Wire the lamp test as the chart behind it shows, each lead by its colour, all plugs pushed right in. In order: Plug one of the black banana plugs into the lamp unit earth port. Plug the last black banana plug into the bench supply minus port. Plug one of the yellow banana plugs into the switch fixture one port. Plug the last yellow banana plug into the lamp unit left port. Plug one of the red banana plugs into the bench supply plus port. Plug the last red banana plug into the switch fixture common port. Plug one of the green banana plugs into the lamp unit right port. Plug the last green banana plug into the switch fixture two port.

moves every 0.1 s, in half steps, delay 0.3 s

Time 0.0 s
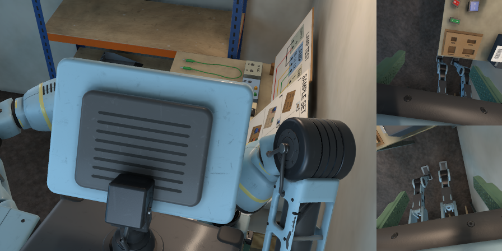C545 R528756405499600500596501472110e554634376 L456747471500600500596500472110e385702445

hold
B500501499
B500503498
B499506496
B499510494
B498513492
B498516491
B498519489
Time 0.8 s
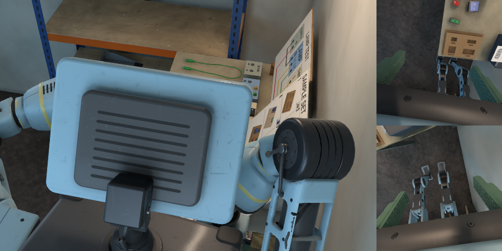C545 R527756405499600500596501471110e553634376 L456746471500600500596500472110e384702446

B498522487
B497525485
B497527484
B497529483
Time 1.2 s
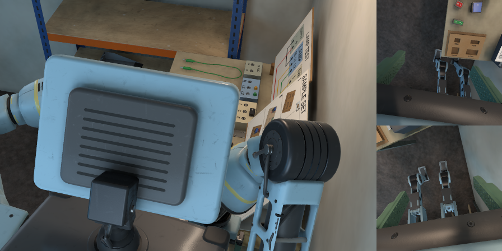C545 R522756404499600501595501468110e547634375 L453746473500600500595500469110e380702450

B497531481
B497533480
B496535479
B496536478
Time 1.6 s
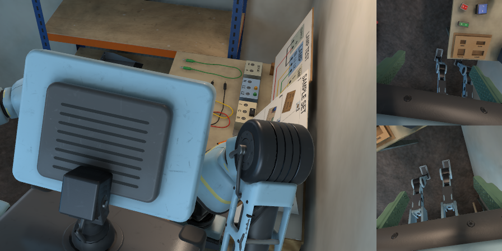C545 R513756405499600501593501464110e537634374 L447746476500600500593500464110e374702457

B496537478
B496538478
B496539477
B497539476
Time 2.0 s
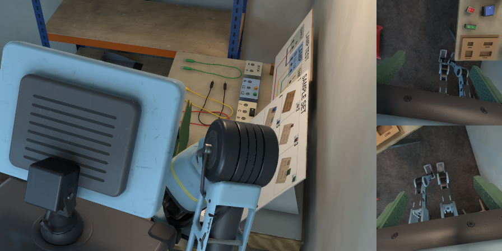C545 R502756406499600501591501458110e524634374 L441747481500600500591500458110e366702467

B497539476
B496539477
B496538477
B496537477
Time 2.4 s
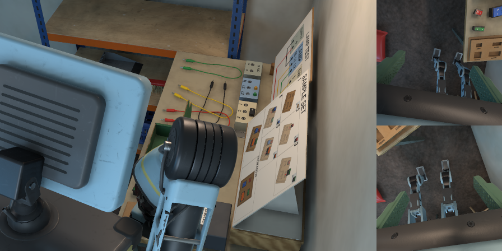C545 R489756407499600501588501452110e509634374 L434746488500600500588500452110e358702478

B496536478
B496535479
B497534480
B497532481
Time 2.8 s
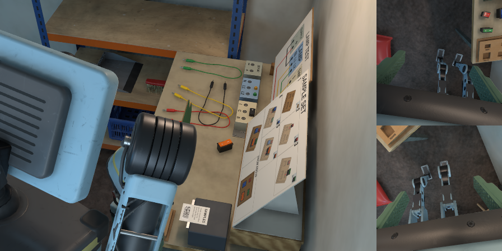C545 R477756410499600501584501445110e494634376 L427746494500600500584500446110e351702490

B497530482
B497528483
B497525485
B497523487
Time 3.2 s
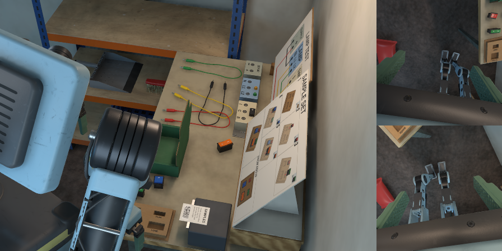C545 R466756414500600501580501440110e481634378 L422747500500600500581500441110e346702501

B498520488
B498517489
B498514491
B499511494
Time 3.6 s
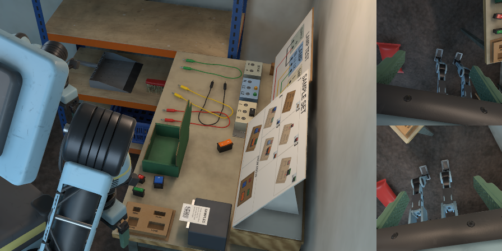C545 R458756416500600501577501437110e472634380 L418747505500600500578500437110e342702509

B499508496
B499504497
B500502498
B501502498
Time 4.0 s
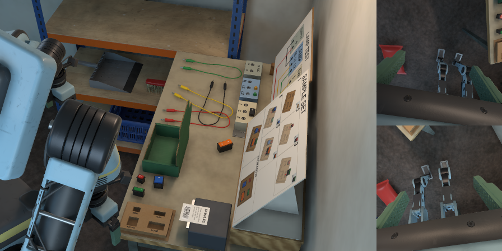C545 R454756418500600501576501435110e466634381 L416747508500600500576500435110e340702514

B502504496
B502506493
B503509490
B504512488
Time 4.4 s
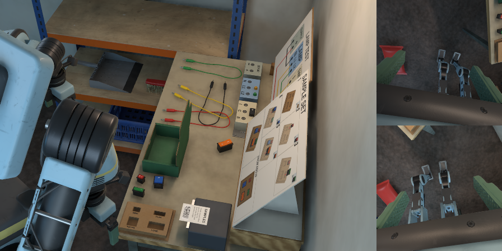C545 R453756418500600501575501434110e465634382 L416746508500600500575500434110e340702516

B505514485
B506516482
B507519480
B507521478
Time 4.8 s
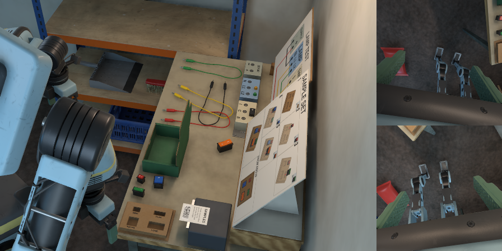C545 R452756420500600501573501432110e463634383 L417746511500600500574500432110e342702520

B508523476
B509524473
B510526471
B511528469
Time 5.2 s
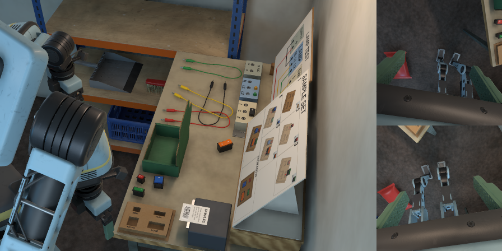C545 R450756423500600501569501428110e459634386 L421747516500600500569500428110e346702530

B511530467
B512532466
B512533464
B513534463
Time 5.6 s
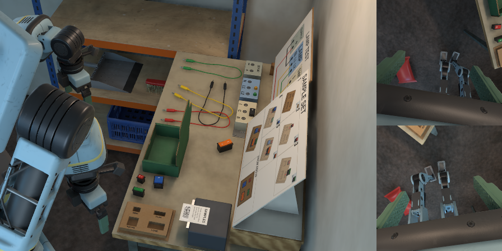C545 R448756429500600501562501422110e453634390 L427746524500600500563500422110e353702544

B514535462
B514537460
B514538459
B514538459
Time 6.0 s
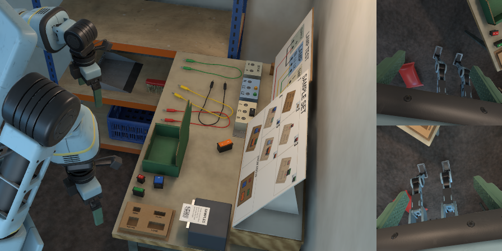C545 R445756435500600501554501416110e446634397 L434746532500600500554500416110e364702560

B515538458
B515539457
B515539457
B515539457
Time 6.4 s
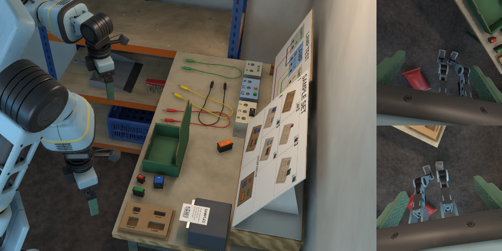C545 R443756444500600501543501410110e440634405 L444747541500600500543500410110e378702578

B515539457
B515539458
B515539458
B515538458
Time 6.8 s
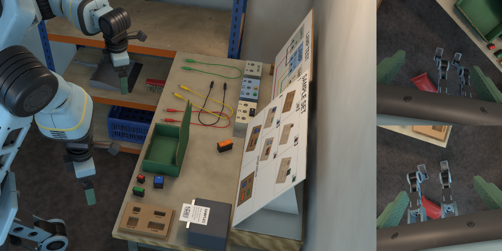C545 R442756452500600501530501405110e434634414 L457747549500600500531500405110e395702593

B514537459
B514536461
B514536462
B513535462
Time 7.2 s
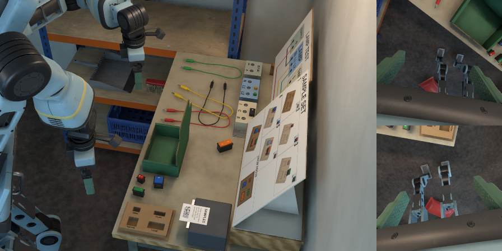C545 R442756461500600501518501402110e429634424 L469747555500600500518500402110e414702607

B512533463
B512531465
B512530467
B511529469
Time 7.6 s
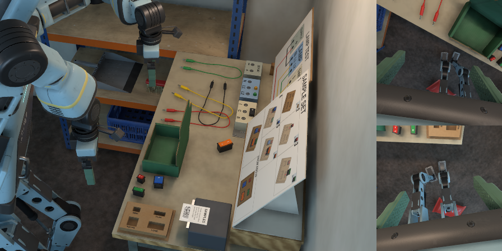C545 R444756469500600501506501400110e426634434 L481747559500600500506500400110e433702617

B510527471
B509525473
B508523475
B507521477
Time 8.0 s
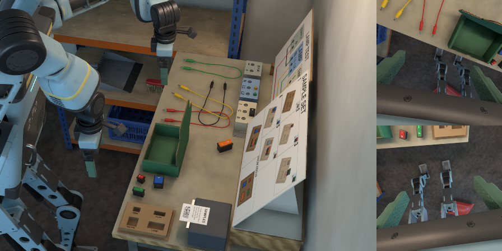C545 R445756475500600501496501400110e424634443 L492747560500600500496500400110e450702624

B507519480
B506516482
B505514485
B504512487
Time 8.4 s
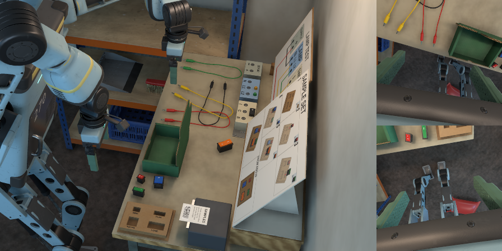C545 R447756480500600501488501401110e424634449 L500747562500600500488500401110e464702628

B503510490
B503507492
B502504495
hold
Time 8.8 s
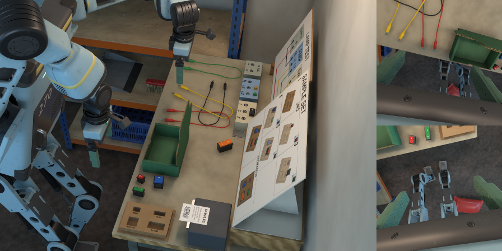C545 R448756483500600501483501401110e423634453 L506747562500600500484500401110e472702630

hold
hold
hold
hold
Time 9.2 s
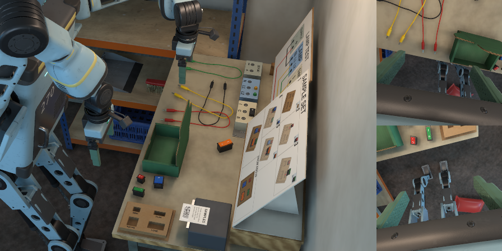C545 R449756484500600501481501402110e424634455 L508747562500600500482500402110e475702630

hold
hold
hold
L503500501
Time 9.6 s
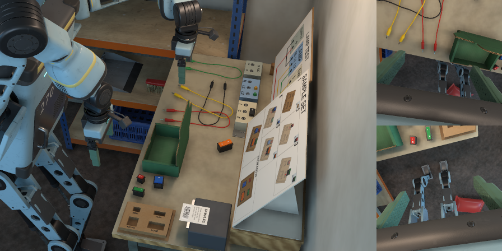C545 R449756484500600501482501402110e423634455 L507747562500600500482500402110e475702630

L508504502500504500500
L514508503500508500500
L522512505500510500500
L531514509502514499500
L539520514503518501500
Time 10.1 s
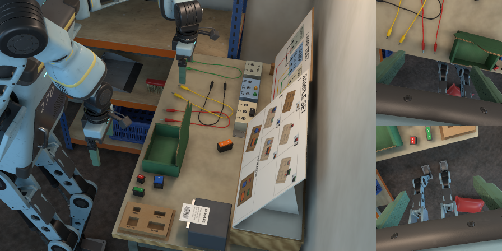C545 R449756484500600501482501402110e423634455 L508747562500600500481500402110e475703630

L544526518503522501500
L549530522504524500500
L552534527505526501500e507522489
L553538533505530501500e508524486
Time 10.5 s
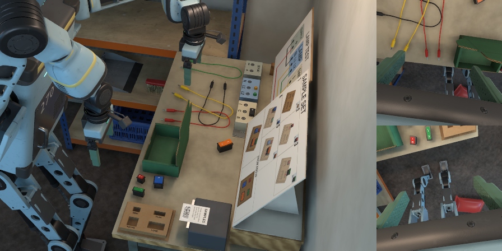C545 R449756484500600501482501402110e423634455 L515750564500600501470501404110e476704629

L553544540508532502500e506522487
L550544544508532502500e506520487
L545550547509534504500e506524487
L543550551510534505500e506524487
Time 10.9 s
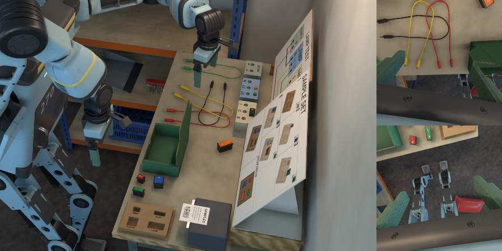C545 R449756484500600501482501402110e424634455 L526758570499600504452503413110e478709626

L538550554511534507500e505522485
L532550556511532510500e503522486
L527546556511532510500e502520487
L520546556511530510500e503522489
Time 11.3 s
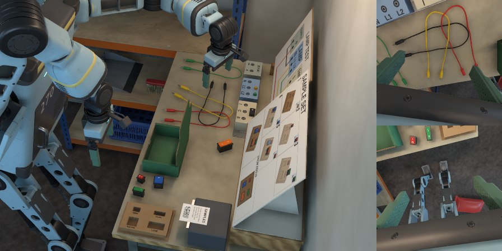C545 R449756484500600501482501402110e423634455 L536768580498599512431507428110e479713623

L515538552510528508500e502518492
L510536548508524509500e500518493
L506530541508520509500
L502526534505516509500
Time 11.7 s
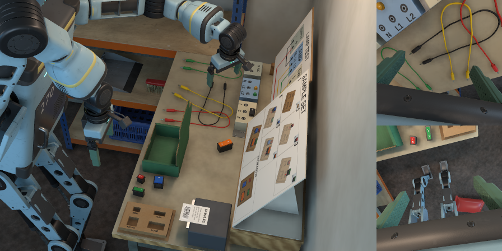C545 R449756484500600501482501402110e423634455 L542778593494598521415506447110e480718620

L502518527504512507500
L502512518503508505500
L501506509502506503500
hold
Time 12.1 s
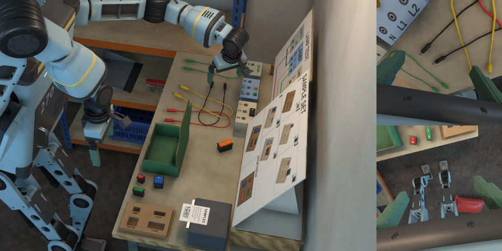C545 R449756484500600501482501402110e423634455 L544785602490596527408501462110e480721618

hold
L502506508506506499460
L505514516511516498460
L506520522513522499460
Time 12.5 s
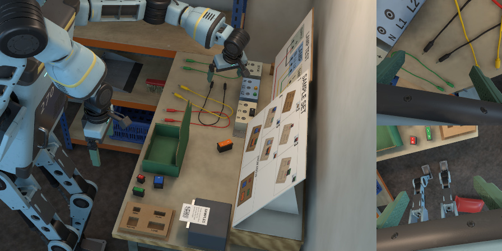C545 R449756484500600501482501402110e423634455 L544787605489595529406499466110e480722617

L508522525516526500460
L508524525520528502460
L507526524520530502460
L506526522520528502500
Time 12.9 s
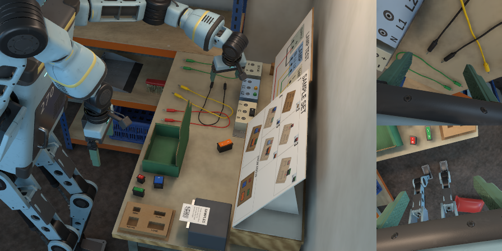C545 R449756484500600501482501402110e423634455 L545790607493593536403502476080e480723617

L505526520520526502500
L506524513515520502500
L502518508511512503500
L501508502505506501500
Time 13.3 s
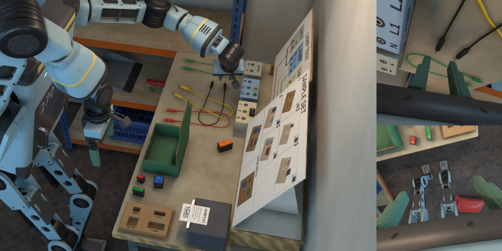C545 R449756484500600501482501402110e423634455 L547795613501586550400503497026e480725617

hold
hold
hold
L501512502
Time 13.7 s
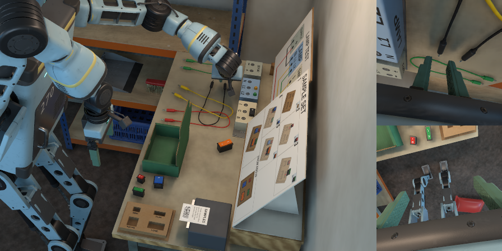C545 R449756484500600501482501402110e423634455 L547799615505582557400501508026e480727615

L501526502
L500534500
L499532498
L500526500
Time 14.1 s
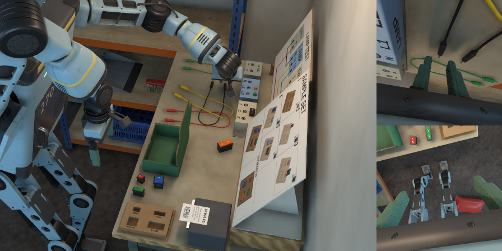C545 R449756484500600501482501402110e423634455 L547801615505582557400501508026e480728615

L500518500
hold
L499508498498500501474
hold
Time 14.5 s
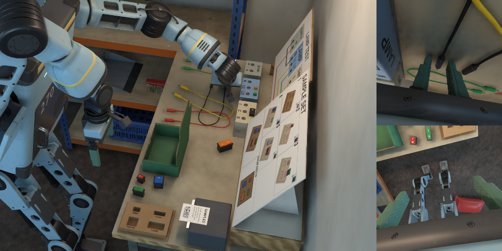C545 R449756484500600501482501402110e423634455 L548807615505582558400501508026e480731612

hold
hold
L503504501
L503488501498500497500
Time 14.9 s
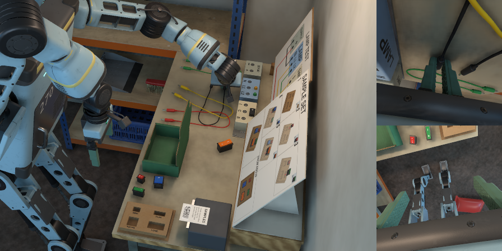C545 R448756484500600501482501402110e424634455 L547807615505582557400501508010e480732611

L503470501496496490500
L501454502492484475500
L500452500486474457500
L500454500481470450500
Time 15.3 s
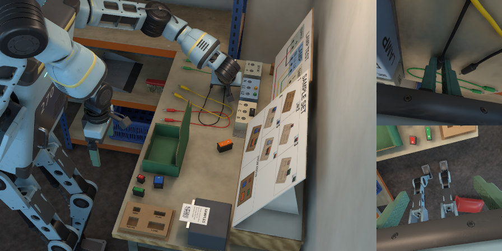C545 R449756484500600501481501402110e424634454 L548805615506582557400502508010e480731612

L502458499478470453500
L506460499475470455500e470480554
L508460498472470454500
L508460498470470455500
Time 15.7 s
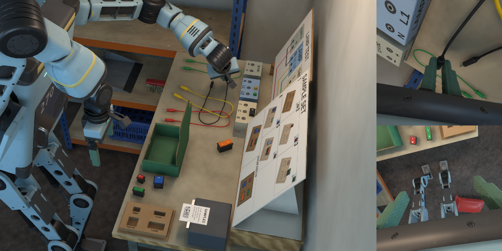C545 R449756484500600501482501402110e423634454 L548795615522584550406533487010e475726626

L508464498469470458500
L514464496466470460500
L520470495462472460500
L529476494460472461500
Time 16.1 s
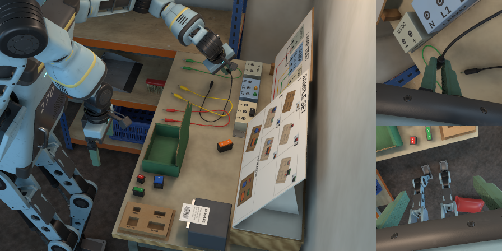C545 R449756484500600501482501402110e424634454 L549786614541582539428556458010e468723637

L534484494459474464500
L539496495456474466500
L540506497454476467500
L540514497452478468500e490518504
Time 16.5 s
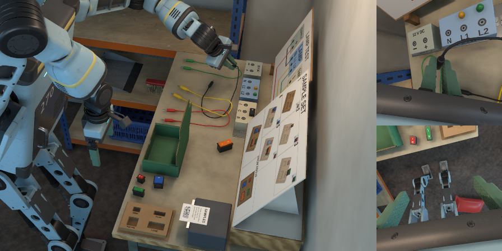C545 R449756484500600501482501402110e424634455 L554780613558577527458556429010e462723643

L539520495451478469500e491522501
L537526496448480473500
L536526497450482476500
L527520498462486484500
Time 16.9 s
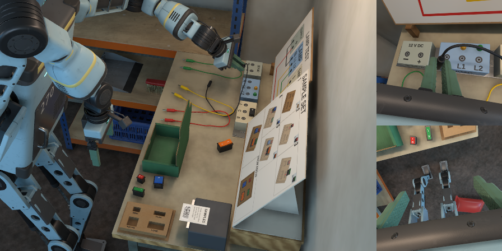C545 R449756484500600501482501402110e423634455 L563781612572568513484534407010e460727644

L518516498475492490500
L509508499487496494500
L502504499
hold
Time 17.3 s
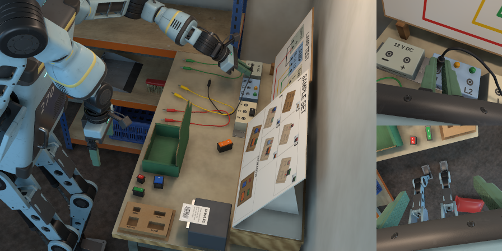C545 R449756484500600501482501402110e423634454 L570786611581559501499503400010e459733643

hold
L499508498
L498514497
L499516498
L500512500
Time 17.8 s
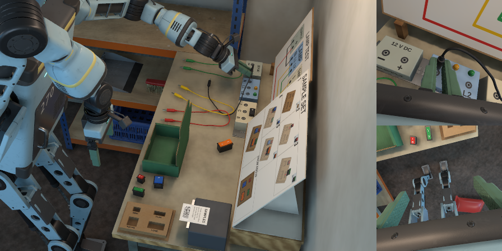C545 R449756484500600501482501402110e423634454 L571786611582557500500500400010e458735642

L500512500
L500512500
hold
hold
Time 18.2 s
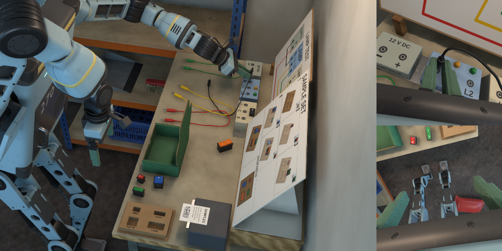C545 R449756484500600501482501402110e423634454 L570789611582557500500500400010e458737641

hold
L500518500
L500530500
L500534500
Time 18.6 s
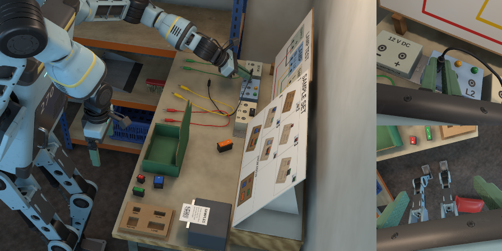C545 R449756484500600501482501402110e423634455 L571790611582557500500500400010e458737641

L500532500
L501532502
L503526501
L504522500
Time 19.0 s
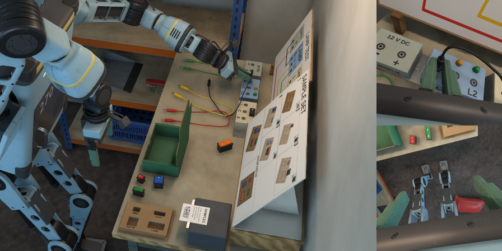C545 R448756484501600501482501402110e424634455 L571792611583555500500500400010e458739640

L505520501
L503508501
L500496500
L500494500
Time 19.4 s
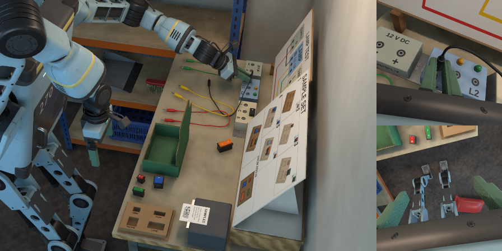C545 R448756484500600501482501402110e424634455 L571793611583555500500500400010e458740639

hold
L500494500
hold
hold
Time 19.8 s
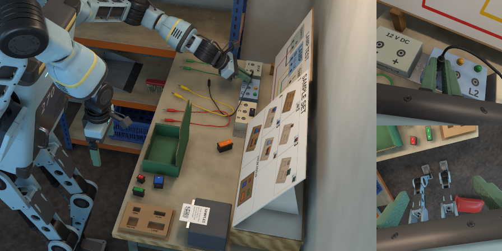C545 R449756484500600501481501402110e424634454 L571793611582557500500500400010e459739640

L500498500
L500500500501500497516
L498502501
hold
hold
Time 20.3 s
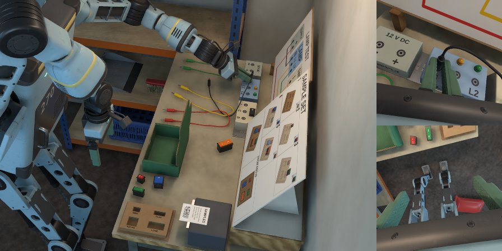C545 R449756484500600501482501402110e423634454 L571793611582557500500500400013e459739640

L497500499
L481488500
L465474500504502502500e481474530
L456468501520508509500
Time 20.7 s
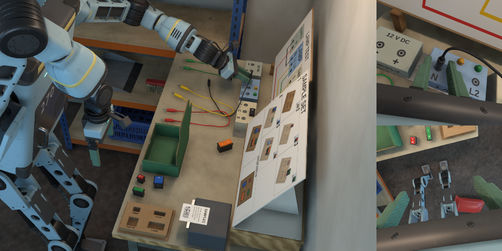C545 R449756484500600501481501402110e423634454 L571794611582557500500500400026e458739640

L454470502537514515500
L456474501548518520500
L460474499551520523500
L462476500551522525500
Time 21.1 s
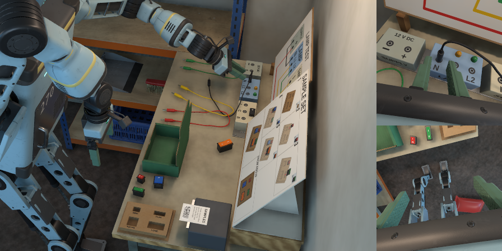C545 R449756484500600501482501402110e423634454 L563788611580560503496510401026e455734645

L462478500549524526500
L462480500547526530500
L460484499545526531500
L460488499545526531500
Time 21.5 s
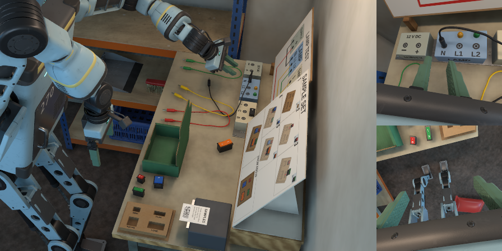C545 R449756484500600501481501402110e424634455 L554782611571569515477543413026e456727648

L460494499543526532500
L462502500540528534500
L463512501536528536500
L467522504535528537500
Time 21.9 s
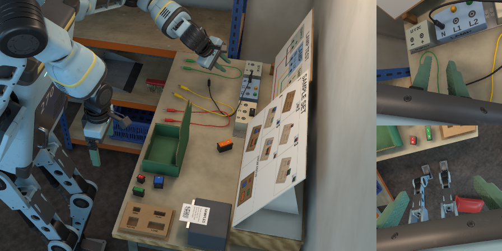C545 R449756484500600501482501402110e423634455 L545779611558576528450561438026e458723647

L473528505533528538500e522496479
L479534508532530541500e526496477
L485536509531530542500
L488542512528530542500
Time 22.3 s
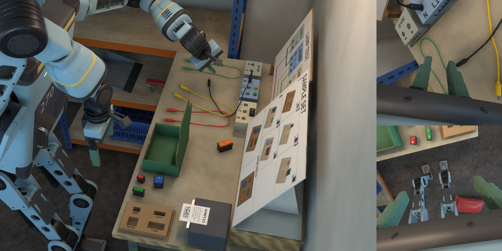C545 R449756484500600501482501402110e423634455 L538782612544581539423556469026e461722645

L494538513525530541500
L495542515523530545500
L499542514519528542500
L500532512514522534500
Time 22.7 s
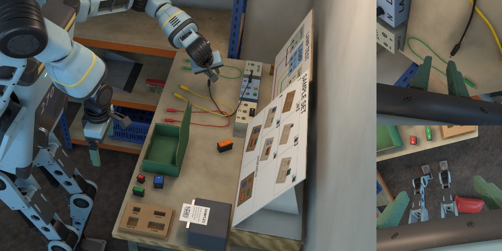C545 R449756484500600501482501402110e423634454 L535790614528583549405532499026e466723639

L501520509509514523500
L500510504504508510500
hold
L500500500500500500500
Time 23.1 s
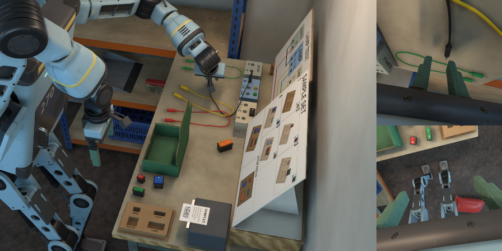C545 R449756484500600501482501402110e423634454 L534798617514582556402503520026e471725632

hold
hold
L494510509500492500500
L486520516500484500500
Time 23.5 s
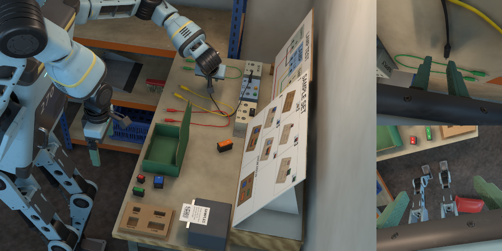C545 R449756484500600501482501402110e423634454 L534799617513582556402500522026e472726631

L486530516500480500500
L491534508500480500500
L497530502500484500500
L500520500500490500500
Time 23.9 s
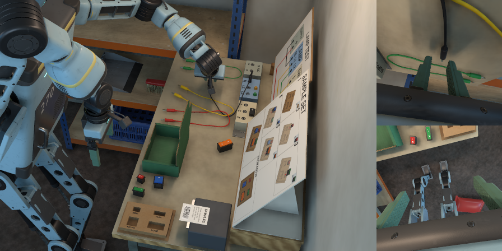C545 R449756484500600501482501402110e423634454 L533802620508582557401500514026e472727631

L500510500500494500500
L500508500500498500474
hold
hold
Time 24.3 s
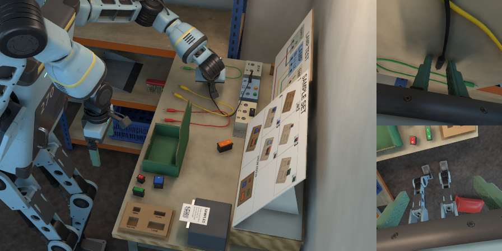C545 R449756484500600501482501402110e423634454 L532807620502582558400500503026e473731627

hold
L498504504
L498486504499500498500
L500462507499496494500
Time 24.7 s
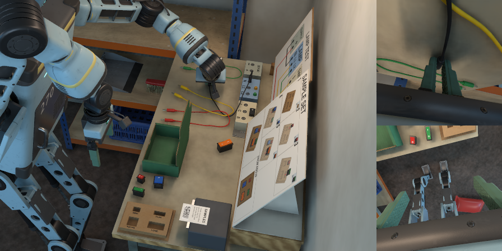C545 R449756484500600501481501402110e424634454 L532807620502581558400500503010e473731627

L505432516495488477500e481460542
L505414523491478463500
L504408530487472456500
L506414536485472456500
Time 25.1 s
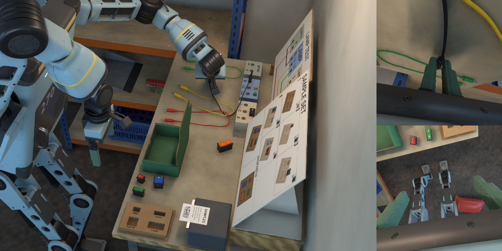C545 R449756484500600501482501402110e423634454 L532801621504582557400505500011e472729629

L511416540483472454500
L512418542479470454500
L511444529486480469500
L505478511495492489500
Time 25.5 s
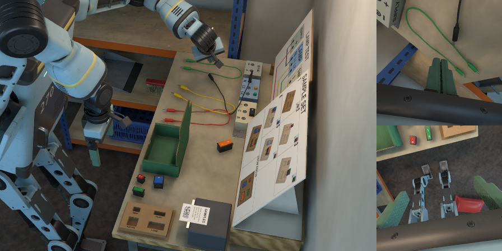C545 R449756484500600501482501402110e424634455 L533782628521583551409536479000e463720643

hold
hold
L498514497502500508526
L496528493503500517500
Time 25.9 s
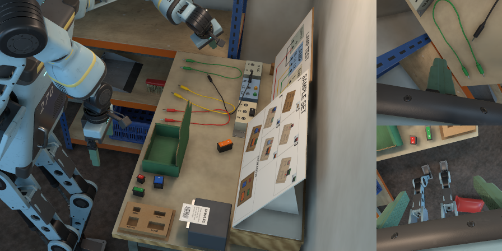C545 R449756484500600501481501402110e424634455 L535772633531583547421550465000e456716650

L497542488506500525500
L497548488506500529500
L494550487507498531500
L495546489504498530500
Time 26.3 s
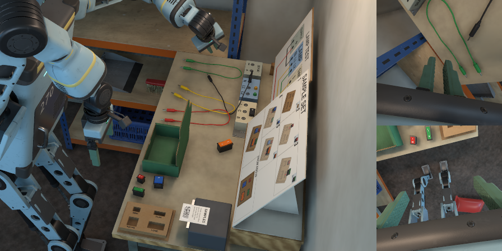C545 R449756484500600501482501402110e424634455 L534776632524584549417544465022e458717648

L495546489504500530500
L495546489503500531500
L497548488503500531500
L496548490502500529500
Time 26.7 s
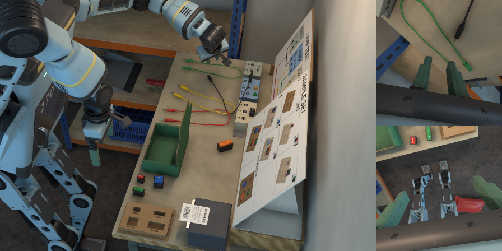C545 R449756484500600501482501402110e424634455 L534787629504585552409525466026e466722639

L498538492502500522500
L500524496501498513500
L499512498500500507500
hold
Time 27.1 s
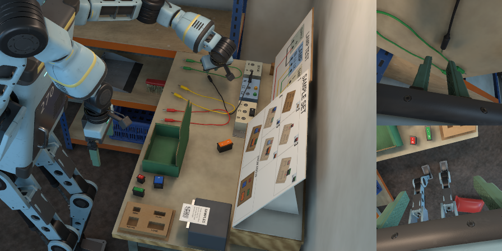C545 R449756484500600501482501402110e423634455 L533797627484583554406504466026e474727627

hold
L500512500
L498526501
L497532499
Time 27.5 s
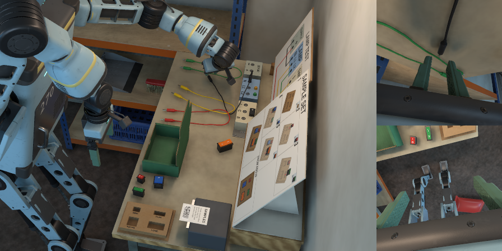C545 R449756484500600501482501402110e423634455 L533799626480582554406499466026e476730622

L499532498
L500526500
L500516500500502500500
L502508499
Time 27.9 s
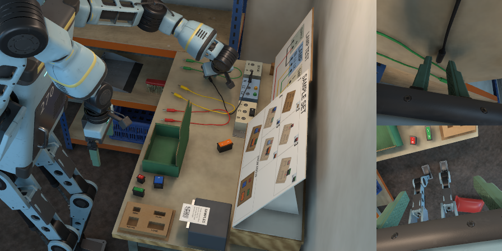C545 R449756484500600501482501402110e424634455 L532804626480582554406500466026e476732621

L502508499500502500474
hold
hold
hold
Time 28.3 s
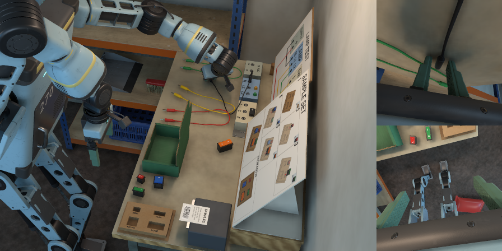C545 R449756484500600501482501402110e424634455 L532807627481582554406500466025e476733619

L496504500497500499500
L496486500498498497500
L496460505499496491500e491470536
L496426512500490477500
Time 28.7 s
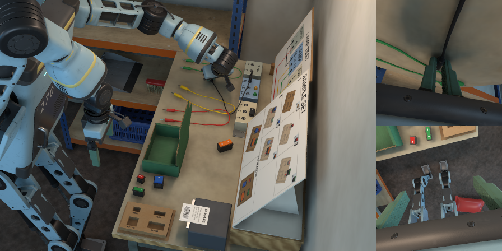C545 R449756484500600501481501402110e424634455 L533807627481582555406501467011e476733619

L490408518498482462500
L486402527495478454500
L485402533492476453500
L486404534490476452500
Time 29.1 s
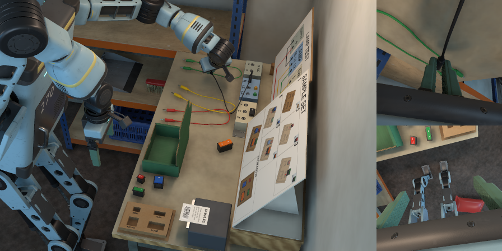C545 R449756484500600501481501402110e423634455 L532796628490584553408513462011e473728628

L487404536489476451500
L489404540484474451500
L497410542480474451500
L527432537476474449500
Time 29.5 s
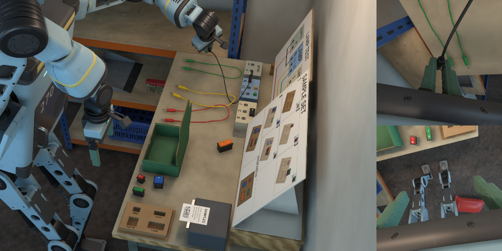C545 R449756484500600501482501402110e424634455 L529774635512587548427541445011e459718647

L559462527474474450500
L581506509471476452500
L590544490468478452500e515514491
L589562481466478453500
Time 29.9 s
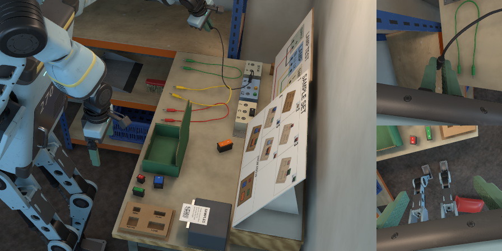C545 R449756484500600501482501402110e424634455 L532757643537584539458552426011e445711658

L586566480464480456500
L582572480462482460500
L582572480460484461500
L582570485462486465500
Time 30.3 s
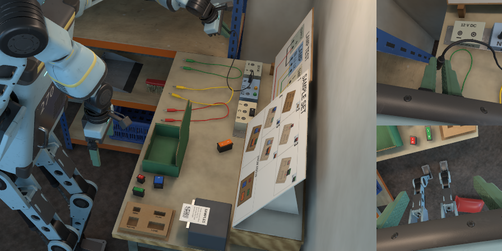C545 R449756484500600501481501402110e424634455 L551766641559576528490541409011e447714656

L577566488464490468500
L557552493472492477500
L537536499482494485500
L518518498
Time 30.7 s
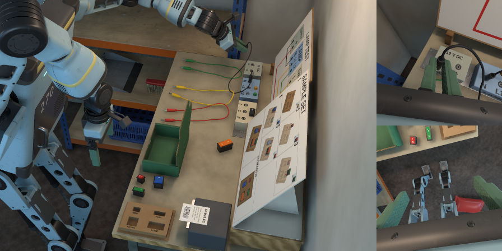C545 R449756484500600501482501402110e424634455 L569780638576563515509513401011e454724650

hold
hold
L500502500
hold
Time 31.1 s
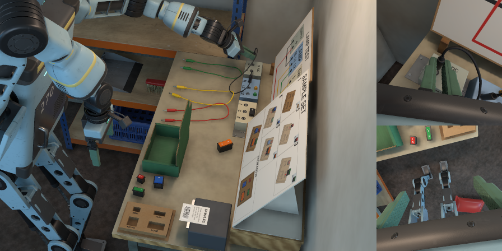C545 R449756484500600501482501402110e424634455 L576786638581557510513500401011e459732643

L501508502
L501516502
L500518500
L499512498
L500510500
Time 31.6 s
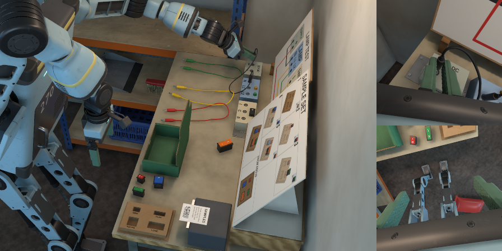C545 R449756484500600501482501402110e424634455 L576787638581557511513501401011e459732643

L500510500e503498498
L500510500
hold
hold
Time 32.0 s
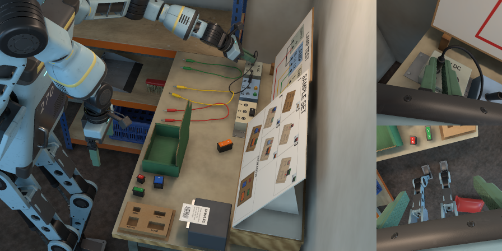C545 R449756484500600501481501402110e424634455 L576790638581557510512501401011e459734642

L500518500
L500530500
L500534500
L500534500499500503500
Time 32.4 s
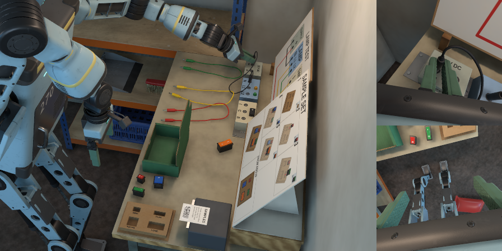C545 R449756484500600501482501402110e424634455 L576791638581557511512501401011e460733642

L501534502
L503532501
L505522501
L505520501
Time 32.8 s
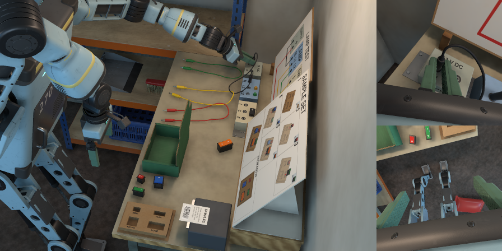C545 R448756484500600501482501402110e424634455 L576793638583555510512500401011e460735640

L503508501
L500498500
L500494500
hold
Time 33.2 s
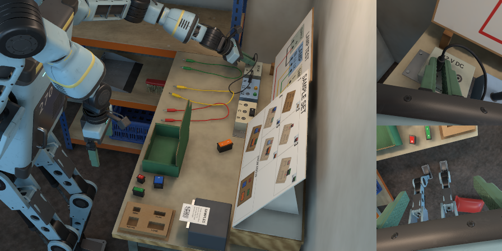C545 R448756484500600501482501402110e424634455 L576793638582556510512500401011e460736640

hold
hold
L500498500
L500502500499500498515
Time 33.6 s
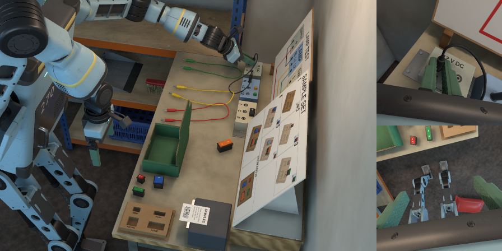C545 R449756484500600501481501402110e423634455 L576793638581558510512500401011e460735641

L500504500
hold
L497506499
L496502500
L480490498501500502500
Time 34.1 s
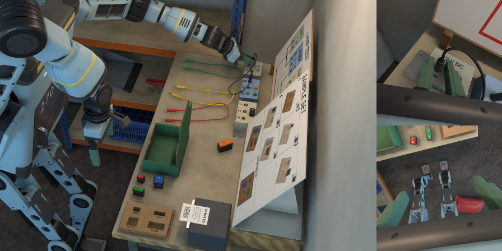C545 R449756484501600501482501402110e423634455 L576793638582557510512500401025e460735640

L461476493501500506500
L444470490504500518500
L435472481507502531500
L430476475508504535500
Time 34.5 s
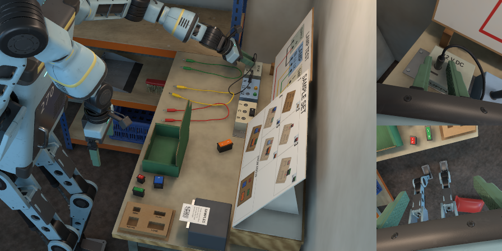C545 R449756484500600501482501402110e424634455 L575793637581557510512500401026e459734642

L433480471507504538500
L435484470507504538500
L438486468507504538500
L440492467505504539500e512480497
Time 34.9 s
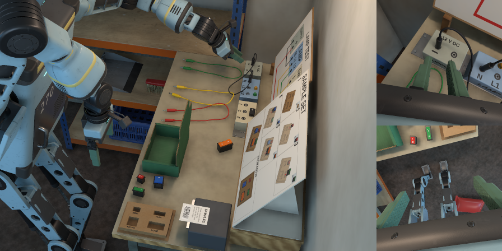C545 R449756484500600501482501402110e423634455 L561786634570571512511507401026e453726650

L440494464505504539500
L440496464503504540500
L441498466502504538500
L443502464502504538500
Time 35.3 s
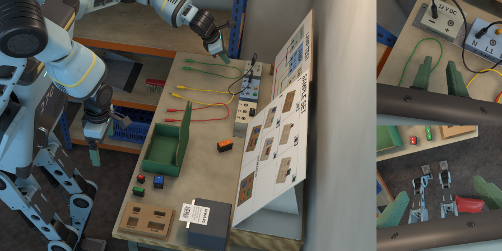C545 R449756484500600501482501402110e424634455 L547783627548587515505514401026e453721651

L444504462502506538500
L442506463501506539500
L443508464501504539500
L446512465500504538500
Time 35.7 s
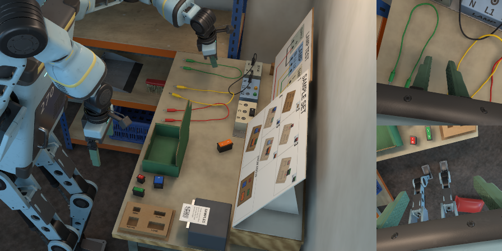C545 R449756484500600501482501402110e423634455 L535783620523596516498517401026e457720649

L445514463500506538500
L443516464498506539500
L444520466497504537500
L442526467497504537500
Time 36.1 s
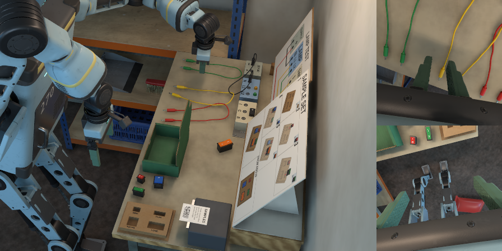C545 R449756484500600501482501402110e423634455 L522785612496599516490516402026e461722645

L442530470497504537500e517518473
L445538475496504535500e515520474
L451542481495504534500
L462540488495504526500
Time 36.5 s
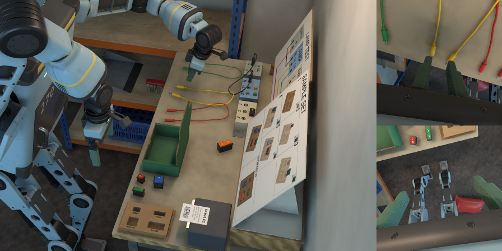C545 R449756484500600501482501402110e423634455 L510789604469594515482510402026e465726639

L478526495496502516500
L488514500498500508500
hold
L502500499500500500500
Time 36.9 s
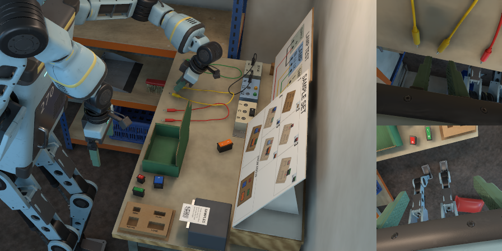C545 R449756484500600501482501402110e424634455 L499797600448584513478502403026e467731634

hold
L500502500
L500512500500498500500
L502524499500496500500
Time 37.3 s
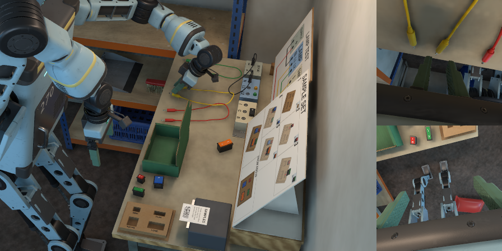C545 R449756484500600501482501402110e424634455 L498799600444582513478500403026e468732633

L502530499500494500500
L502532499500494500500
L502526499500496500500
L499516498
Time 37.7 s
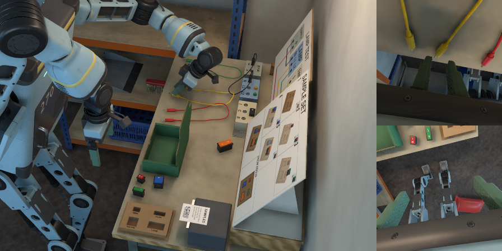C545 R449756484500600501482501402110e424634455 L498802600444582512479500402026e468733633

L499508498
L500506500500500500474
hold
hold
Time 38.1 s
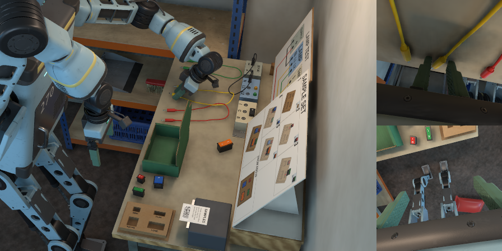C545 R449756484500600501482501402110e424634455 L499807599443582510482500402026e468735631

hold
L499502498
L501488497500500496500
L505468497498500489500
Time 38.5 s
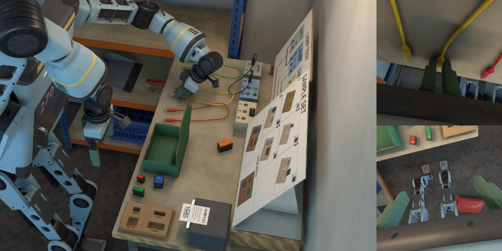C545 R449756484500600501482501402110e424634455 L499807600443582510482500402011e468736631

L517452494495498480500
L529448489494500471500
L538452486495500465500
L543458483494500466500
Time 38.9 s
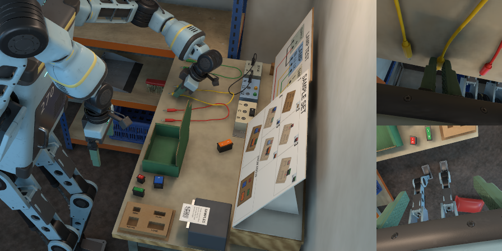C545 R449756484500600501482501402110e424634455 L499804599447584510482501402011e467734633

L547464481494500466500
L548470482494500466500e494478513
L550476481492498465500
L551478483494498464500
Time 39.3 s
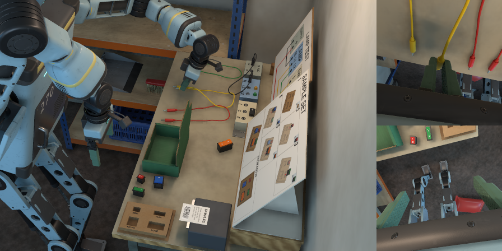C545 R449756484500600501481501402110e424634455 L507793596468595506482500402011e465728639

L551482483495500465500
L551484480494500464500
L551486480492500465500
L552488482492500465500
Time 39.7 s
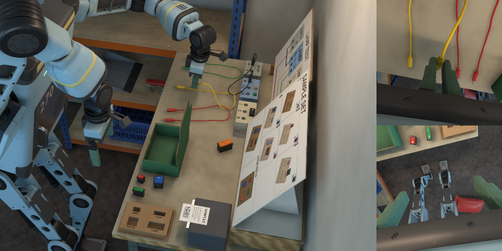C545 R449756484500600501481501402110e424634455 L518788592494600502483501401011e463725641

L552490482494500464500
L552492482494500464500
L555492483492500465500
L557496482494500466500
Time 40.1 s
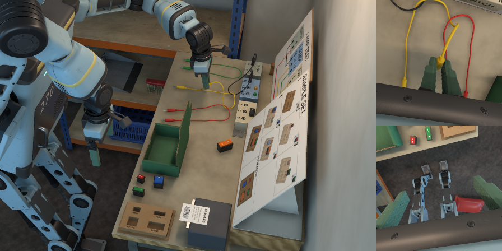C545 R449756484500600501482501402110e424634455 L529784588520598497483500401011e462725642

L557498482495500465500e503510493
L557500482494500464500e505512492
L558504481494500464500
L558510483492500465500
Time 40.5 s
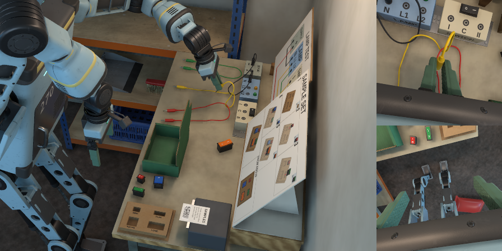C545 R449756484500600501482501402110e424634455 L541783584545589493483500401010e462727642

L561512484492500465500
L557518486494498466500
L546516491495498473500
L529514494497500483500
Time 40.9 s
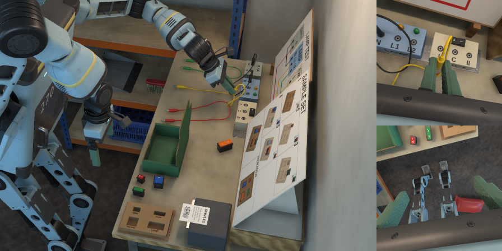C545 R449756484500600501482501402110e423634455 L554783580567573489483500401010e463731639

L513508499499500491500
hold
hold
hold
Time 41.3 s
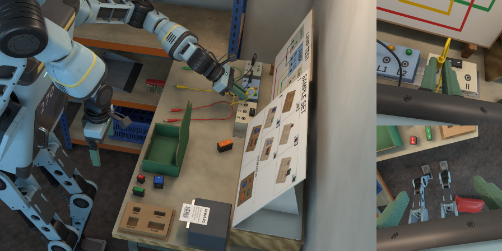C545 R449756484500600501482501402110e423634455 L564786578580559486483500401010e464738635

hold
L500508500
L500514500
L500516500
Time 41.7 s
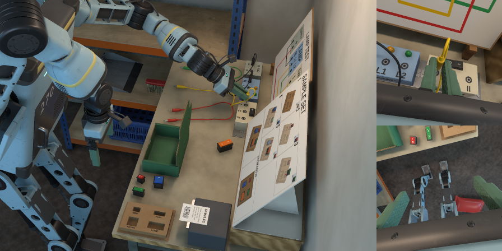C545 R449756484500600501482501402110e423634455 L564787578581557486483500401010e463739634

L500512500
L500510500
L500512500
hold
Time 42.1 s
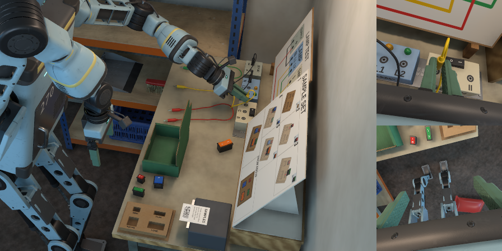C545 R449756484500600501482501402110e424634455 L564789578581557486483500401010e463740634

hold
hold
L500520500
L500532500
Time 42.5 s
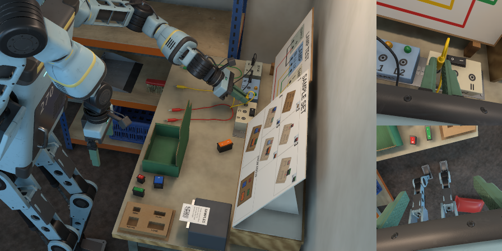C545 R449756484500600501482501402110e424634455 L564790578581557487483500401010e463741633

L500534500e502508492
L498534501
L500534500
hold
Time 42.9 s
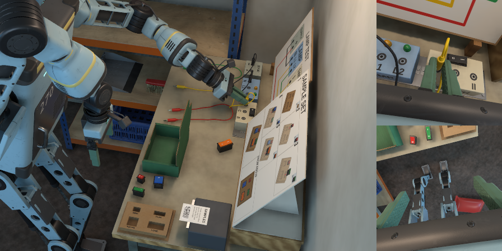C545 R449756484500600501482501402110e424634455 L564792578582556486483500401011e463742633

L504526500
L504524500
L503512501
L498500501
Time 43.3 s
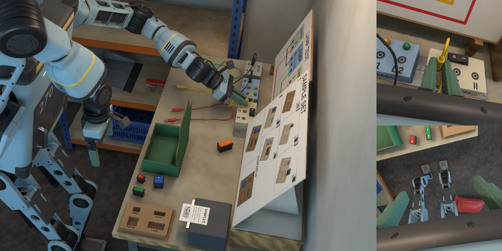C545 R448756484500600501482501402110e424634455 L564793578582555486483500401010e463743632

L498498501
hold
hold
hold
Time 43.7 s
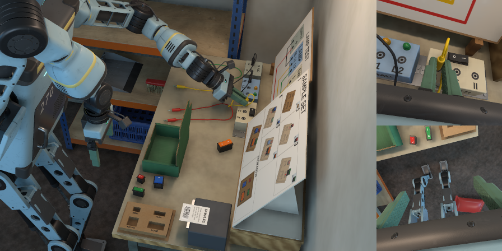C545 R449756484500600501481501402110e424634455 L564793578581556486483500401011e463742633

L497500499
L498504501500500500515
hold
hold
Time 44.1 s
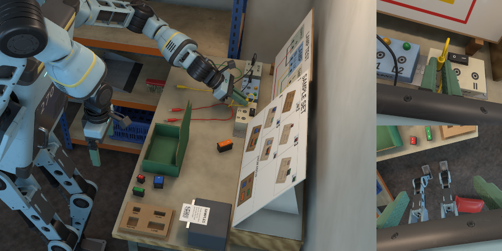C545 R449756484500600501481501402110e423634455 L564793578581557486483500401010e463742633

hold
L497500499
L480490503501500502500
L465480508501500506500
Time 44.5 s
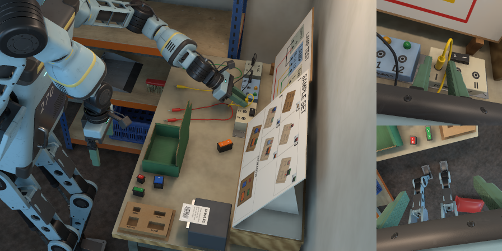C545 R449756484500600501482501402110e423634455 L564794578581557486483500401025e463742633

L453474512502500518500
L447474516504500530500
L446476519506500536500
L447480521506500536500
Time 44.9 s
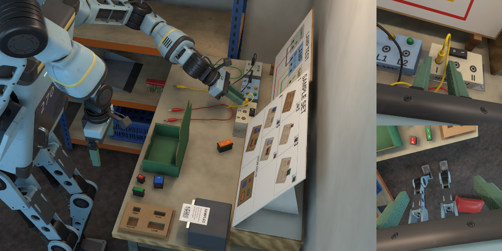C545 R449756484500600501482501402110e423634455 L559791579579560487483500401025e461740636

L449482524506500536500
L449486529507500538500
L452488529507500538500e502466511
L452492529504500537500
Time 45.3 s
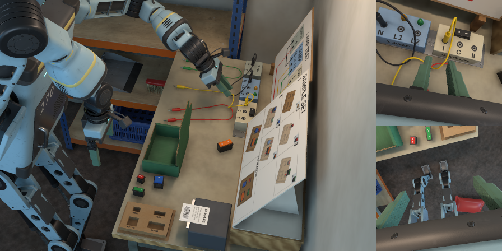C545 R449756484500600501482501402110e423634455 L547785583561578490484500401025e460731642

L453496531504500537500
L454498533506500536500
L456500532506500536500
L456502532506500536500
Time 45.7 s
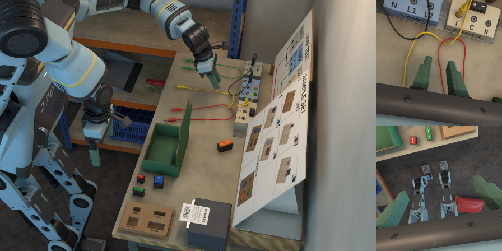C545 R449756484500600501482501402110e423634455 L536783590538592493484499401025e460725645

L458506531507500538500
L459508532507500538500
L458512531506500536500
L459516532508500535500
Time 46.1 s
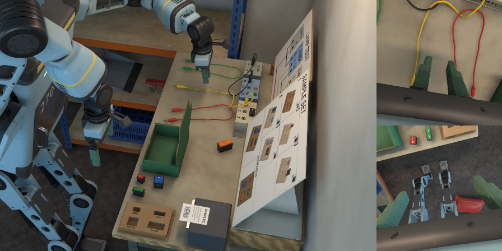C545 R449756484500600501482501402110e424634455 L526783597512599497484499401025e460722645

L458520531508500535500
L458522531506500536500
L458526528506500536500
L460532527506500536500
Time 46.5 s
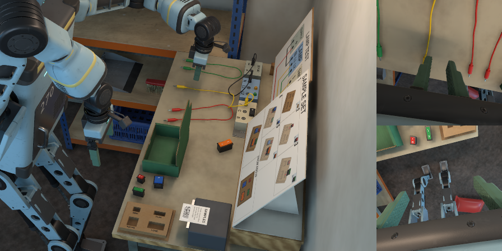C545 R449756484500600501482501402110e424634455 L517786604484599502484500401025e462723644

L461538524506500534500
L463540520505500532500e516518476
L474532511504500526500
L484522505503500517500
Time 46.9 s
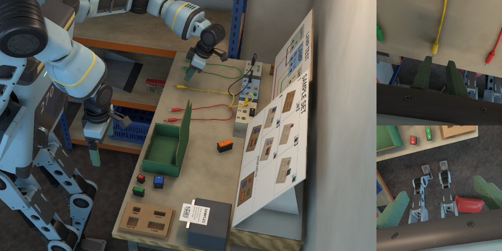C545 R449756484500600501482501402110e424634455 L508792610458591506484499401025e464726640

L491512501502500508500
hold
hold
L501514502
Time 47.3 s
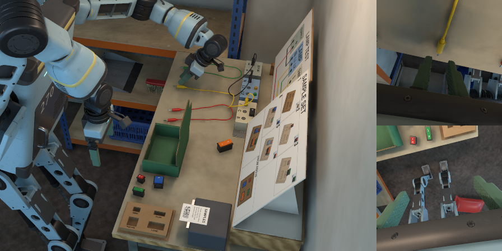C545 R449756484500600501482501402110e423634455 L503799612443582508485500401025e467730635

L502526503
L499532503
L501532502500498500500
L500526500
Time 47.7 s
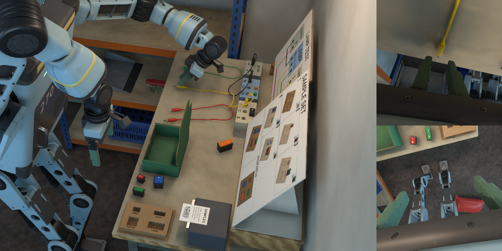C545 R449756484500600501482501402110e424634455 L503801612443582509485500401025e467731635

L500518500
L500508500
L500506500
L500506500500500500474
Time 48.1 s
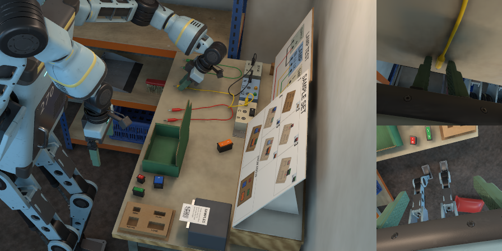C545 R449756484500600501482501402110e424634455 L503807612443582508486500401025e468734633

hold
hold
hold
hold
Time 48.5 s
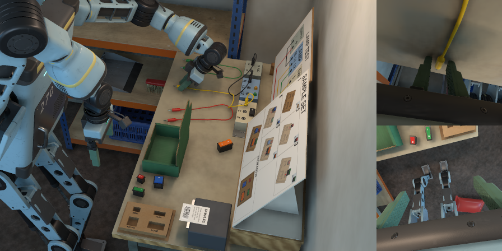C545 R449756484500600501482501402110e424634455 L503807612443582508486500401019e468734632

hold
L501496502501500497500
L502476503499500494500
L510450508498500485500
L519434512499500475500
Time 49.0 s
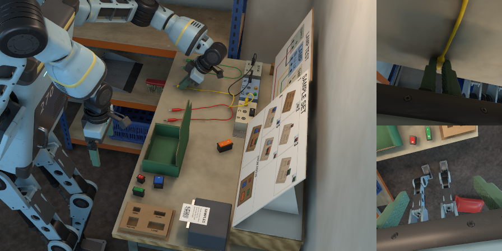C545 R449756484500600501482501402110e424634455 L503807612443582509486500401011e468734632

L527430517499498468500
L533432520499498463500
L537438522497498464500
L540442523498498466500e473462533
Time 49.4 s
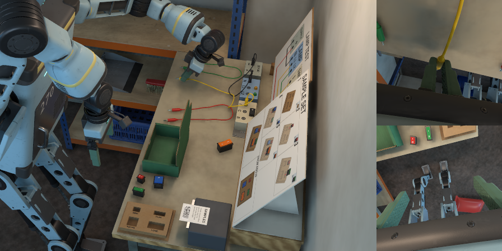C545 R449756484500600501482501402110e423634455 L506796614456589508486502401010e464728639

L542446523498498466500
L545450519497498464500
L548454517497498464500
L553458514497500464500
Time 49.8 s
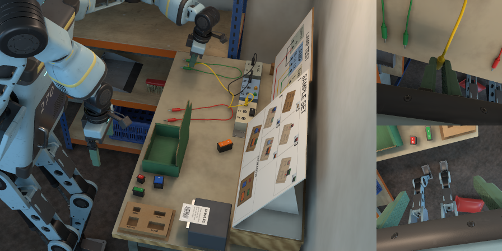C545 R449756484500600501481501402110e424634455 L515782619481598506488504401010e457720648

L558464507497500464500
L563472499497498464500
L564484486497498464500
L563500473497498464500
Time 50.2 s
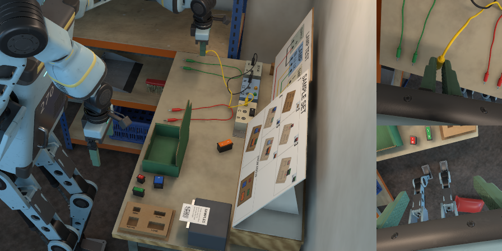C545 R449756484500600501482501402110e424634455 L526772623508600504490504401010e452716653

L561512465497498464500
L558520460496500463500
L555526459496500463500
L552532459494498464500e512520488
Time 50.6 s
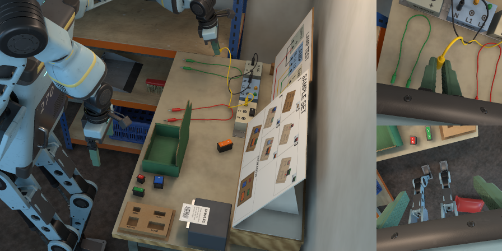C545 R449756484500600501482501402110e424634455 L539770619534594502493505400010e452716653

L553536460494498464500
L556538461494500464500
L558540464495500465500
L561542470495500465500
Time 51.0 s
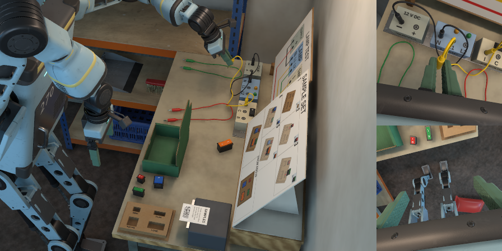C545 R449756484500600501482501402110e424634455 L552775610558582499495503400010e455720650

L554538477496500470500
L539530488498500478500
L523518495499498487500
hold
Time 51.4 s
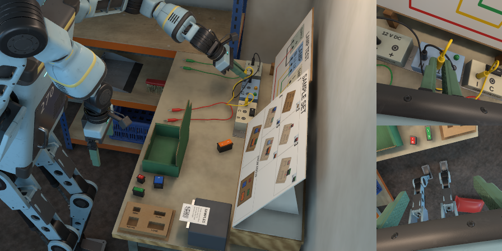C545 R449756484500600501482501402110e423634455 L565784603577564496495501400010e458729645

hold
hold
hold
hold
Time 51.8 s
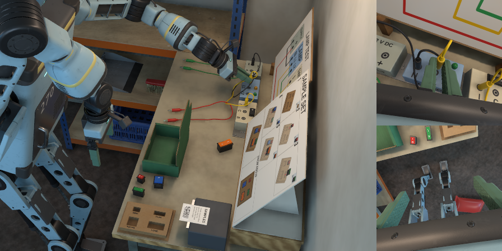C545 R449756484500600501482501402110e423634455 L569786602582557496495500400010e460735641

hold
L501508502
L501516502
L500516500
L502512499
L500512500
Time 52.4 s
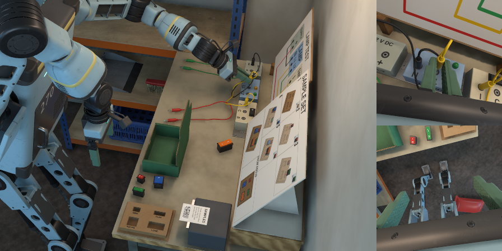C545 R449756484500600501482501402110e423634455 L569788602582558497496500400010e460735641

L500512500
L500512500
hold
hold
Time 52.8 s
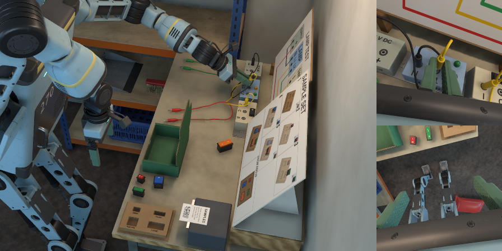C545 R449756484500600501482501402110e423634455 L569790602582557496496500400010e460737640

hold
L501518502
L500530500
L500534500
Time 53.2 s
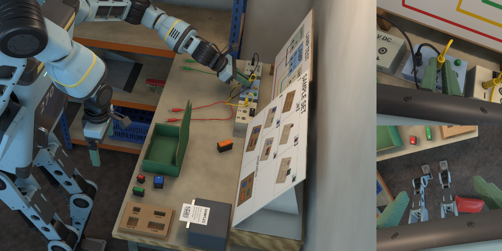C545 R449756484500600501482501402110e424634455 L569791602582557496496500400010e460737640

L500534500
hold
L503524501
hold
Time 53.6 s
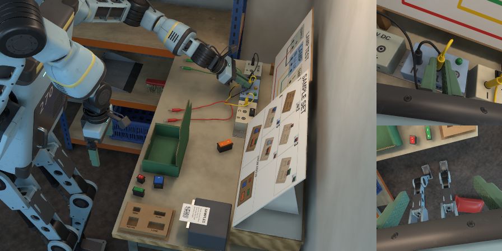C545 R448756484500600501482501402110e424634455 L569793602583556496495500400011e459739639

L505522501
L503510501
L498498501e503484505
L498496501
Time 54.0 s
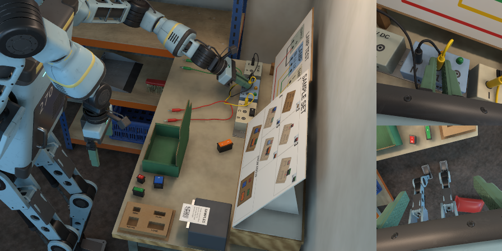C545 R448756484500600501482501402110e424634455 L569793602583556496496500400010e459740638

hold
hold
hold
L500500500
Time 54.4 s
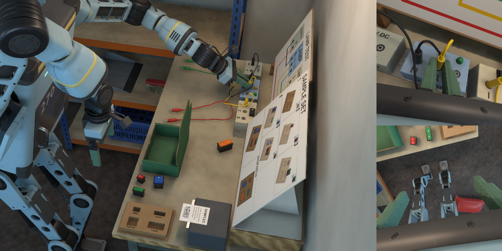C545 R449756484500600501481501402110e424634455 L569793602582558496495500400010e460738639

L498504501500500500515
hold
hold
hold
L497502499
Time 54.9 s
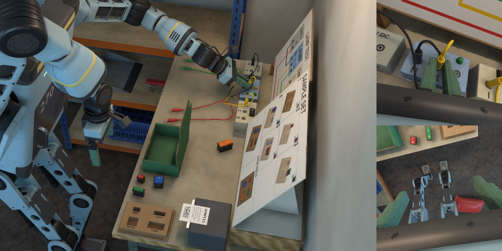C545 R449756484500600501482501402110e423634455 L569793602582557496495500400019e460738639

L480490498
L462478500499500505500
L451472500497500518500
L444472497497500530500
L441476492496500535500
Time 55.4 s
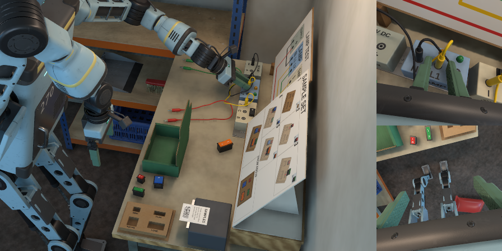C545 R449756484500600501481501402110e424634455 L567793602582557496495500400025e459737640

L441480487495500538500
L441482484495500538500
L443484483497498537500
L444488481497498537500
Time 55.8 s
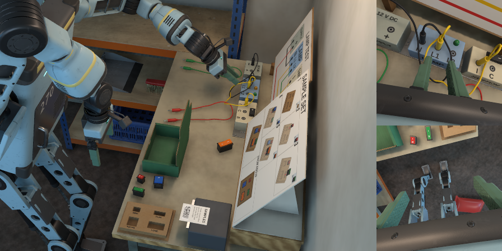C545 R449756484500600501482501402110e424634455 L555787601570571495496497400025e456729647

L447490479497498537500
L447494479497498537500e517486490
L447498479498498539500
L448500476498498539500
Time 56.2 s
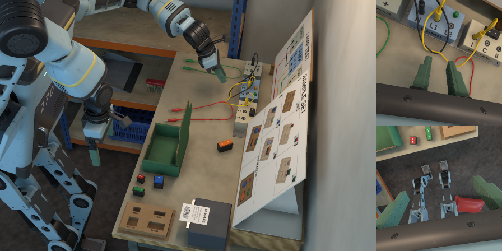C545 R449756484500600501481501402110e424634455 L543784598548588494499493400025e456725648

L449504475498498539500
L450506476499498536500
L448508476499498536500
L449510475500498538500
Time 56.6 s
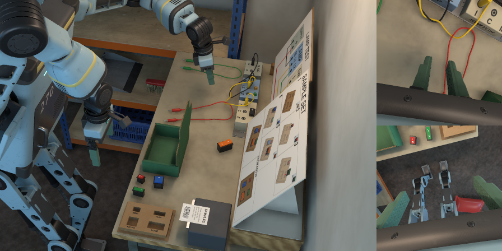C545 R449756484500600501482501402110e424634455 L531783593522597492503492400025e460723645

L450514476501498537500
L450520476501498537500
L451522478501498537500
L451526478501498537500
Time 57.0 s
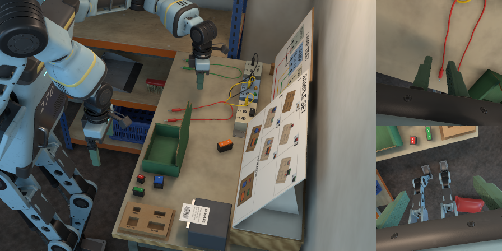C545 R449756484500600501482501402110e424634455 L520785588494599492507492401025e464724641

L452532480501498537500
L455538481500498535500e516522469
L460540485502498534500
L470532490502498527500
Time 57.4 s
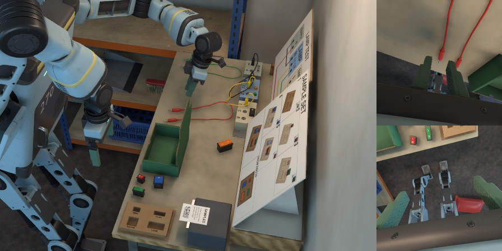C545 R449756484500600501482501402110e424634455 L509789583468594492510495401025e468728635

L481524495500498516500
L492512498501500506500
hold
L500500500500500500500
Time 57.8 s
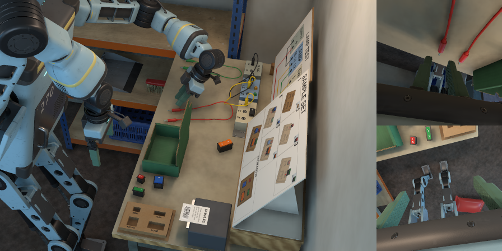C545 R449756484500600501482501402110e424634455 L500797579446584493512499401025e471734628

hold
L501502502
L502512499
L501524497500502500500
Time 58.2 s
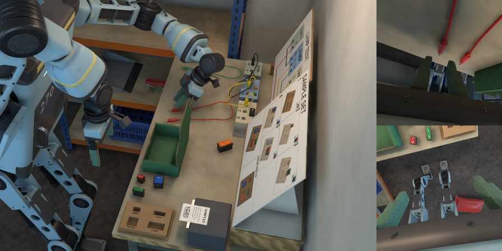C545 R449756484500600501482501402110e424634455 L499799579443582493512500401025e471735627

L499532498
L500534500500502500500
L500528500500502500500
L500516500
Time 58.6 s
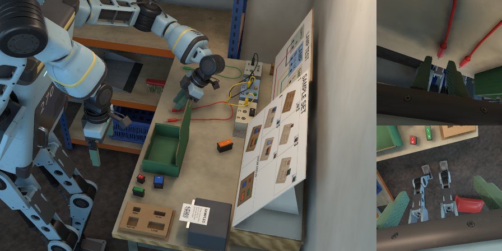C545 R449756484500600501481501402110e424634455 L499802579443582493512500401025e471736626

L500508500
hold
hold
L498506501500502500474
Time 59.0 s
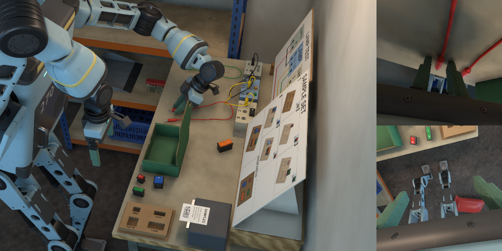C545 R449756484500600501482501402110e424634455 L499807579443582494511500401025e471738624

hold
hold
hold
hold
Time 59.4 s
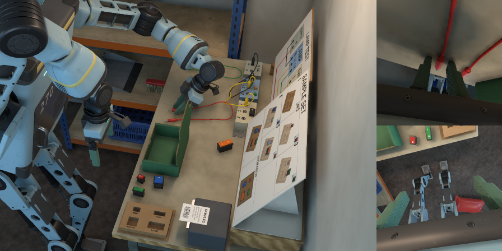C545 R449756484500600501482501402110e424634455 L499807579443582494510500401026e471738624

hold
L501496502501498497500
L505478504500498493500
L518456515501500486500
L531444528501502476500
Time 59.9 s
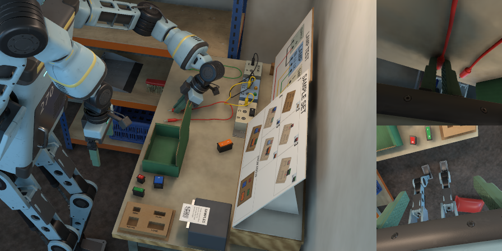C545 R449756484500600501482501402110e424634455 L499807579443582494510500400010e471738624

L541446536502500468500
L548456541502500466500
L554466542502500466500
L554470542503500463500e483468534
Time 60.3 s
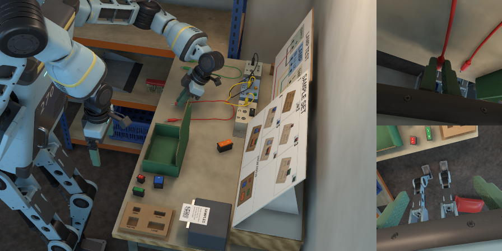C545 R449756484500600501482501402110e423634455 L503799582452588495510500400010e470734630

L554474542503500463500
L555478544502500466500
L554482542502500466500
L556482541503500463500
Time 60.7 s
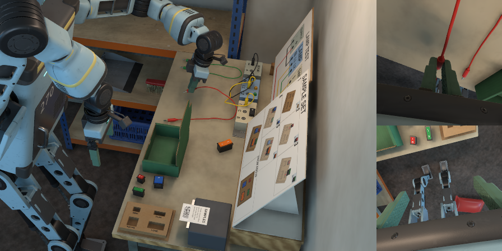C545 R449756484500600501481501402110e424634455 L514791591477597497510499400010e466726638

L556484541503502463500
L556488541504502465500
L556490541504500465500
L558492542504500465500
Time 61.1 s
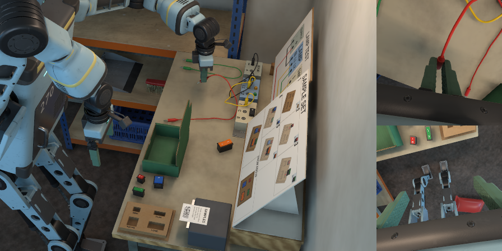C545 R449756484500600501482501402110e424634455 L526786601504600499510499400010e461723644

L557494540501500464500
L560494541501500464500
L562496540504500465500
L562498540504500465500
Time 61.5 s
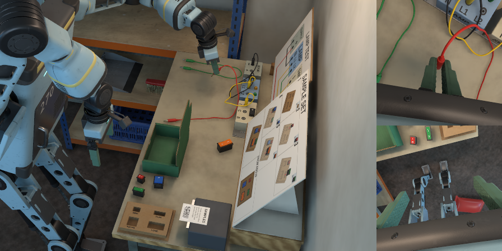C545 R449756484500600501482501402110e424634455 L539783610530595502508499400010e457722648

L563500539503500463500e497506502
L566504539503500463500e502510496
L571508536503498463500e509520488
L573516531504498465500
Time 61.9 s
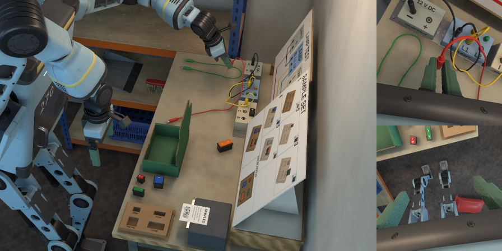C545 R449756484500600501481501402110e424634455 L552782618554584504508499400010e455723650

L562520521503500470500
L545516512501500478500
L525514506502500487500
hold
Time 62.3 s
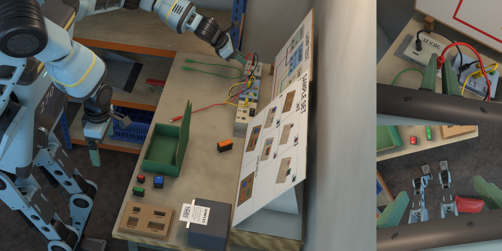C545 R449756484500600501482501402110e424634455 L567784626575566506508500400010e457727647

hold
hold
hold
L500508500
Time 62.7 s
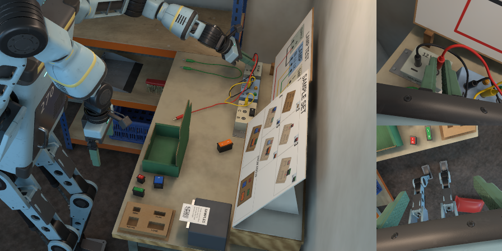C545 R449756484500600501482501402110e423634455 L574787628582558506507500400010e459732643

L501514502
L500514500
L500512500
L500512500
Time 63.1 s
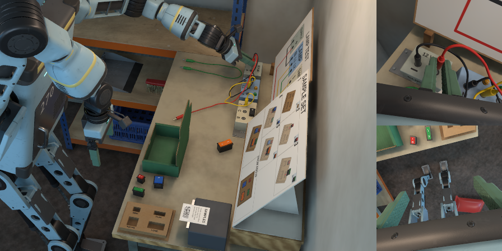C545 R449756484500600501482501402110e423634455 L574787628581558506507500400010e459732643

L500512500
L500512500500500500500
hold
hold
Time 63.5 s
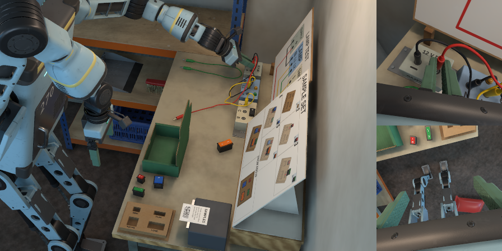C545 R449756484500600501482501402110e423634455 L574789628582557506507500400010e459733642

hold
L500518500
L500532500
L500536500
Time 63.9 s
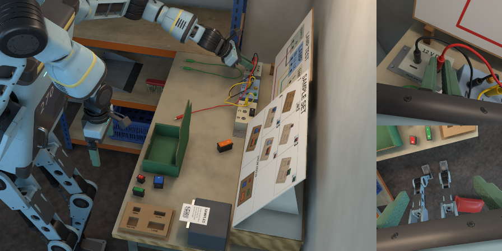C545 R449756484500600501482501402110e424634455 L574790628582557506507500400010e459734642

L498536501
L501538502
L503532501
L505520501
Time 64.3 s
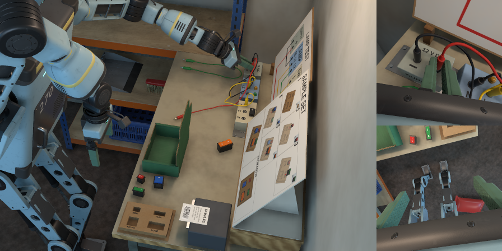C545 R448756484501600501482501402110e424634455 L574792628583555506507500400010e459736641

L505518501
L503508501
L500496500
L500492500
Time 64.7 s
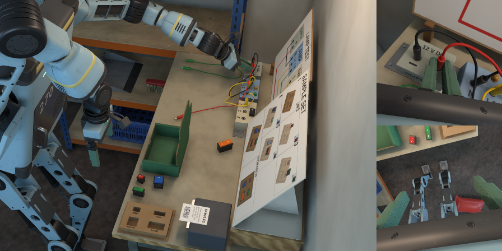C545 R448756484500600501482501402110e424634455 L574794628583556506507500400010e459736641

hold
hold
hold
L500498500
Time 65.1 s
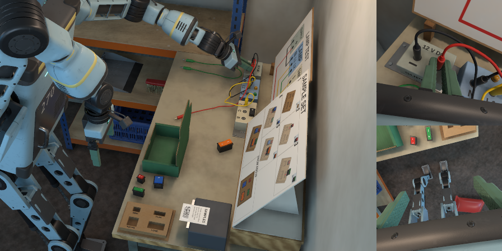C545 R449756484500600501481501402110e424634455 L574794628581558506507500400010e459735641

L500504500499500498516
hold
hold
hold
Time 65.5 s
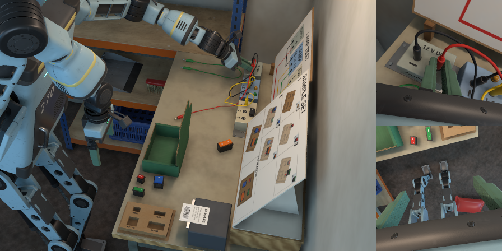C545 R449756484500600501482501402110e423634455 L574794628581558506507500400010e459735641

L496502500
L480488498
L459476495499500505500
L443468488492498517500
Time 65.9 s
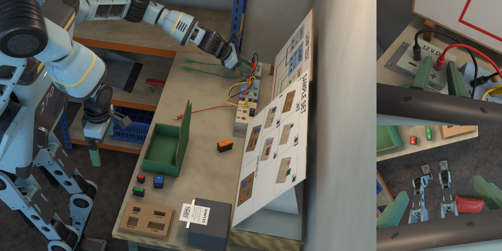C545 R449756484500600501481501402110e423634455 L574794628582557506507500400026e459736641

L434470477483498527500
L432474466482498532500e483452529
L434480461482498537500
L438482456482498537500
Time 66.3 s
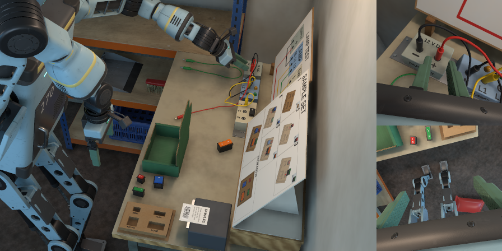C545 R449756484500600501482501402110e423634455 L566789627578562505508497400026e454731647

L441488454484498535500
L445492452484496535500
L448494450484496535500
L449498447485496537500
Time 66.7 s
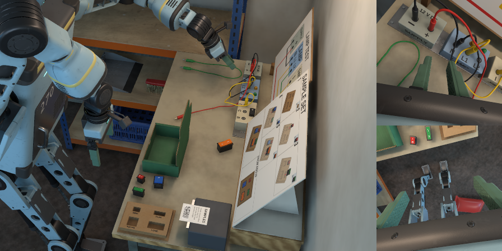C545 R449756484500600501481501402110e424634455 L552784619561579497512487402026e451723652

L449500447487494536500
L450502449487494536500
L452502448490494537500
L454504448490494537500
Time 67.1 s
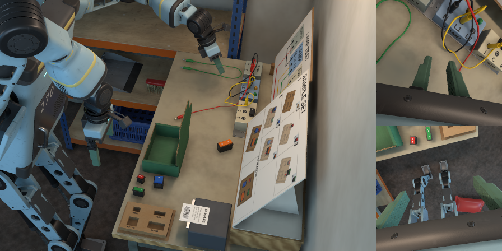C545 R449756484500600501482501402110e424634455 L540783608539592489520480404026e453722651

L454508448490494537500
L453512449492494537500e527506474
L453514449494494536500
L454516448494494536500
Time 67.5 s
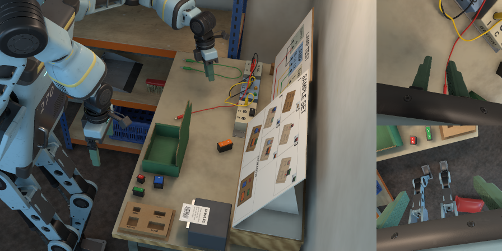C545 R449756484500600501482501402110e424634455 L530783597514597482530479407026e458723647

L454520448494494536500
L454524448494494536500
L453530449495494538500
L455536453497494537500
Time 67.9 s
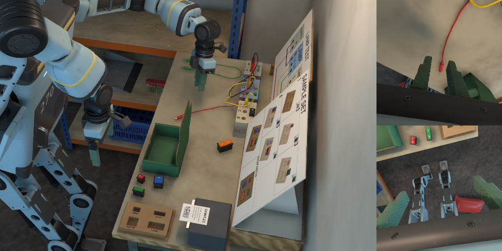C545 R449756484500600501482501402110e424634455 L519786586488597477540484410026e463726641

L458540458498494534500
L468538470500496526500
L481528484499498517500
L491514494499500510500
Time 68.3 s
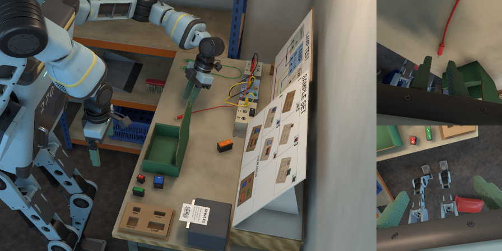C545 R449756484500600501482501402110e424634455 L509793575463589473548493412026e468732633

L497506499
hold
hold
L500512500
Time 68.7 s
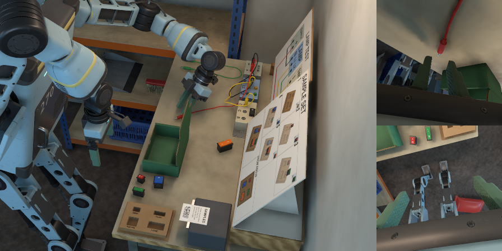C545 R449756484500600501482501402110e424634455 L504799570450582471550500413026e470737628

L502524499
L502532499500502500500
L500532500500504500500
L498526501
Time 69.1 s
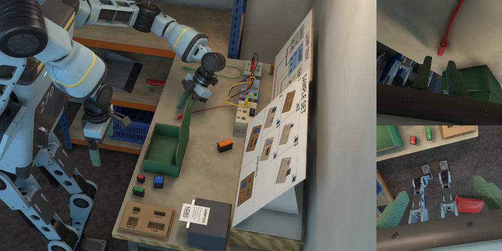C545 R449756484500600501482501402110e424634455 L504801570450582471550500413026e470737627

L500518500
Le503496498
L500506500501500497474
hold
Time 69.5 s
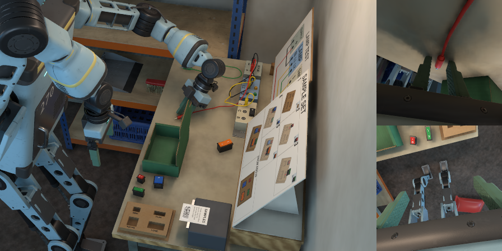C545 R449756484500600501482501402110e424634455 L504807570449582472548500412026e470740625

hold
hold
L501502497
L501484497498500497500
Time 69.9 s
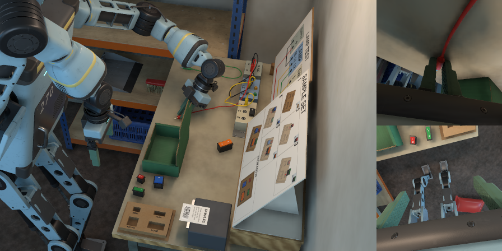C545 R449756484500600501482501402110e424634455 L504807571450582472548500412010e470739625

L500462500498502492500
L499438505496504482500
L495424508494506471500
L497420511492508465500
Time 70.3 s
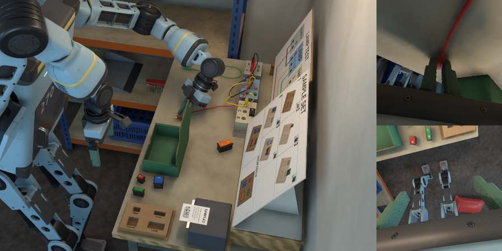C545 R449756484500600501481501402110e424634455 L505805570451583472548498412010e470739626

L497424511494510466500
L500428512495510468500
L503430512496508467500
L504430514497508464500
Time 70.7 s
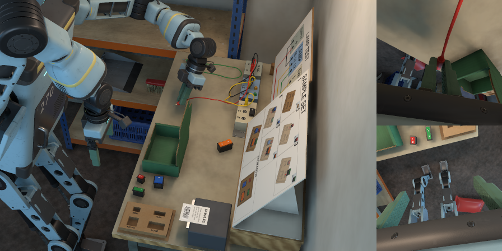C545 R449756484500600501482501402110e424634455 L504789572470591470541485410010e465731637

L508432514498510466500
L519438512498510466500e480466524
L534446510501510467500
L551466506502510466500
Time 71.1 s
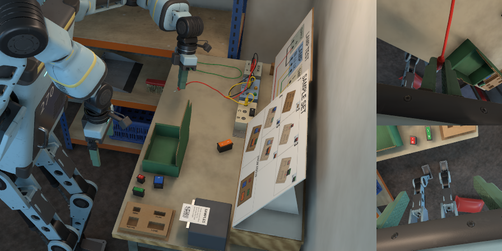C545 R449756484500600501482501402110e424634455 L504773575492595469529473408010e458723647

L564488501502508466500
L568508496504508465500
L567518494506508464500
L565526491507508465500
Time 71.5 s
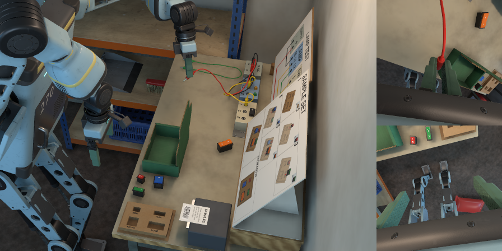C545 R449756484500600501482501402110e423634455 L513763576514594470514468406010e455718651

L565528491507508465500
L564532489509508464500
L564534489509508464500
L564536489510506466500e515522479
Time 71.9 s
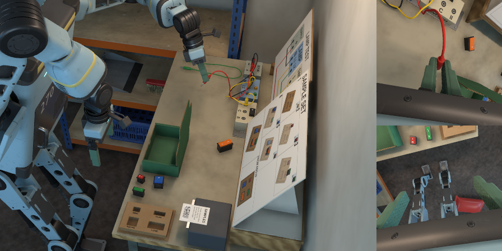C545 R449756484500600501482501402110e423634455 L528767575537589472500470405010e457721648

L564536489511506465500
L565538488514506466500
L565544488512504467500
L567542487512504467500
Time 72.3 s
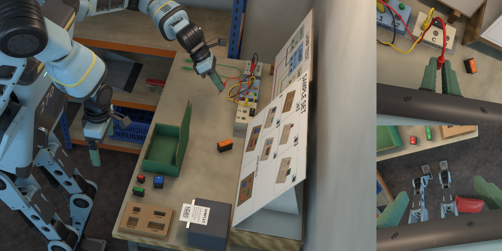C545 R449756484500600501482501402110e423634455 L542774573557578476488479403010e460726644

L564540489513504468500
L550532490511502477500
L534524494508500483500
hold
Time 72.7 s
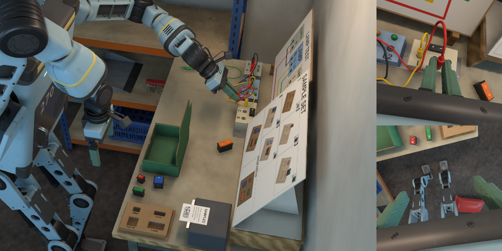C545 R449756484500600501482501402110e424634455 L557783570574564480480493402010e464734637

L502506499
hold
hold
L500508500
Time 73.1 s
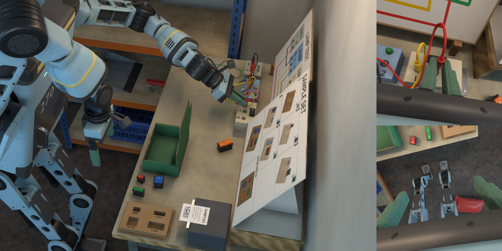C545 R449756484500600501482501402110e424634455 L563787569580557483479500402010e465740631

L500514500
L500514500
L500512500e503500498
L500512500
L500510500
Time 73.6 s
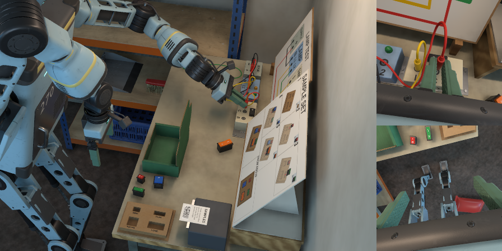C545 R449756484500600501482501402110e424634455 L563788569580557483479500402010e465741631

L500506500
L500506500
hold
hold
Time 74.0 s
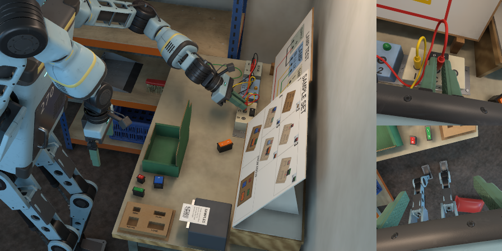C545 R449756484500600501482501402110e423634455 L563790569580557483479500402010e465741631

L500518500
L500530500
L500534500
L498534501
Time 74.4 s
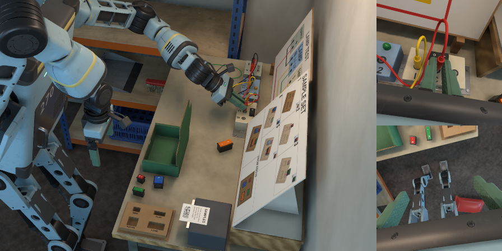C545 R449756484500600501482501402110e424634455 L563791569580557483479500402010e465741630

L501536502
hold
L503530501
L504526500
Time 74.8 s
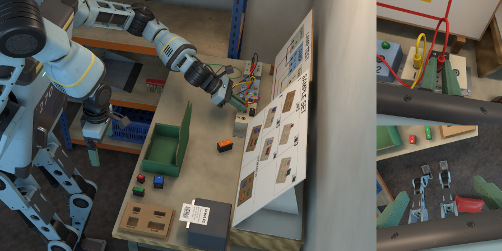C545 R448756484500600501482501402110e424634455 L563792569582554483479500402010e465743630

L501514502
L498502501
L498498501
hold
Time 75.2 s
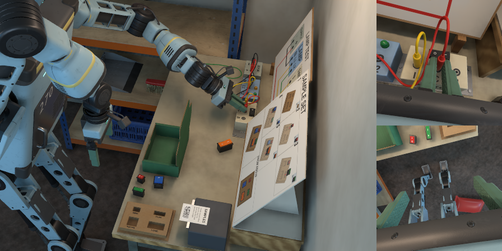C545 R448756484500600501482501402110e424634455 L563793569581555483479500402010e465743629

hold
hold
hold
L498494501
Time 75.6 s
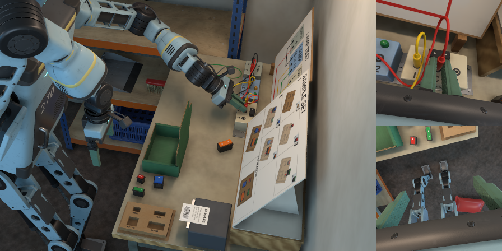C545 R449756484500600501481501402110e423634454 L563793569580557483479500402010e465743630

L500488500
L500486500
L500490500
L500502500
L500510500
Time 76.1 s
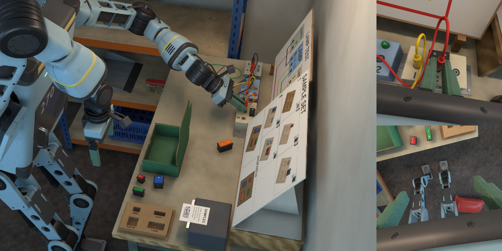C545 R449756484500600501481501402110e423634454 L563792569580558483479500402010e465742630

L500510500
hold
hold
hold
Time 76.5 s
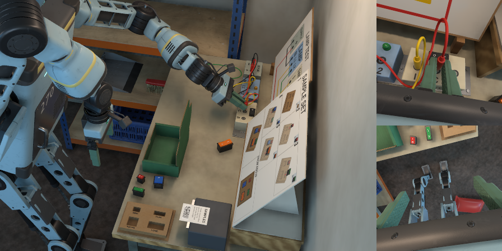C545 R449756484500600501482501402110e423634455 L563791569580557483479500402010e465742630

L500518500
L500530500
L500532500
L498530501
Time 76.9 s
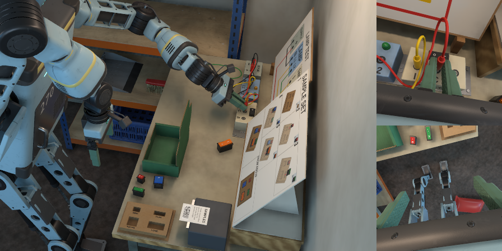C545 R449756484500600501482501402110e423634455 L563791569580557483479500402010e465742630

L501530502
L503526501
L504518500
L504516500e507496493
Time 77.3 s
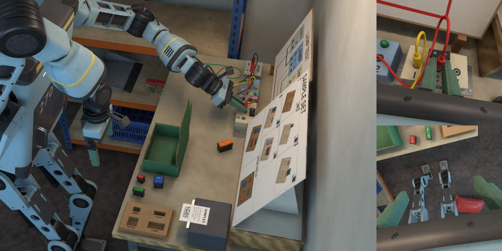C545 R448756484500600501482501402110e424634455 L563794569581556483479500402010e465744629

L503506501e506490499
L500496500
L500494500
hold
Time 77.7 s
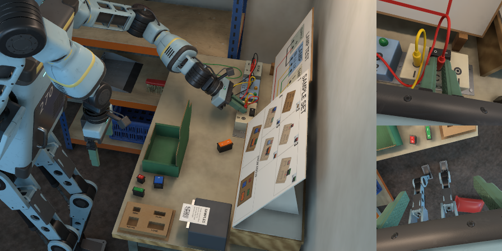C545 R448756484501600501482501402110e424634455 L563795569581556483479500402010e465744629

hold
hold
L500498500
L500502500499500498516
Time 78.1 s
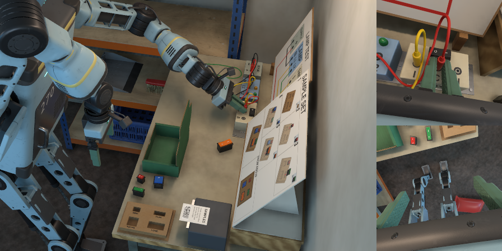C545 R449756484500600501481501402110e423634455 L563795569580558483479500402010e466743629

hold
hold
L498506501
L497502502
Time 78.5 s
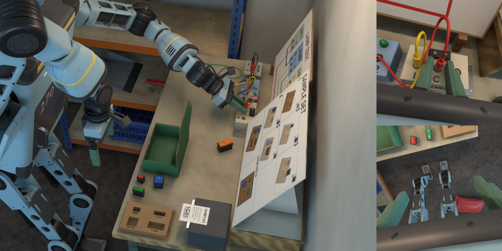C545 R449756484501600501481501402110e423634455 L563794569580557483479500402026e466742629

L480488505
L462476511502500503500
L447470525506500517500
L440470537507500531500
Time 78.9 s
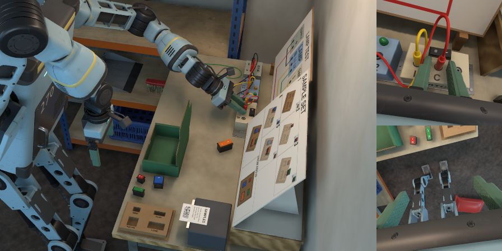C545 R449756484500600501481501402110e424634455 L562794569580557483479500402026e465743629

L442472547508500535500
L446480554509500537500
L451484558509500537500
L455488560509502537500
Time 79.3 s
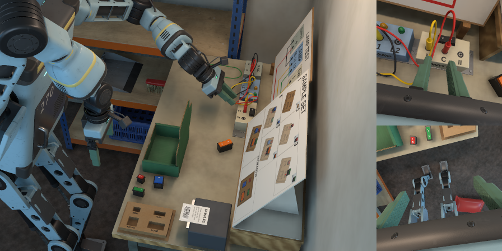C545 R449756484500600501482501402110e423634455 L551788575571569485480500402026e462736638

L459492560509502537500
L462494561509500537500e493468516
L463496562509500537500
L466498563509500537500
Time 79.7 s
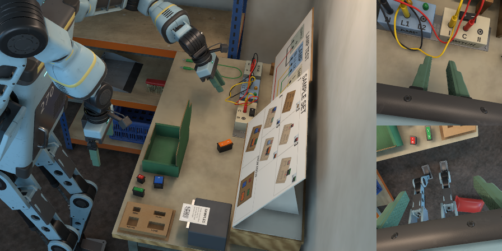C545 R449756484500600501481501402110e424634455 L540784588550586490479501402026e459726645

L466500563509500537500
L468502562508502535500
L468506562508502535500
L468508562508500535500
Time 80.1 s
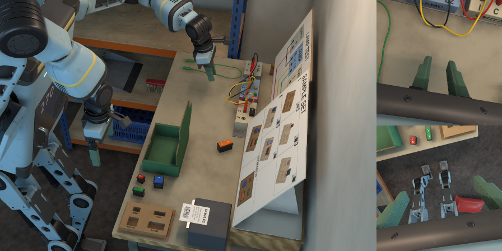C545 R449756484500600501482501402110e424634455 L532783601525597496479501402026e457721648

L468510562509500537500
L470512563510500536500
L470514563509500534500
L468518562508500535500
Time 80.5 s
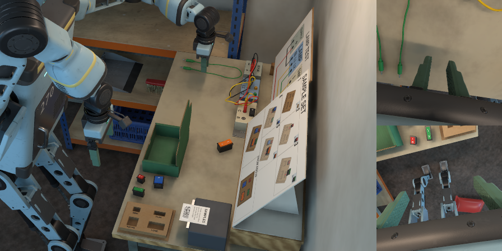C545 R449756484500600501482501402110e423634455 L525785615498600501478501403026e458720648

L466524563508500535500
L465530561508500535500
L463536555509500534500
L464540548508502533500
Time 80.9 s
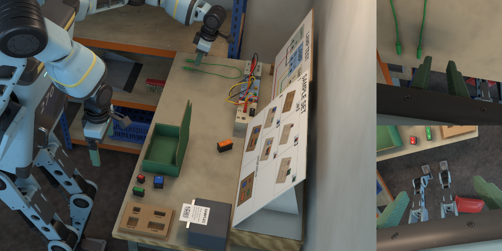C545 R449756484500600501482501402110e423634455 L518788629472596507477500403026e461721645

L470538532507502526500
L482530516506500517500
L491516505
L497504502501500502500
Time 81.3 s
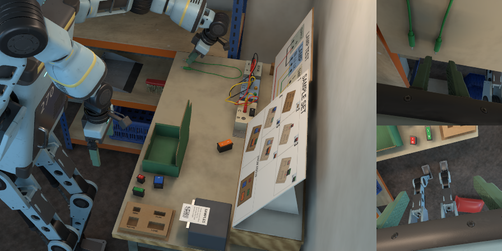C545 R449756484500600501482501402110e423634455 L510796641449585512477500403026e465726639

hold
hold
L502514499
L501526502
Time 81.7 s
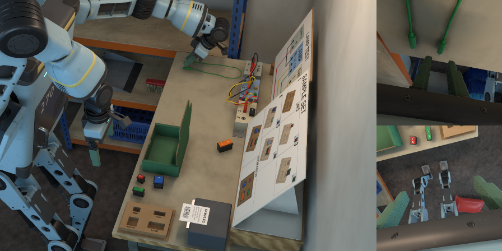C545 R449756484500600501482501402110e423634455 L509799642444582513477500403026e467729636

L500532500
L500532500500498500500e510510482
L500526500
L503516501
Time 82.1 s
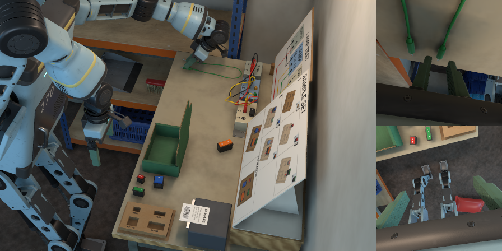C545 R449756484500600501482501402110e424634455 L509803642444582513477500403026e468730635

L500510500
hold
L500508500500500500474
hold
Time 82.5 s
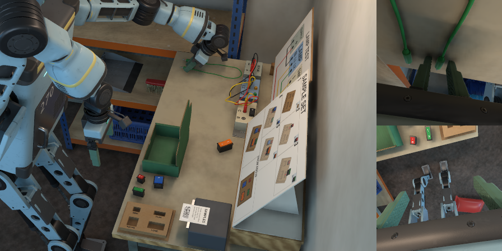C545 R449756484500600501482501402110e423634455 L509807642444582513478500402026e469732631

hold
hold
hold
hold
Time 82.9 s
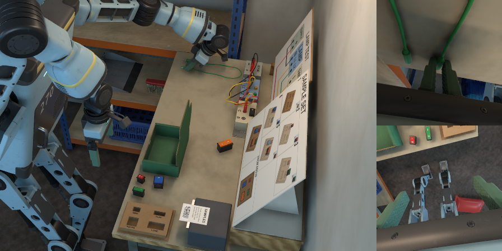C545 R449756484500600501481501402110e424634455 L509807642444582513478500402011e470732631

L499496498498500497500
L502478496499500494500
L513454487500500484500
L527440472498500473500
L534440460496498467500
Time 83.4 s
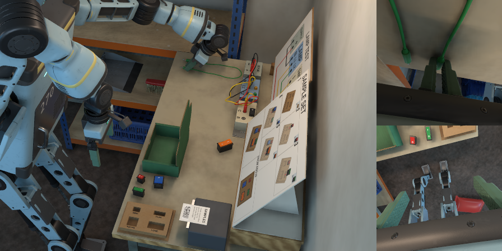C545 R449756484500600501482501402110e424634455 L509806641445583512478500402010e469732632

L540446454496496463500
L545454454496498463500
L546462456494498464500
L547466455494498464500
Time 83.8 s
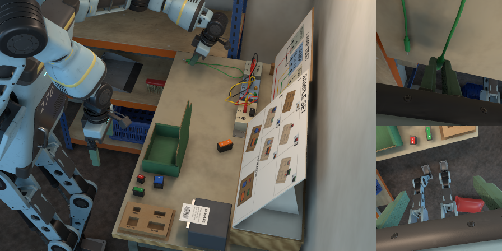C545 R449756484500600501481501402110e423634455 L515794635463592511479503402010e463724642

L549468454496498463500
L549472454496498463500e495486508
L549476454494498464500
L552476454494498464500
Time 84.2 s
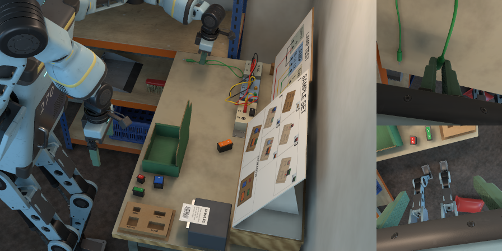C545 R449756484500600501481501402110e424634455 L525785625491599508482506402010e460720646

L552478454494498464500
L553482456494498464500
L556484457493498462500
L557486456493500462500
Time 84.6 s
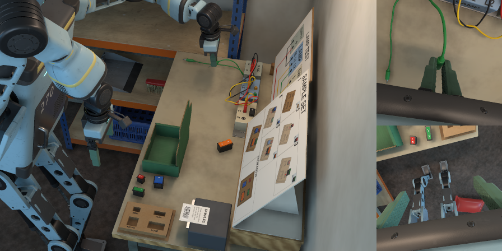C545 R449756484500600501482501402110e424634455 L537780614518598504485507401010e459718647

L559490455492500465500
L562494455492498465500
L564498459493498462500
L566508462493500462500e515522479
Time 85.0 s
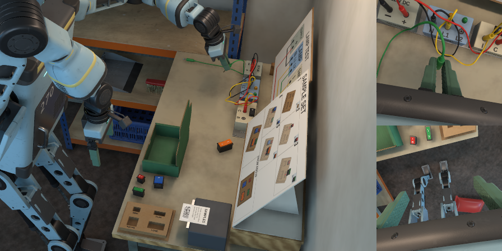C545 R449756484500600501482501402110e424634455 L549776605544590500488506401010e460720646

L568520465491498463500e517528473
L557532474492498465500
L539546483494500471500
L522544494495500477500
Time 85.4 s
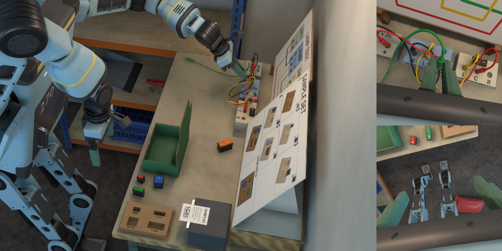C545 R449756484500600501482501402110e424634455 L563777596567574495490503401010e463725642

L507532500498500485500
L499520503499500491500
hold
hold
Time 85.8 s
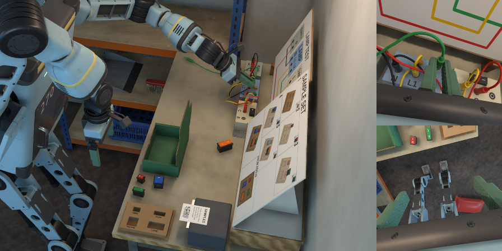C545 R449756484500600501482501402110e423634455 L571785592580559493491500400010e464733637

hold
hold
L498508501
L494514501
L488512503
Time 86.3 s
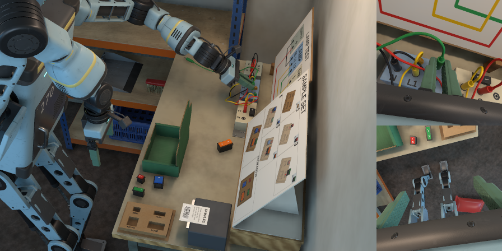C545 R449756484500600501481501402110e423634455 L571787593582557492491500400010e463736637

L483504503
L486500504
L492500502
hold
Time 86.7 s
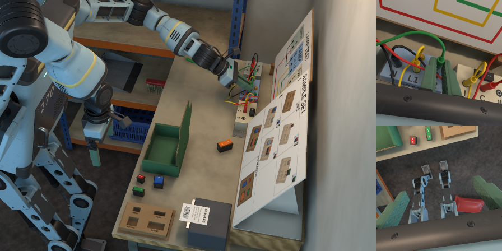C545 R449756484500600501482501402110e424634455 L569789593582557492491500400010e462737637

hold
L500504500
L500508500
L500510500
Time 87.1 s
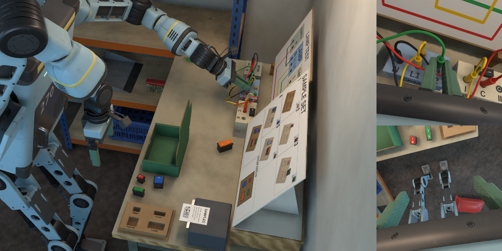C545 R449756484500600501482501402110e424634455 L567789593582557492491500400010e461737639

L500510500
L500510500
hold
hold
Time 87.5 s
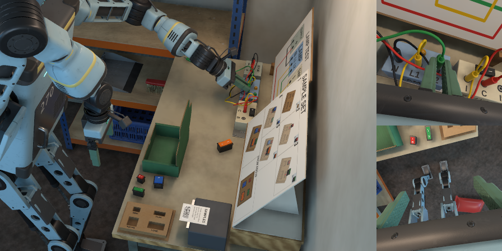C545 R449756484500600501482501402110e423634455 L567790593582557492491500400010e461737638

hold
L500518500
L500530500
L500530500
L500528500
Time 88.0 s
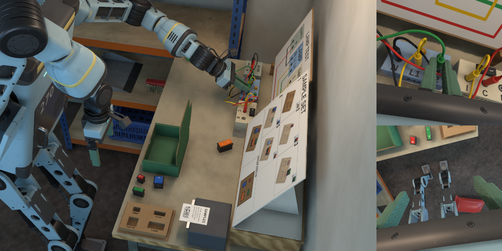C545 R449756484500600501482501402110e424634455 L567790593582557492491500400010e461738638

L500528500
L503520501
L504520500
L504518500
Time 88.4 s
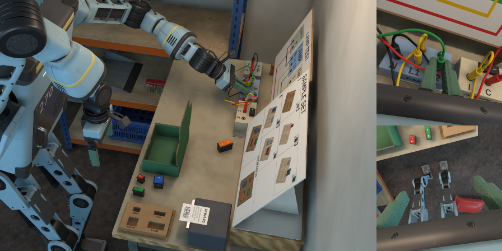C545 R448756484500600501482501402110e424634455 L567793593583556492491500400011e461740637

L503508501
L500500500
L500498500
L500496500
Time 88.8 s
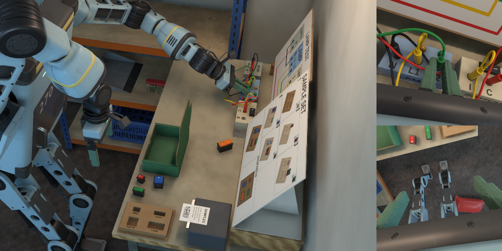C545 R448756484500600501482501402110e424634455 L567793593583556492491500400010e461740637

hold
hold
L500500500
L500502500500500500515
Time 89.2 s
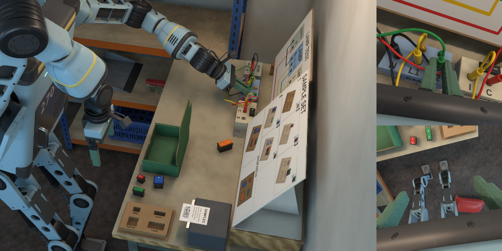C545 R449756484500600501481501402110e423634455 L567793593582557492491500400010e461739637

hold
hold
L498506501
L496502500
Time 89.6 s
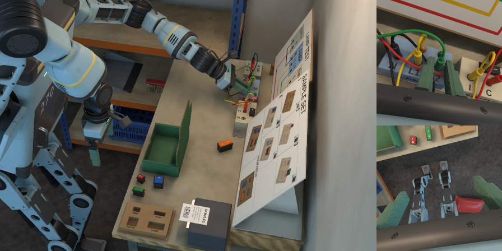C545 R449756484501600501482501402110e423634455 L567793593582557492491500400024e461739637

L479490504e492486517
L460478508503500505500
L447470516509500515500
L440472525517502527500
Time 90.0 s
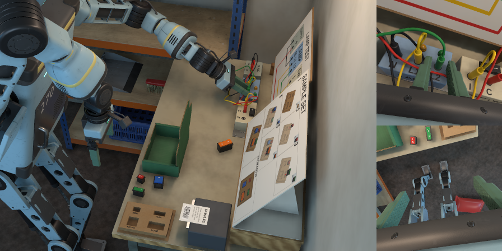C545 R449756484500600501481501402110e423634455 L566793593582557492491500400025e461739637

L442474536518502533500
L443478542519504535500
L447482547519506535500
L451488551516504534500
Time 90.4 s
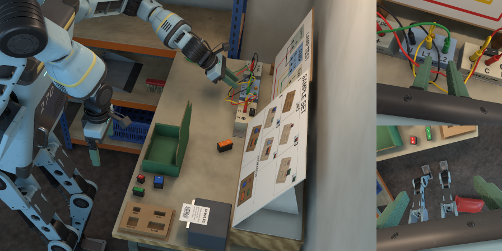C545 R449756484500600501482501402110e424634455 L555787598573568498490508401025e457731645

L457492552516504534500
L460494553515506536500
L461496555515506536500
L462498556515506536500
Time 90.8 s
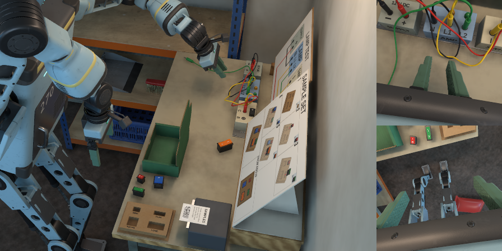C545 R449756484500600501482501402110e424634455 L543783608554584506484517403025e454723650

L463502555513506537500
L466504556513506537500
L466506556512508535500
L466510556510508536500
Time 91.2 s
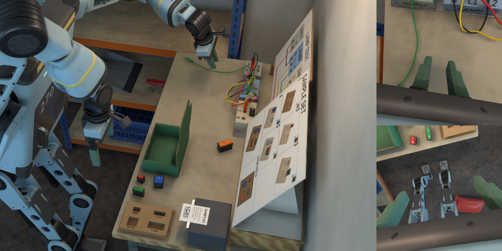C545 R449756484500600501482501402110e424634455 L535783620530594514474522406025e453719652

L466512556509506537500
L468512555509506537500
L468516555509506537500e517500485
L466520556509506537500e520502483
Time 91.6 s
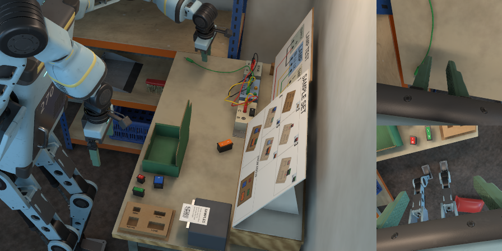C545 R449756484500600501482501402110e424634455 L527785632505598520462521410025e455719651

L466524556506506536500
L467530553506506536500
L465536550506506536500
L466540544503506536500
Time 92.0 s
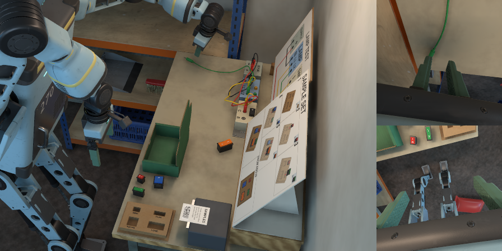C545 R449756484500600501482501402110e424634455 L520788645478594526453514413025e458719648

L474536530502504527500
L484526517500502516500
L493514507501502509500
hold
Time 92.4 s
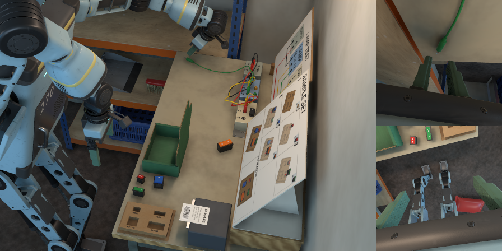C545 R449756484500600501482501402110e423634455 L513796655456585529448502415025e464724641

hold
hold
L502514499502504499500
L502526496502508499500
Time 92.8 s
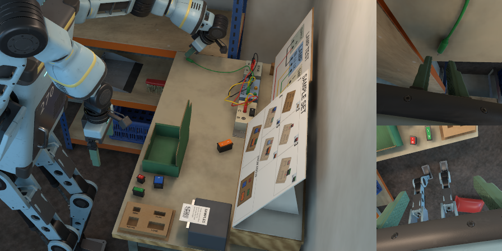C545 R449756484500600501482501402110e423634455 L511799656451582530447499415025e466727637

L502532496500512500500
L502532499499512498500
L500526500499508498500
L500518500500506500500
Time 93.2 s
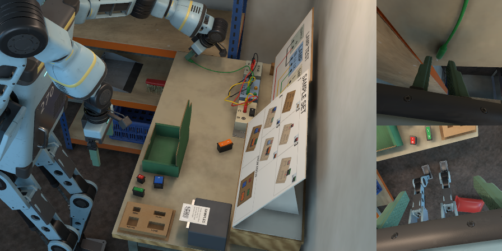C545 R449756484500600501481501402110e424634455 L511802656453582533443500418025e466728637

hold
hold
L500508500500500500475
hold
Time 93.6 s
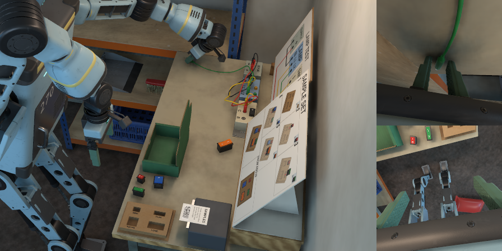C545 R449756484500600501482501402110e423634455 L512807656455582536438500421025e466731636

hold
hold
L501496497498500497500
L502478492497500495500
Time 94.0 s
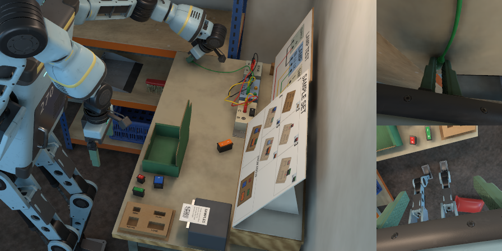C545 R449756484500600501481501402110e424634455 L512807656455582536438501421011e467731635

L509456473494498487500
L518444449490496476500
L525444430488496470500e472460538
L528456424487496468500e480468529
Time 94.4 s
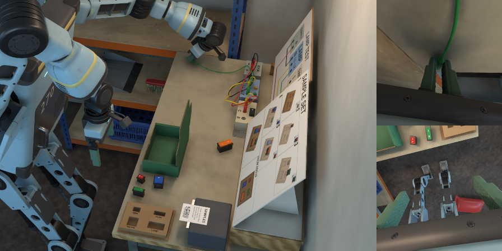C545 R449756484500600501482501402110e424634455 L512804654457584535438501421010e465729638

L529466421485496467500
L532472422485496467500
L532474422483496468500
L530480423483496468500
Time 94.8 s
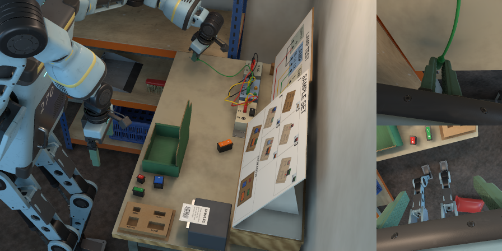C545 R449756484500600501482501402110e424634455 L518793639478594526441508419010e460722646

L531482425483496468500
L533484424483496468500
L533486424483496468500
L534488425483496468500
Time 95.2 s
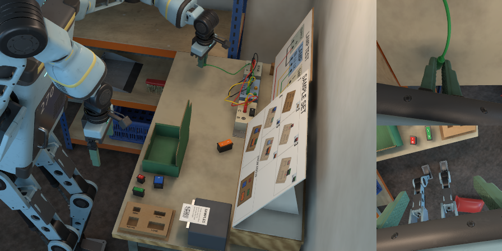C545 R449756484500600501482501402110e423634454 L525788622501599514446512416010e457720648

L534490425481496469500
L536492424480498468500e504504495
L536492424480498468500
L537492423479496470500
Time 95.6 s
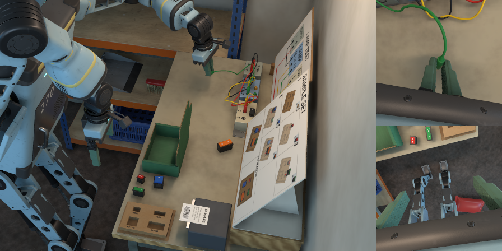C545 R449756484500600501482501402110e423634455 L532784605524597502452514413010e457721649

L539496422479496470500
L542498423479498470500
L543500424479498470500
L547504424478498469500
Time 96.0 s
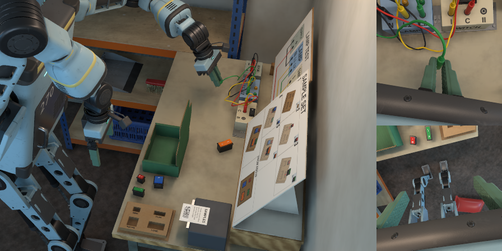C545 R449756484500600501482501402110e424634455 L540783588546588489458511410010e459723646

L553508425478498469500
L557514428478498471500
L552518443481498477500
L541518463487498482500e511532465
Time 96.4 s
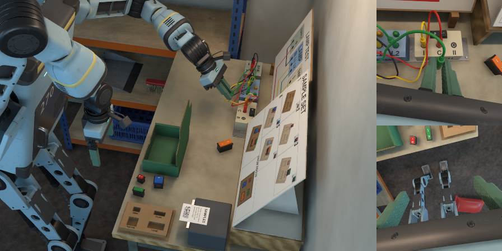C545 R449756484500600501482501402110e423634455 L550783571565573477461505408010e462731640

L527512483493500488500
L511506495
hold
hold
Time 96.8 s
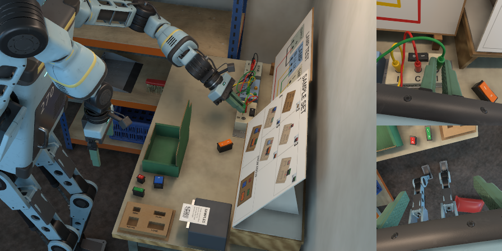C545 R449756484500600501482501402110e424634455 L560786560575558469462500408010e466740631

L500506500
L501514502
L501514502
L500512500
L500512500
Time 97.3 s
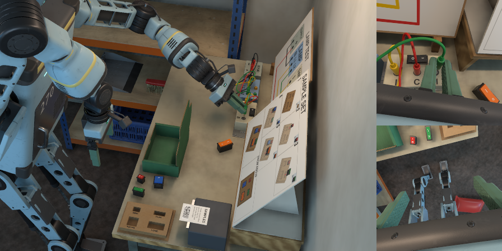C545 R449756484500600501482501402110e423634455 L561787560576557469462500408010e466741630

L500512500
hold
hold
hold
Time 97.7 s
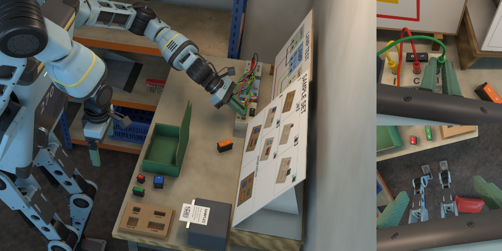C545 R449756484500600501482501402110e423634455 L561790560576557468462500408010e466742629

L501502502
L501496502
L504490500
L504494500
L502504499
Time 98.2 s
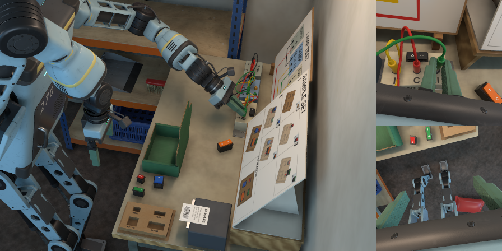C545 R449756484500600501481501402110e424634455 L561790560576557469462500408010e465742629

L502508499
L500510500
L498514501
hold
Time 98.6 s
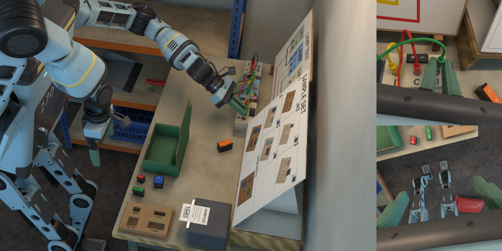C545 R449756484500600501482501402110e423634455 L561789560576557469462500408010e466742629

hold
L500514500
hold
L500512500
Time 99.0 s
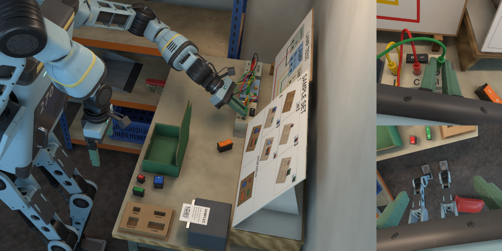C545 R449756484500600501482501402110e424634455 L562789560577556468462500408010e465743629

L500504500
L498496501
L497494502
L496496500
L496502500
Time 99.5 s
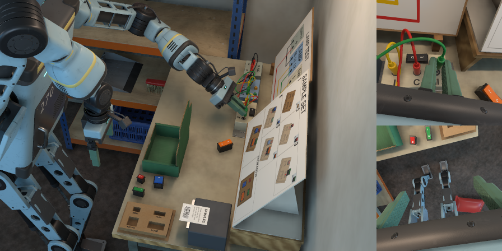C545 R449756484500600501482501402110e424634455 L562789560576557468462500408010e466743629

L498508501
L500510500
L502512499
hold
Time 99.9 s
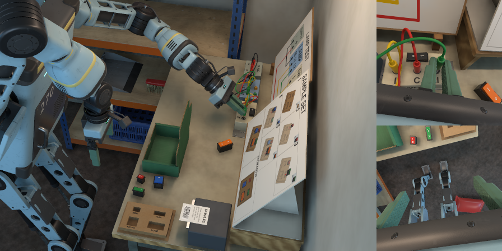C545 R449756484500600501482501402110e423634455 L561789560576557469462500408010e465742630

hold
hold
hold
L500518500
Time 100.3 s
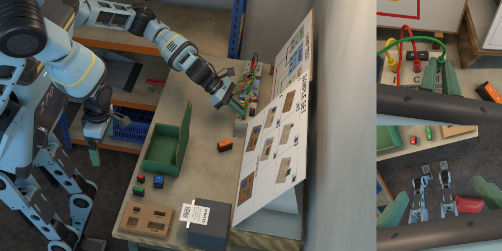C545 R449756484500600501482501402110e423634455 L561790560576557469462500408010e465743629

L500530500
L500532500
L500528500
hold
L503518501
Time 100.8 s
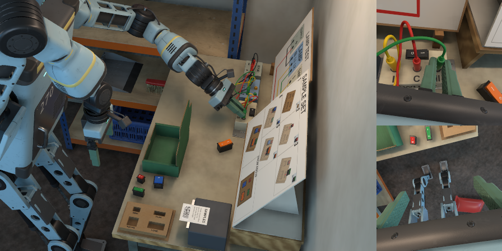C545 R449756484500600501482501402110e424634455 L561792560576556468462500408011e465744629

L504518500
L506516499
L503508501
L500498500
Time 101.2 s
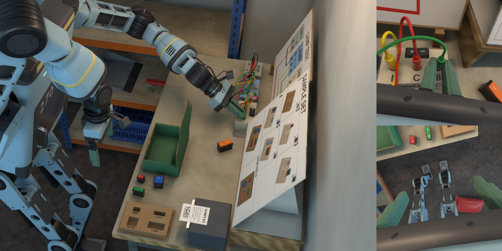C545 R448756484500600501482501402110e424634455 L561793560577556468461500408011e464745628

L500496500
hold
hold
hold
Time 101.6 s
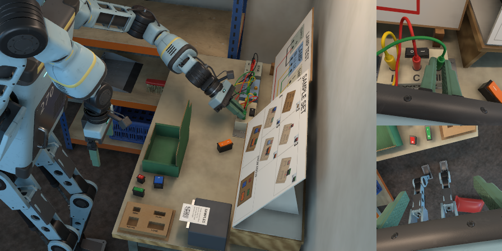C545 R449756484500600501481501402110e424634455 L561793560576557468462500408010e465745629

L500500500
L500502500500500500515
hold
L498504501
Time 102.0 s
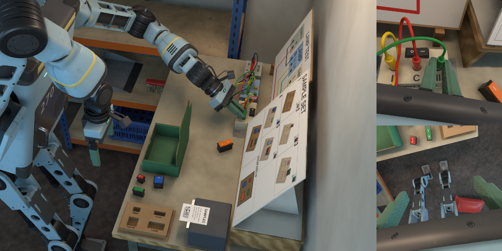C545 R449756484500600501482501402110e423634455 L561793560576558469462500408010e465744628

hold
L497502502
L481494507
L461488517e480488533
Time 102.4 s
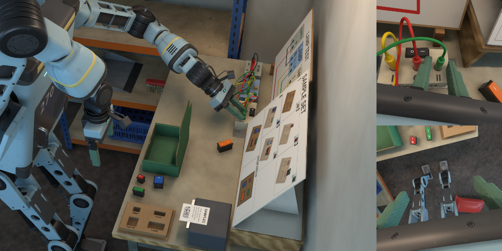C545 R449756484500600501482501402110e423634455 L561794560576558469462500408025e465744628

L439482530503500505500
L422480541504500510500
L414478543505500511500
L417476544506500513500
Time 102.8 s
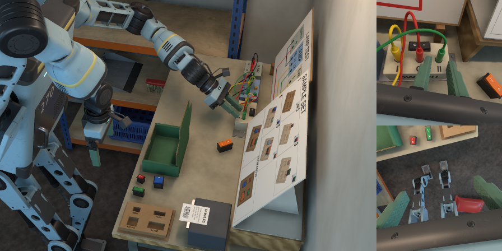C545 R449756484500600501481501402110e423634455 L555791563575558469462500408025e463743632

L418474546505500516500
L419474547505500516500
L417474548507500515500
L417472548506500513500
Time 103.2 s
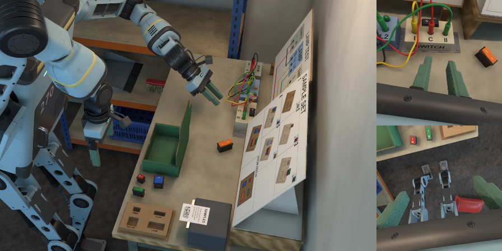C545 R449756484500600501482501402110e424634455 L537786572570565471462500408025e453736646

L422470548506500513500
L426474548506500513500
L442480536504502510500
L462486523501502506500
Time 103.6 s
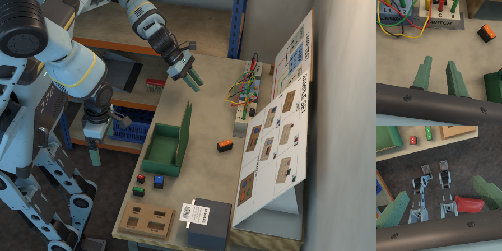C545 R449756484500600501482501402110e424634455 L519780583563573475462500407025e443725657

L483494510500500504500
hold
L500500500
hold
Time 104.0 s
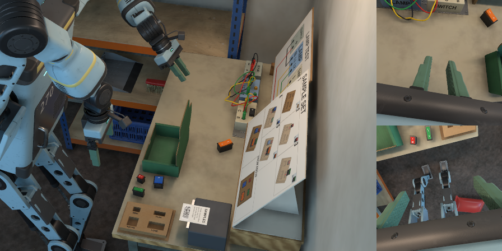C545 R449756484500600501481501402110e424634455 L508776590559577476462500408025e433714663

hold
hold
hold
hold
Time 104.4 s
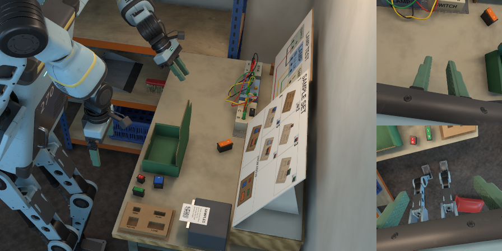C545 R449756484500600501481501402110e424634455 L508776590558578476462500408025e432714663

hold
hold
hold
hold
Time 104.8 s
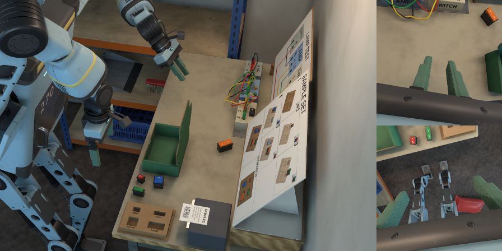C545 R449756484500600501482501402110e424634455 L508776590558578476462500408025e432714663

done
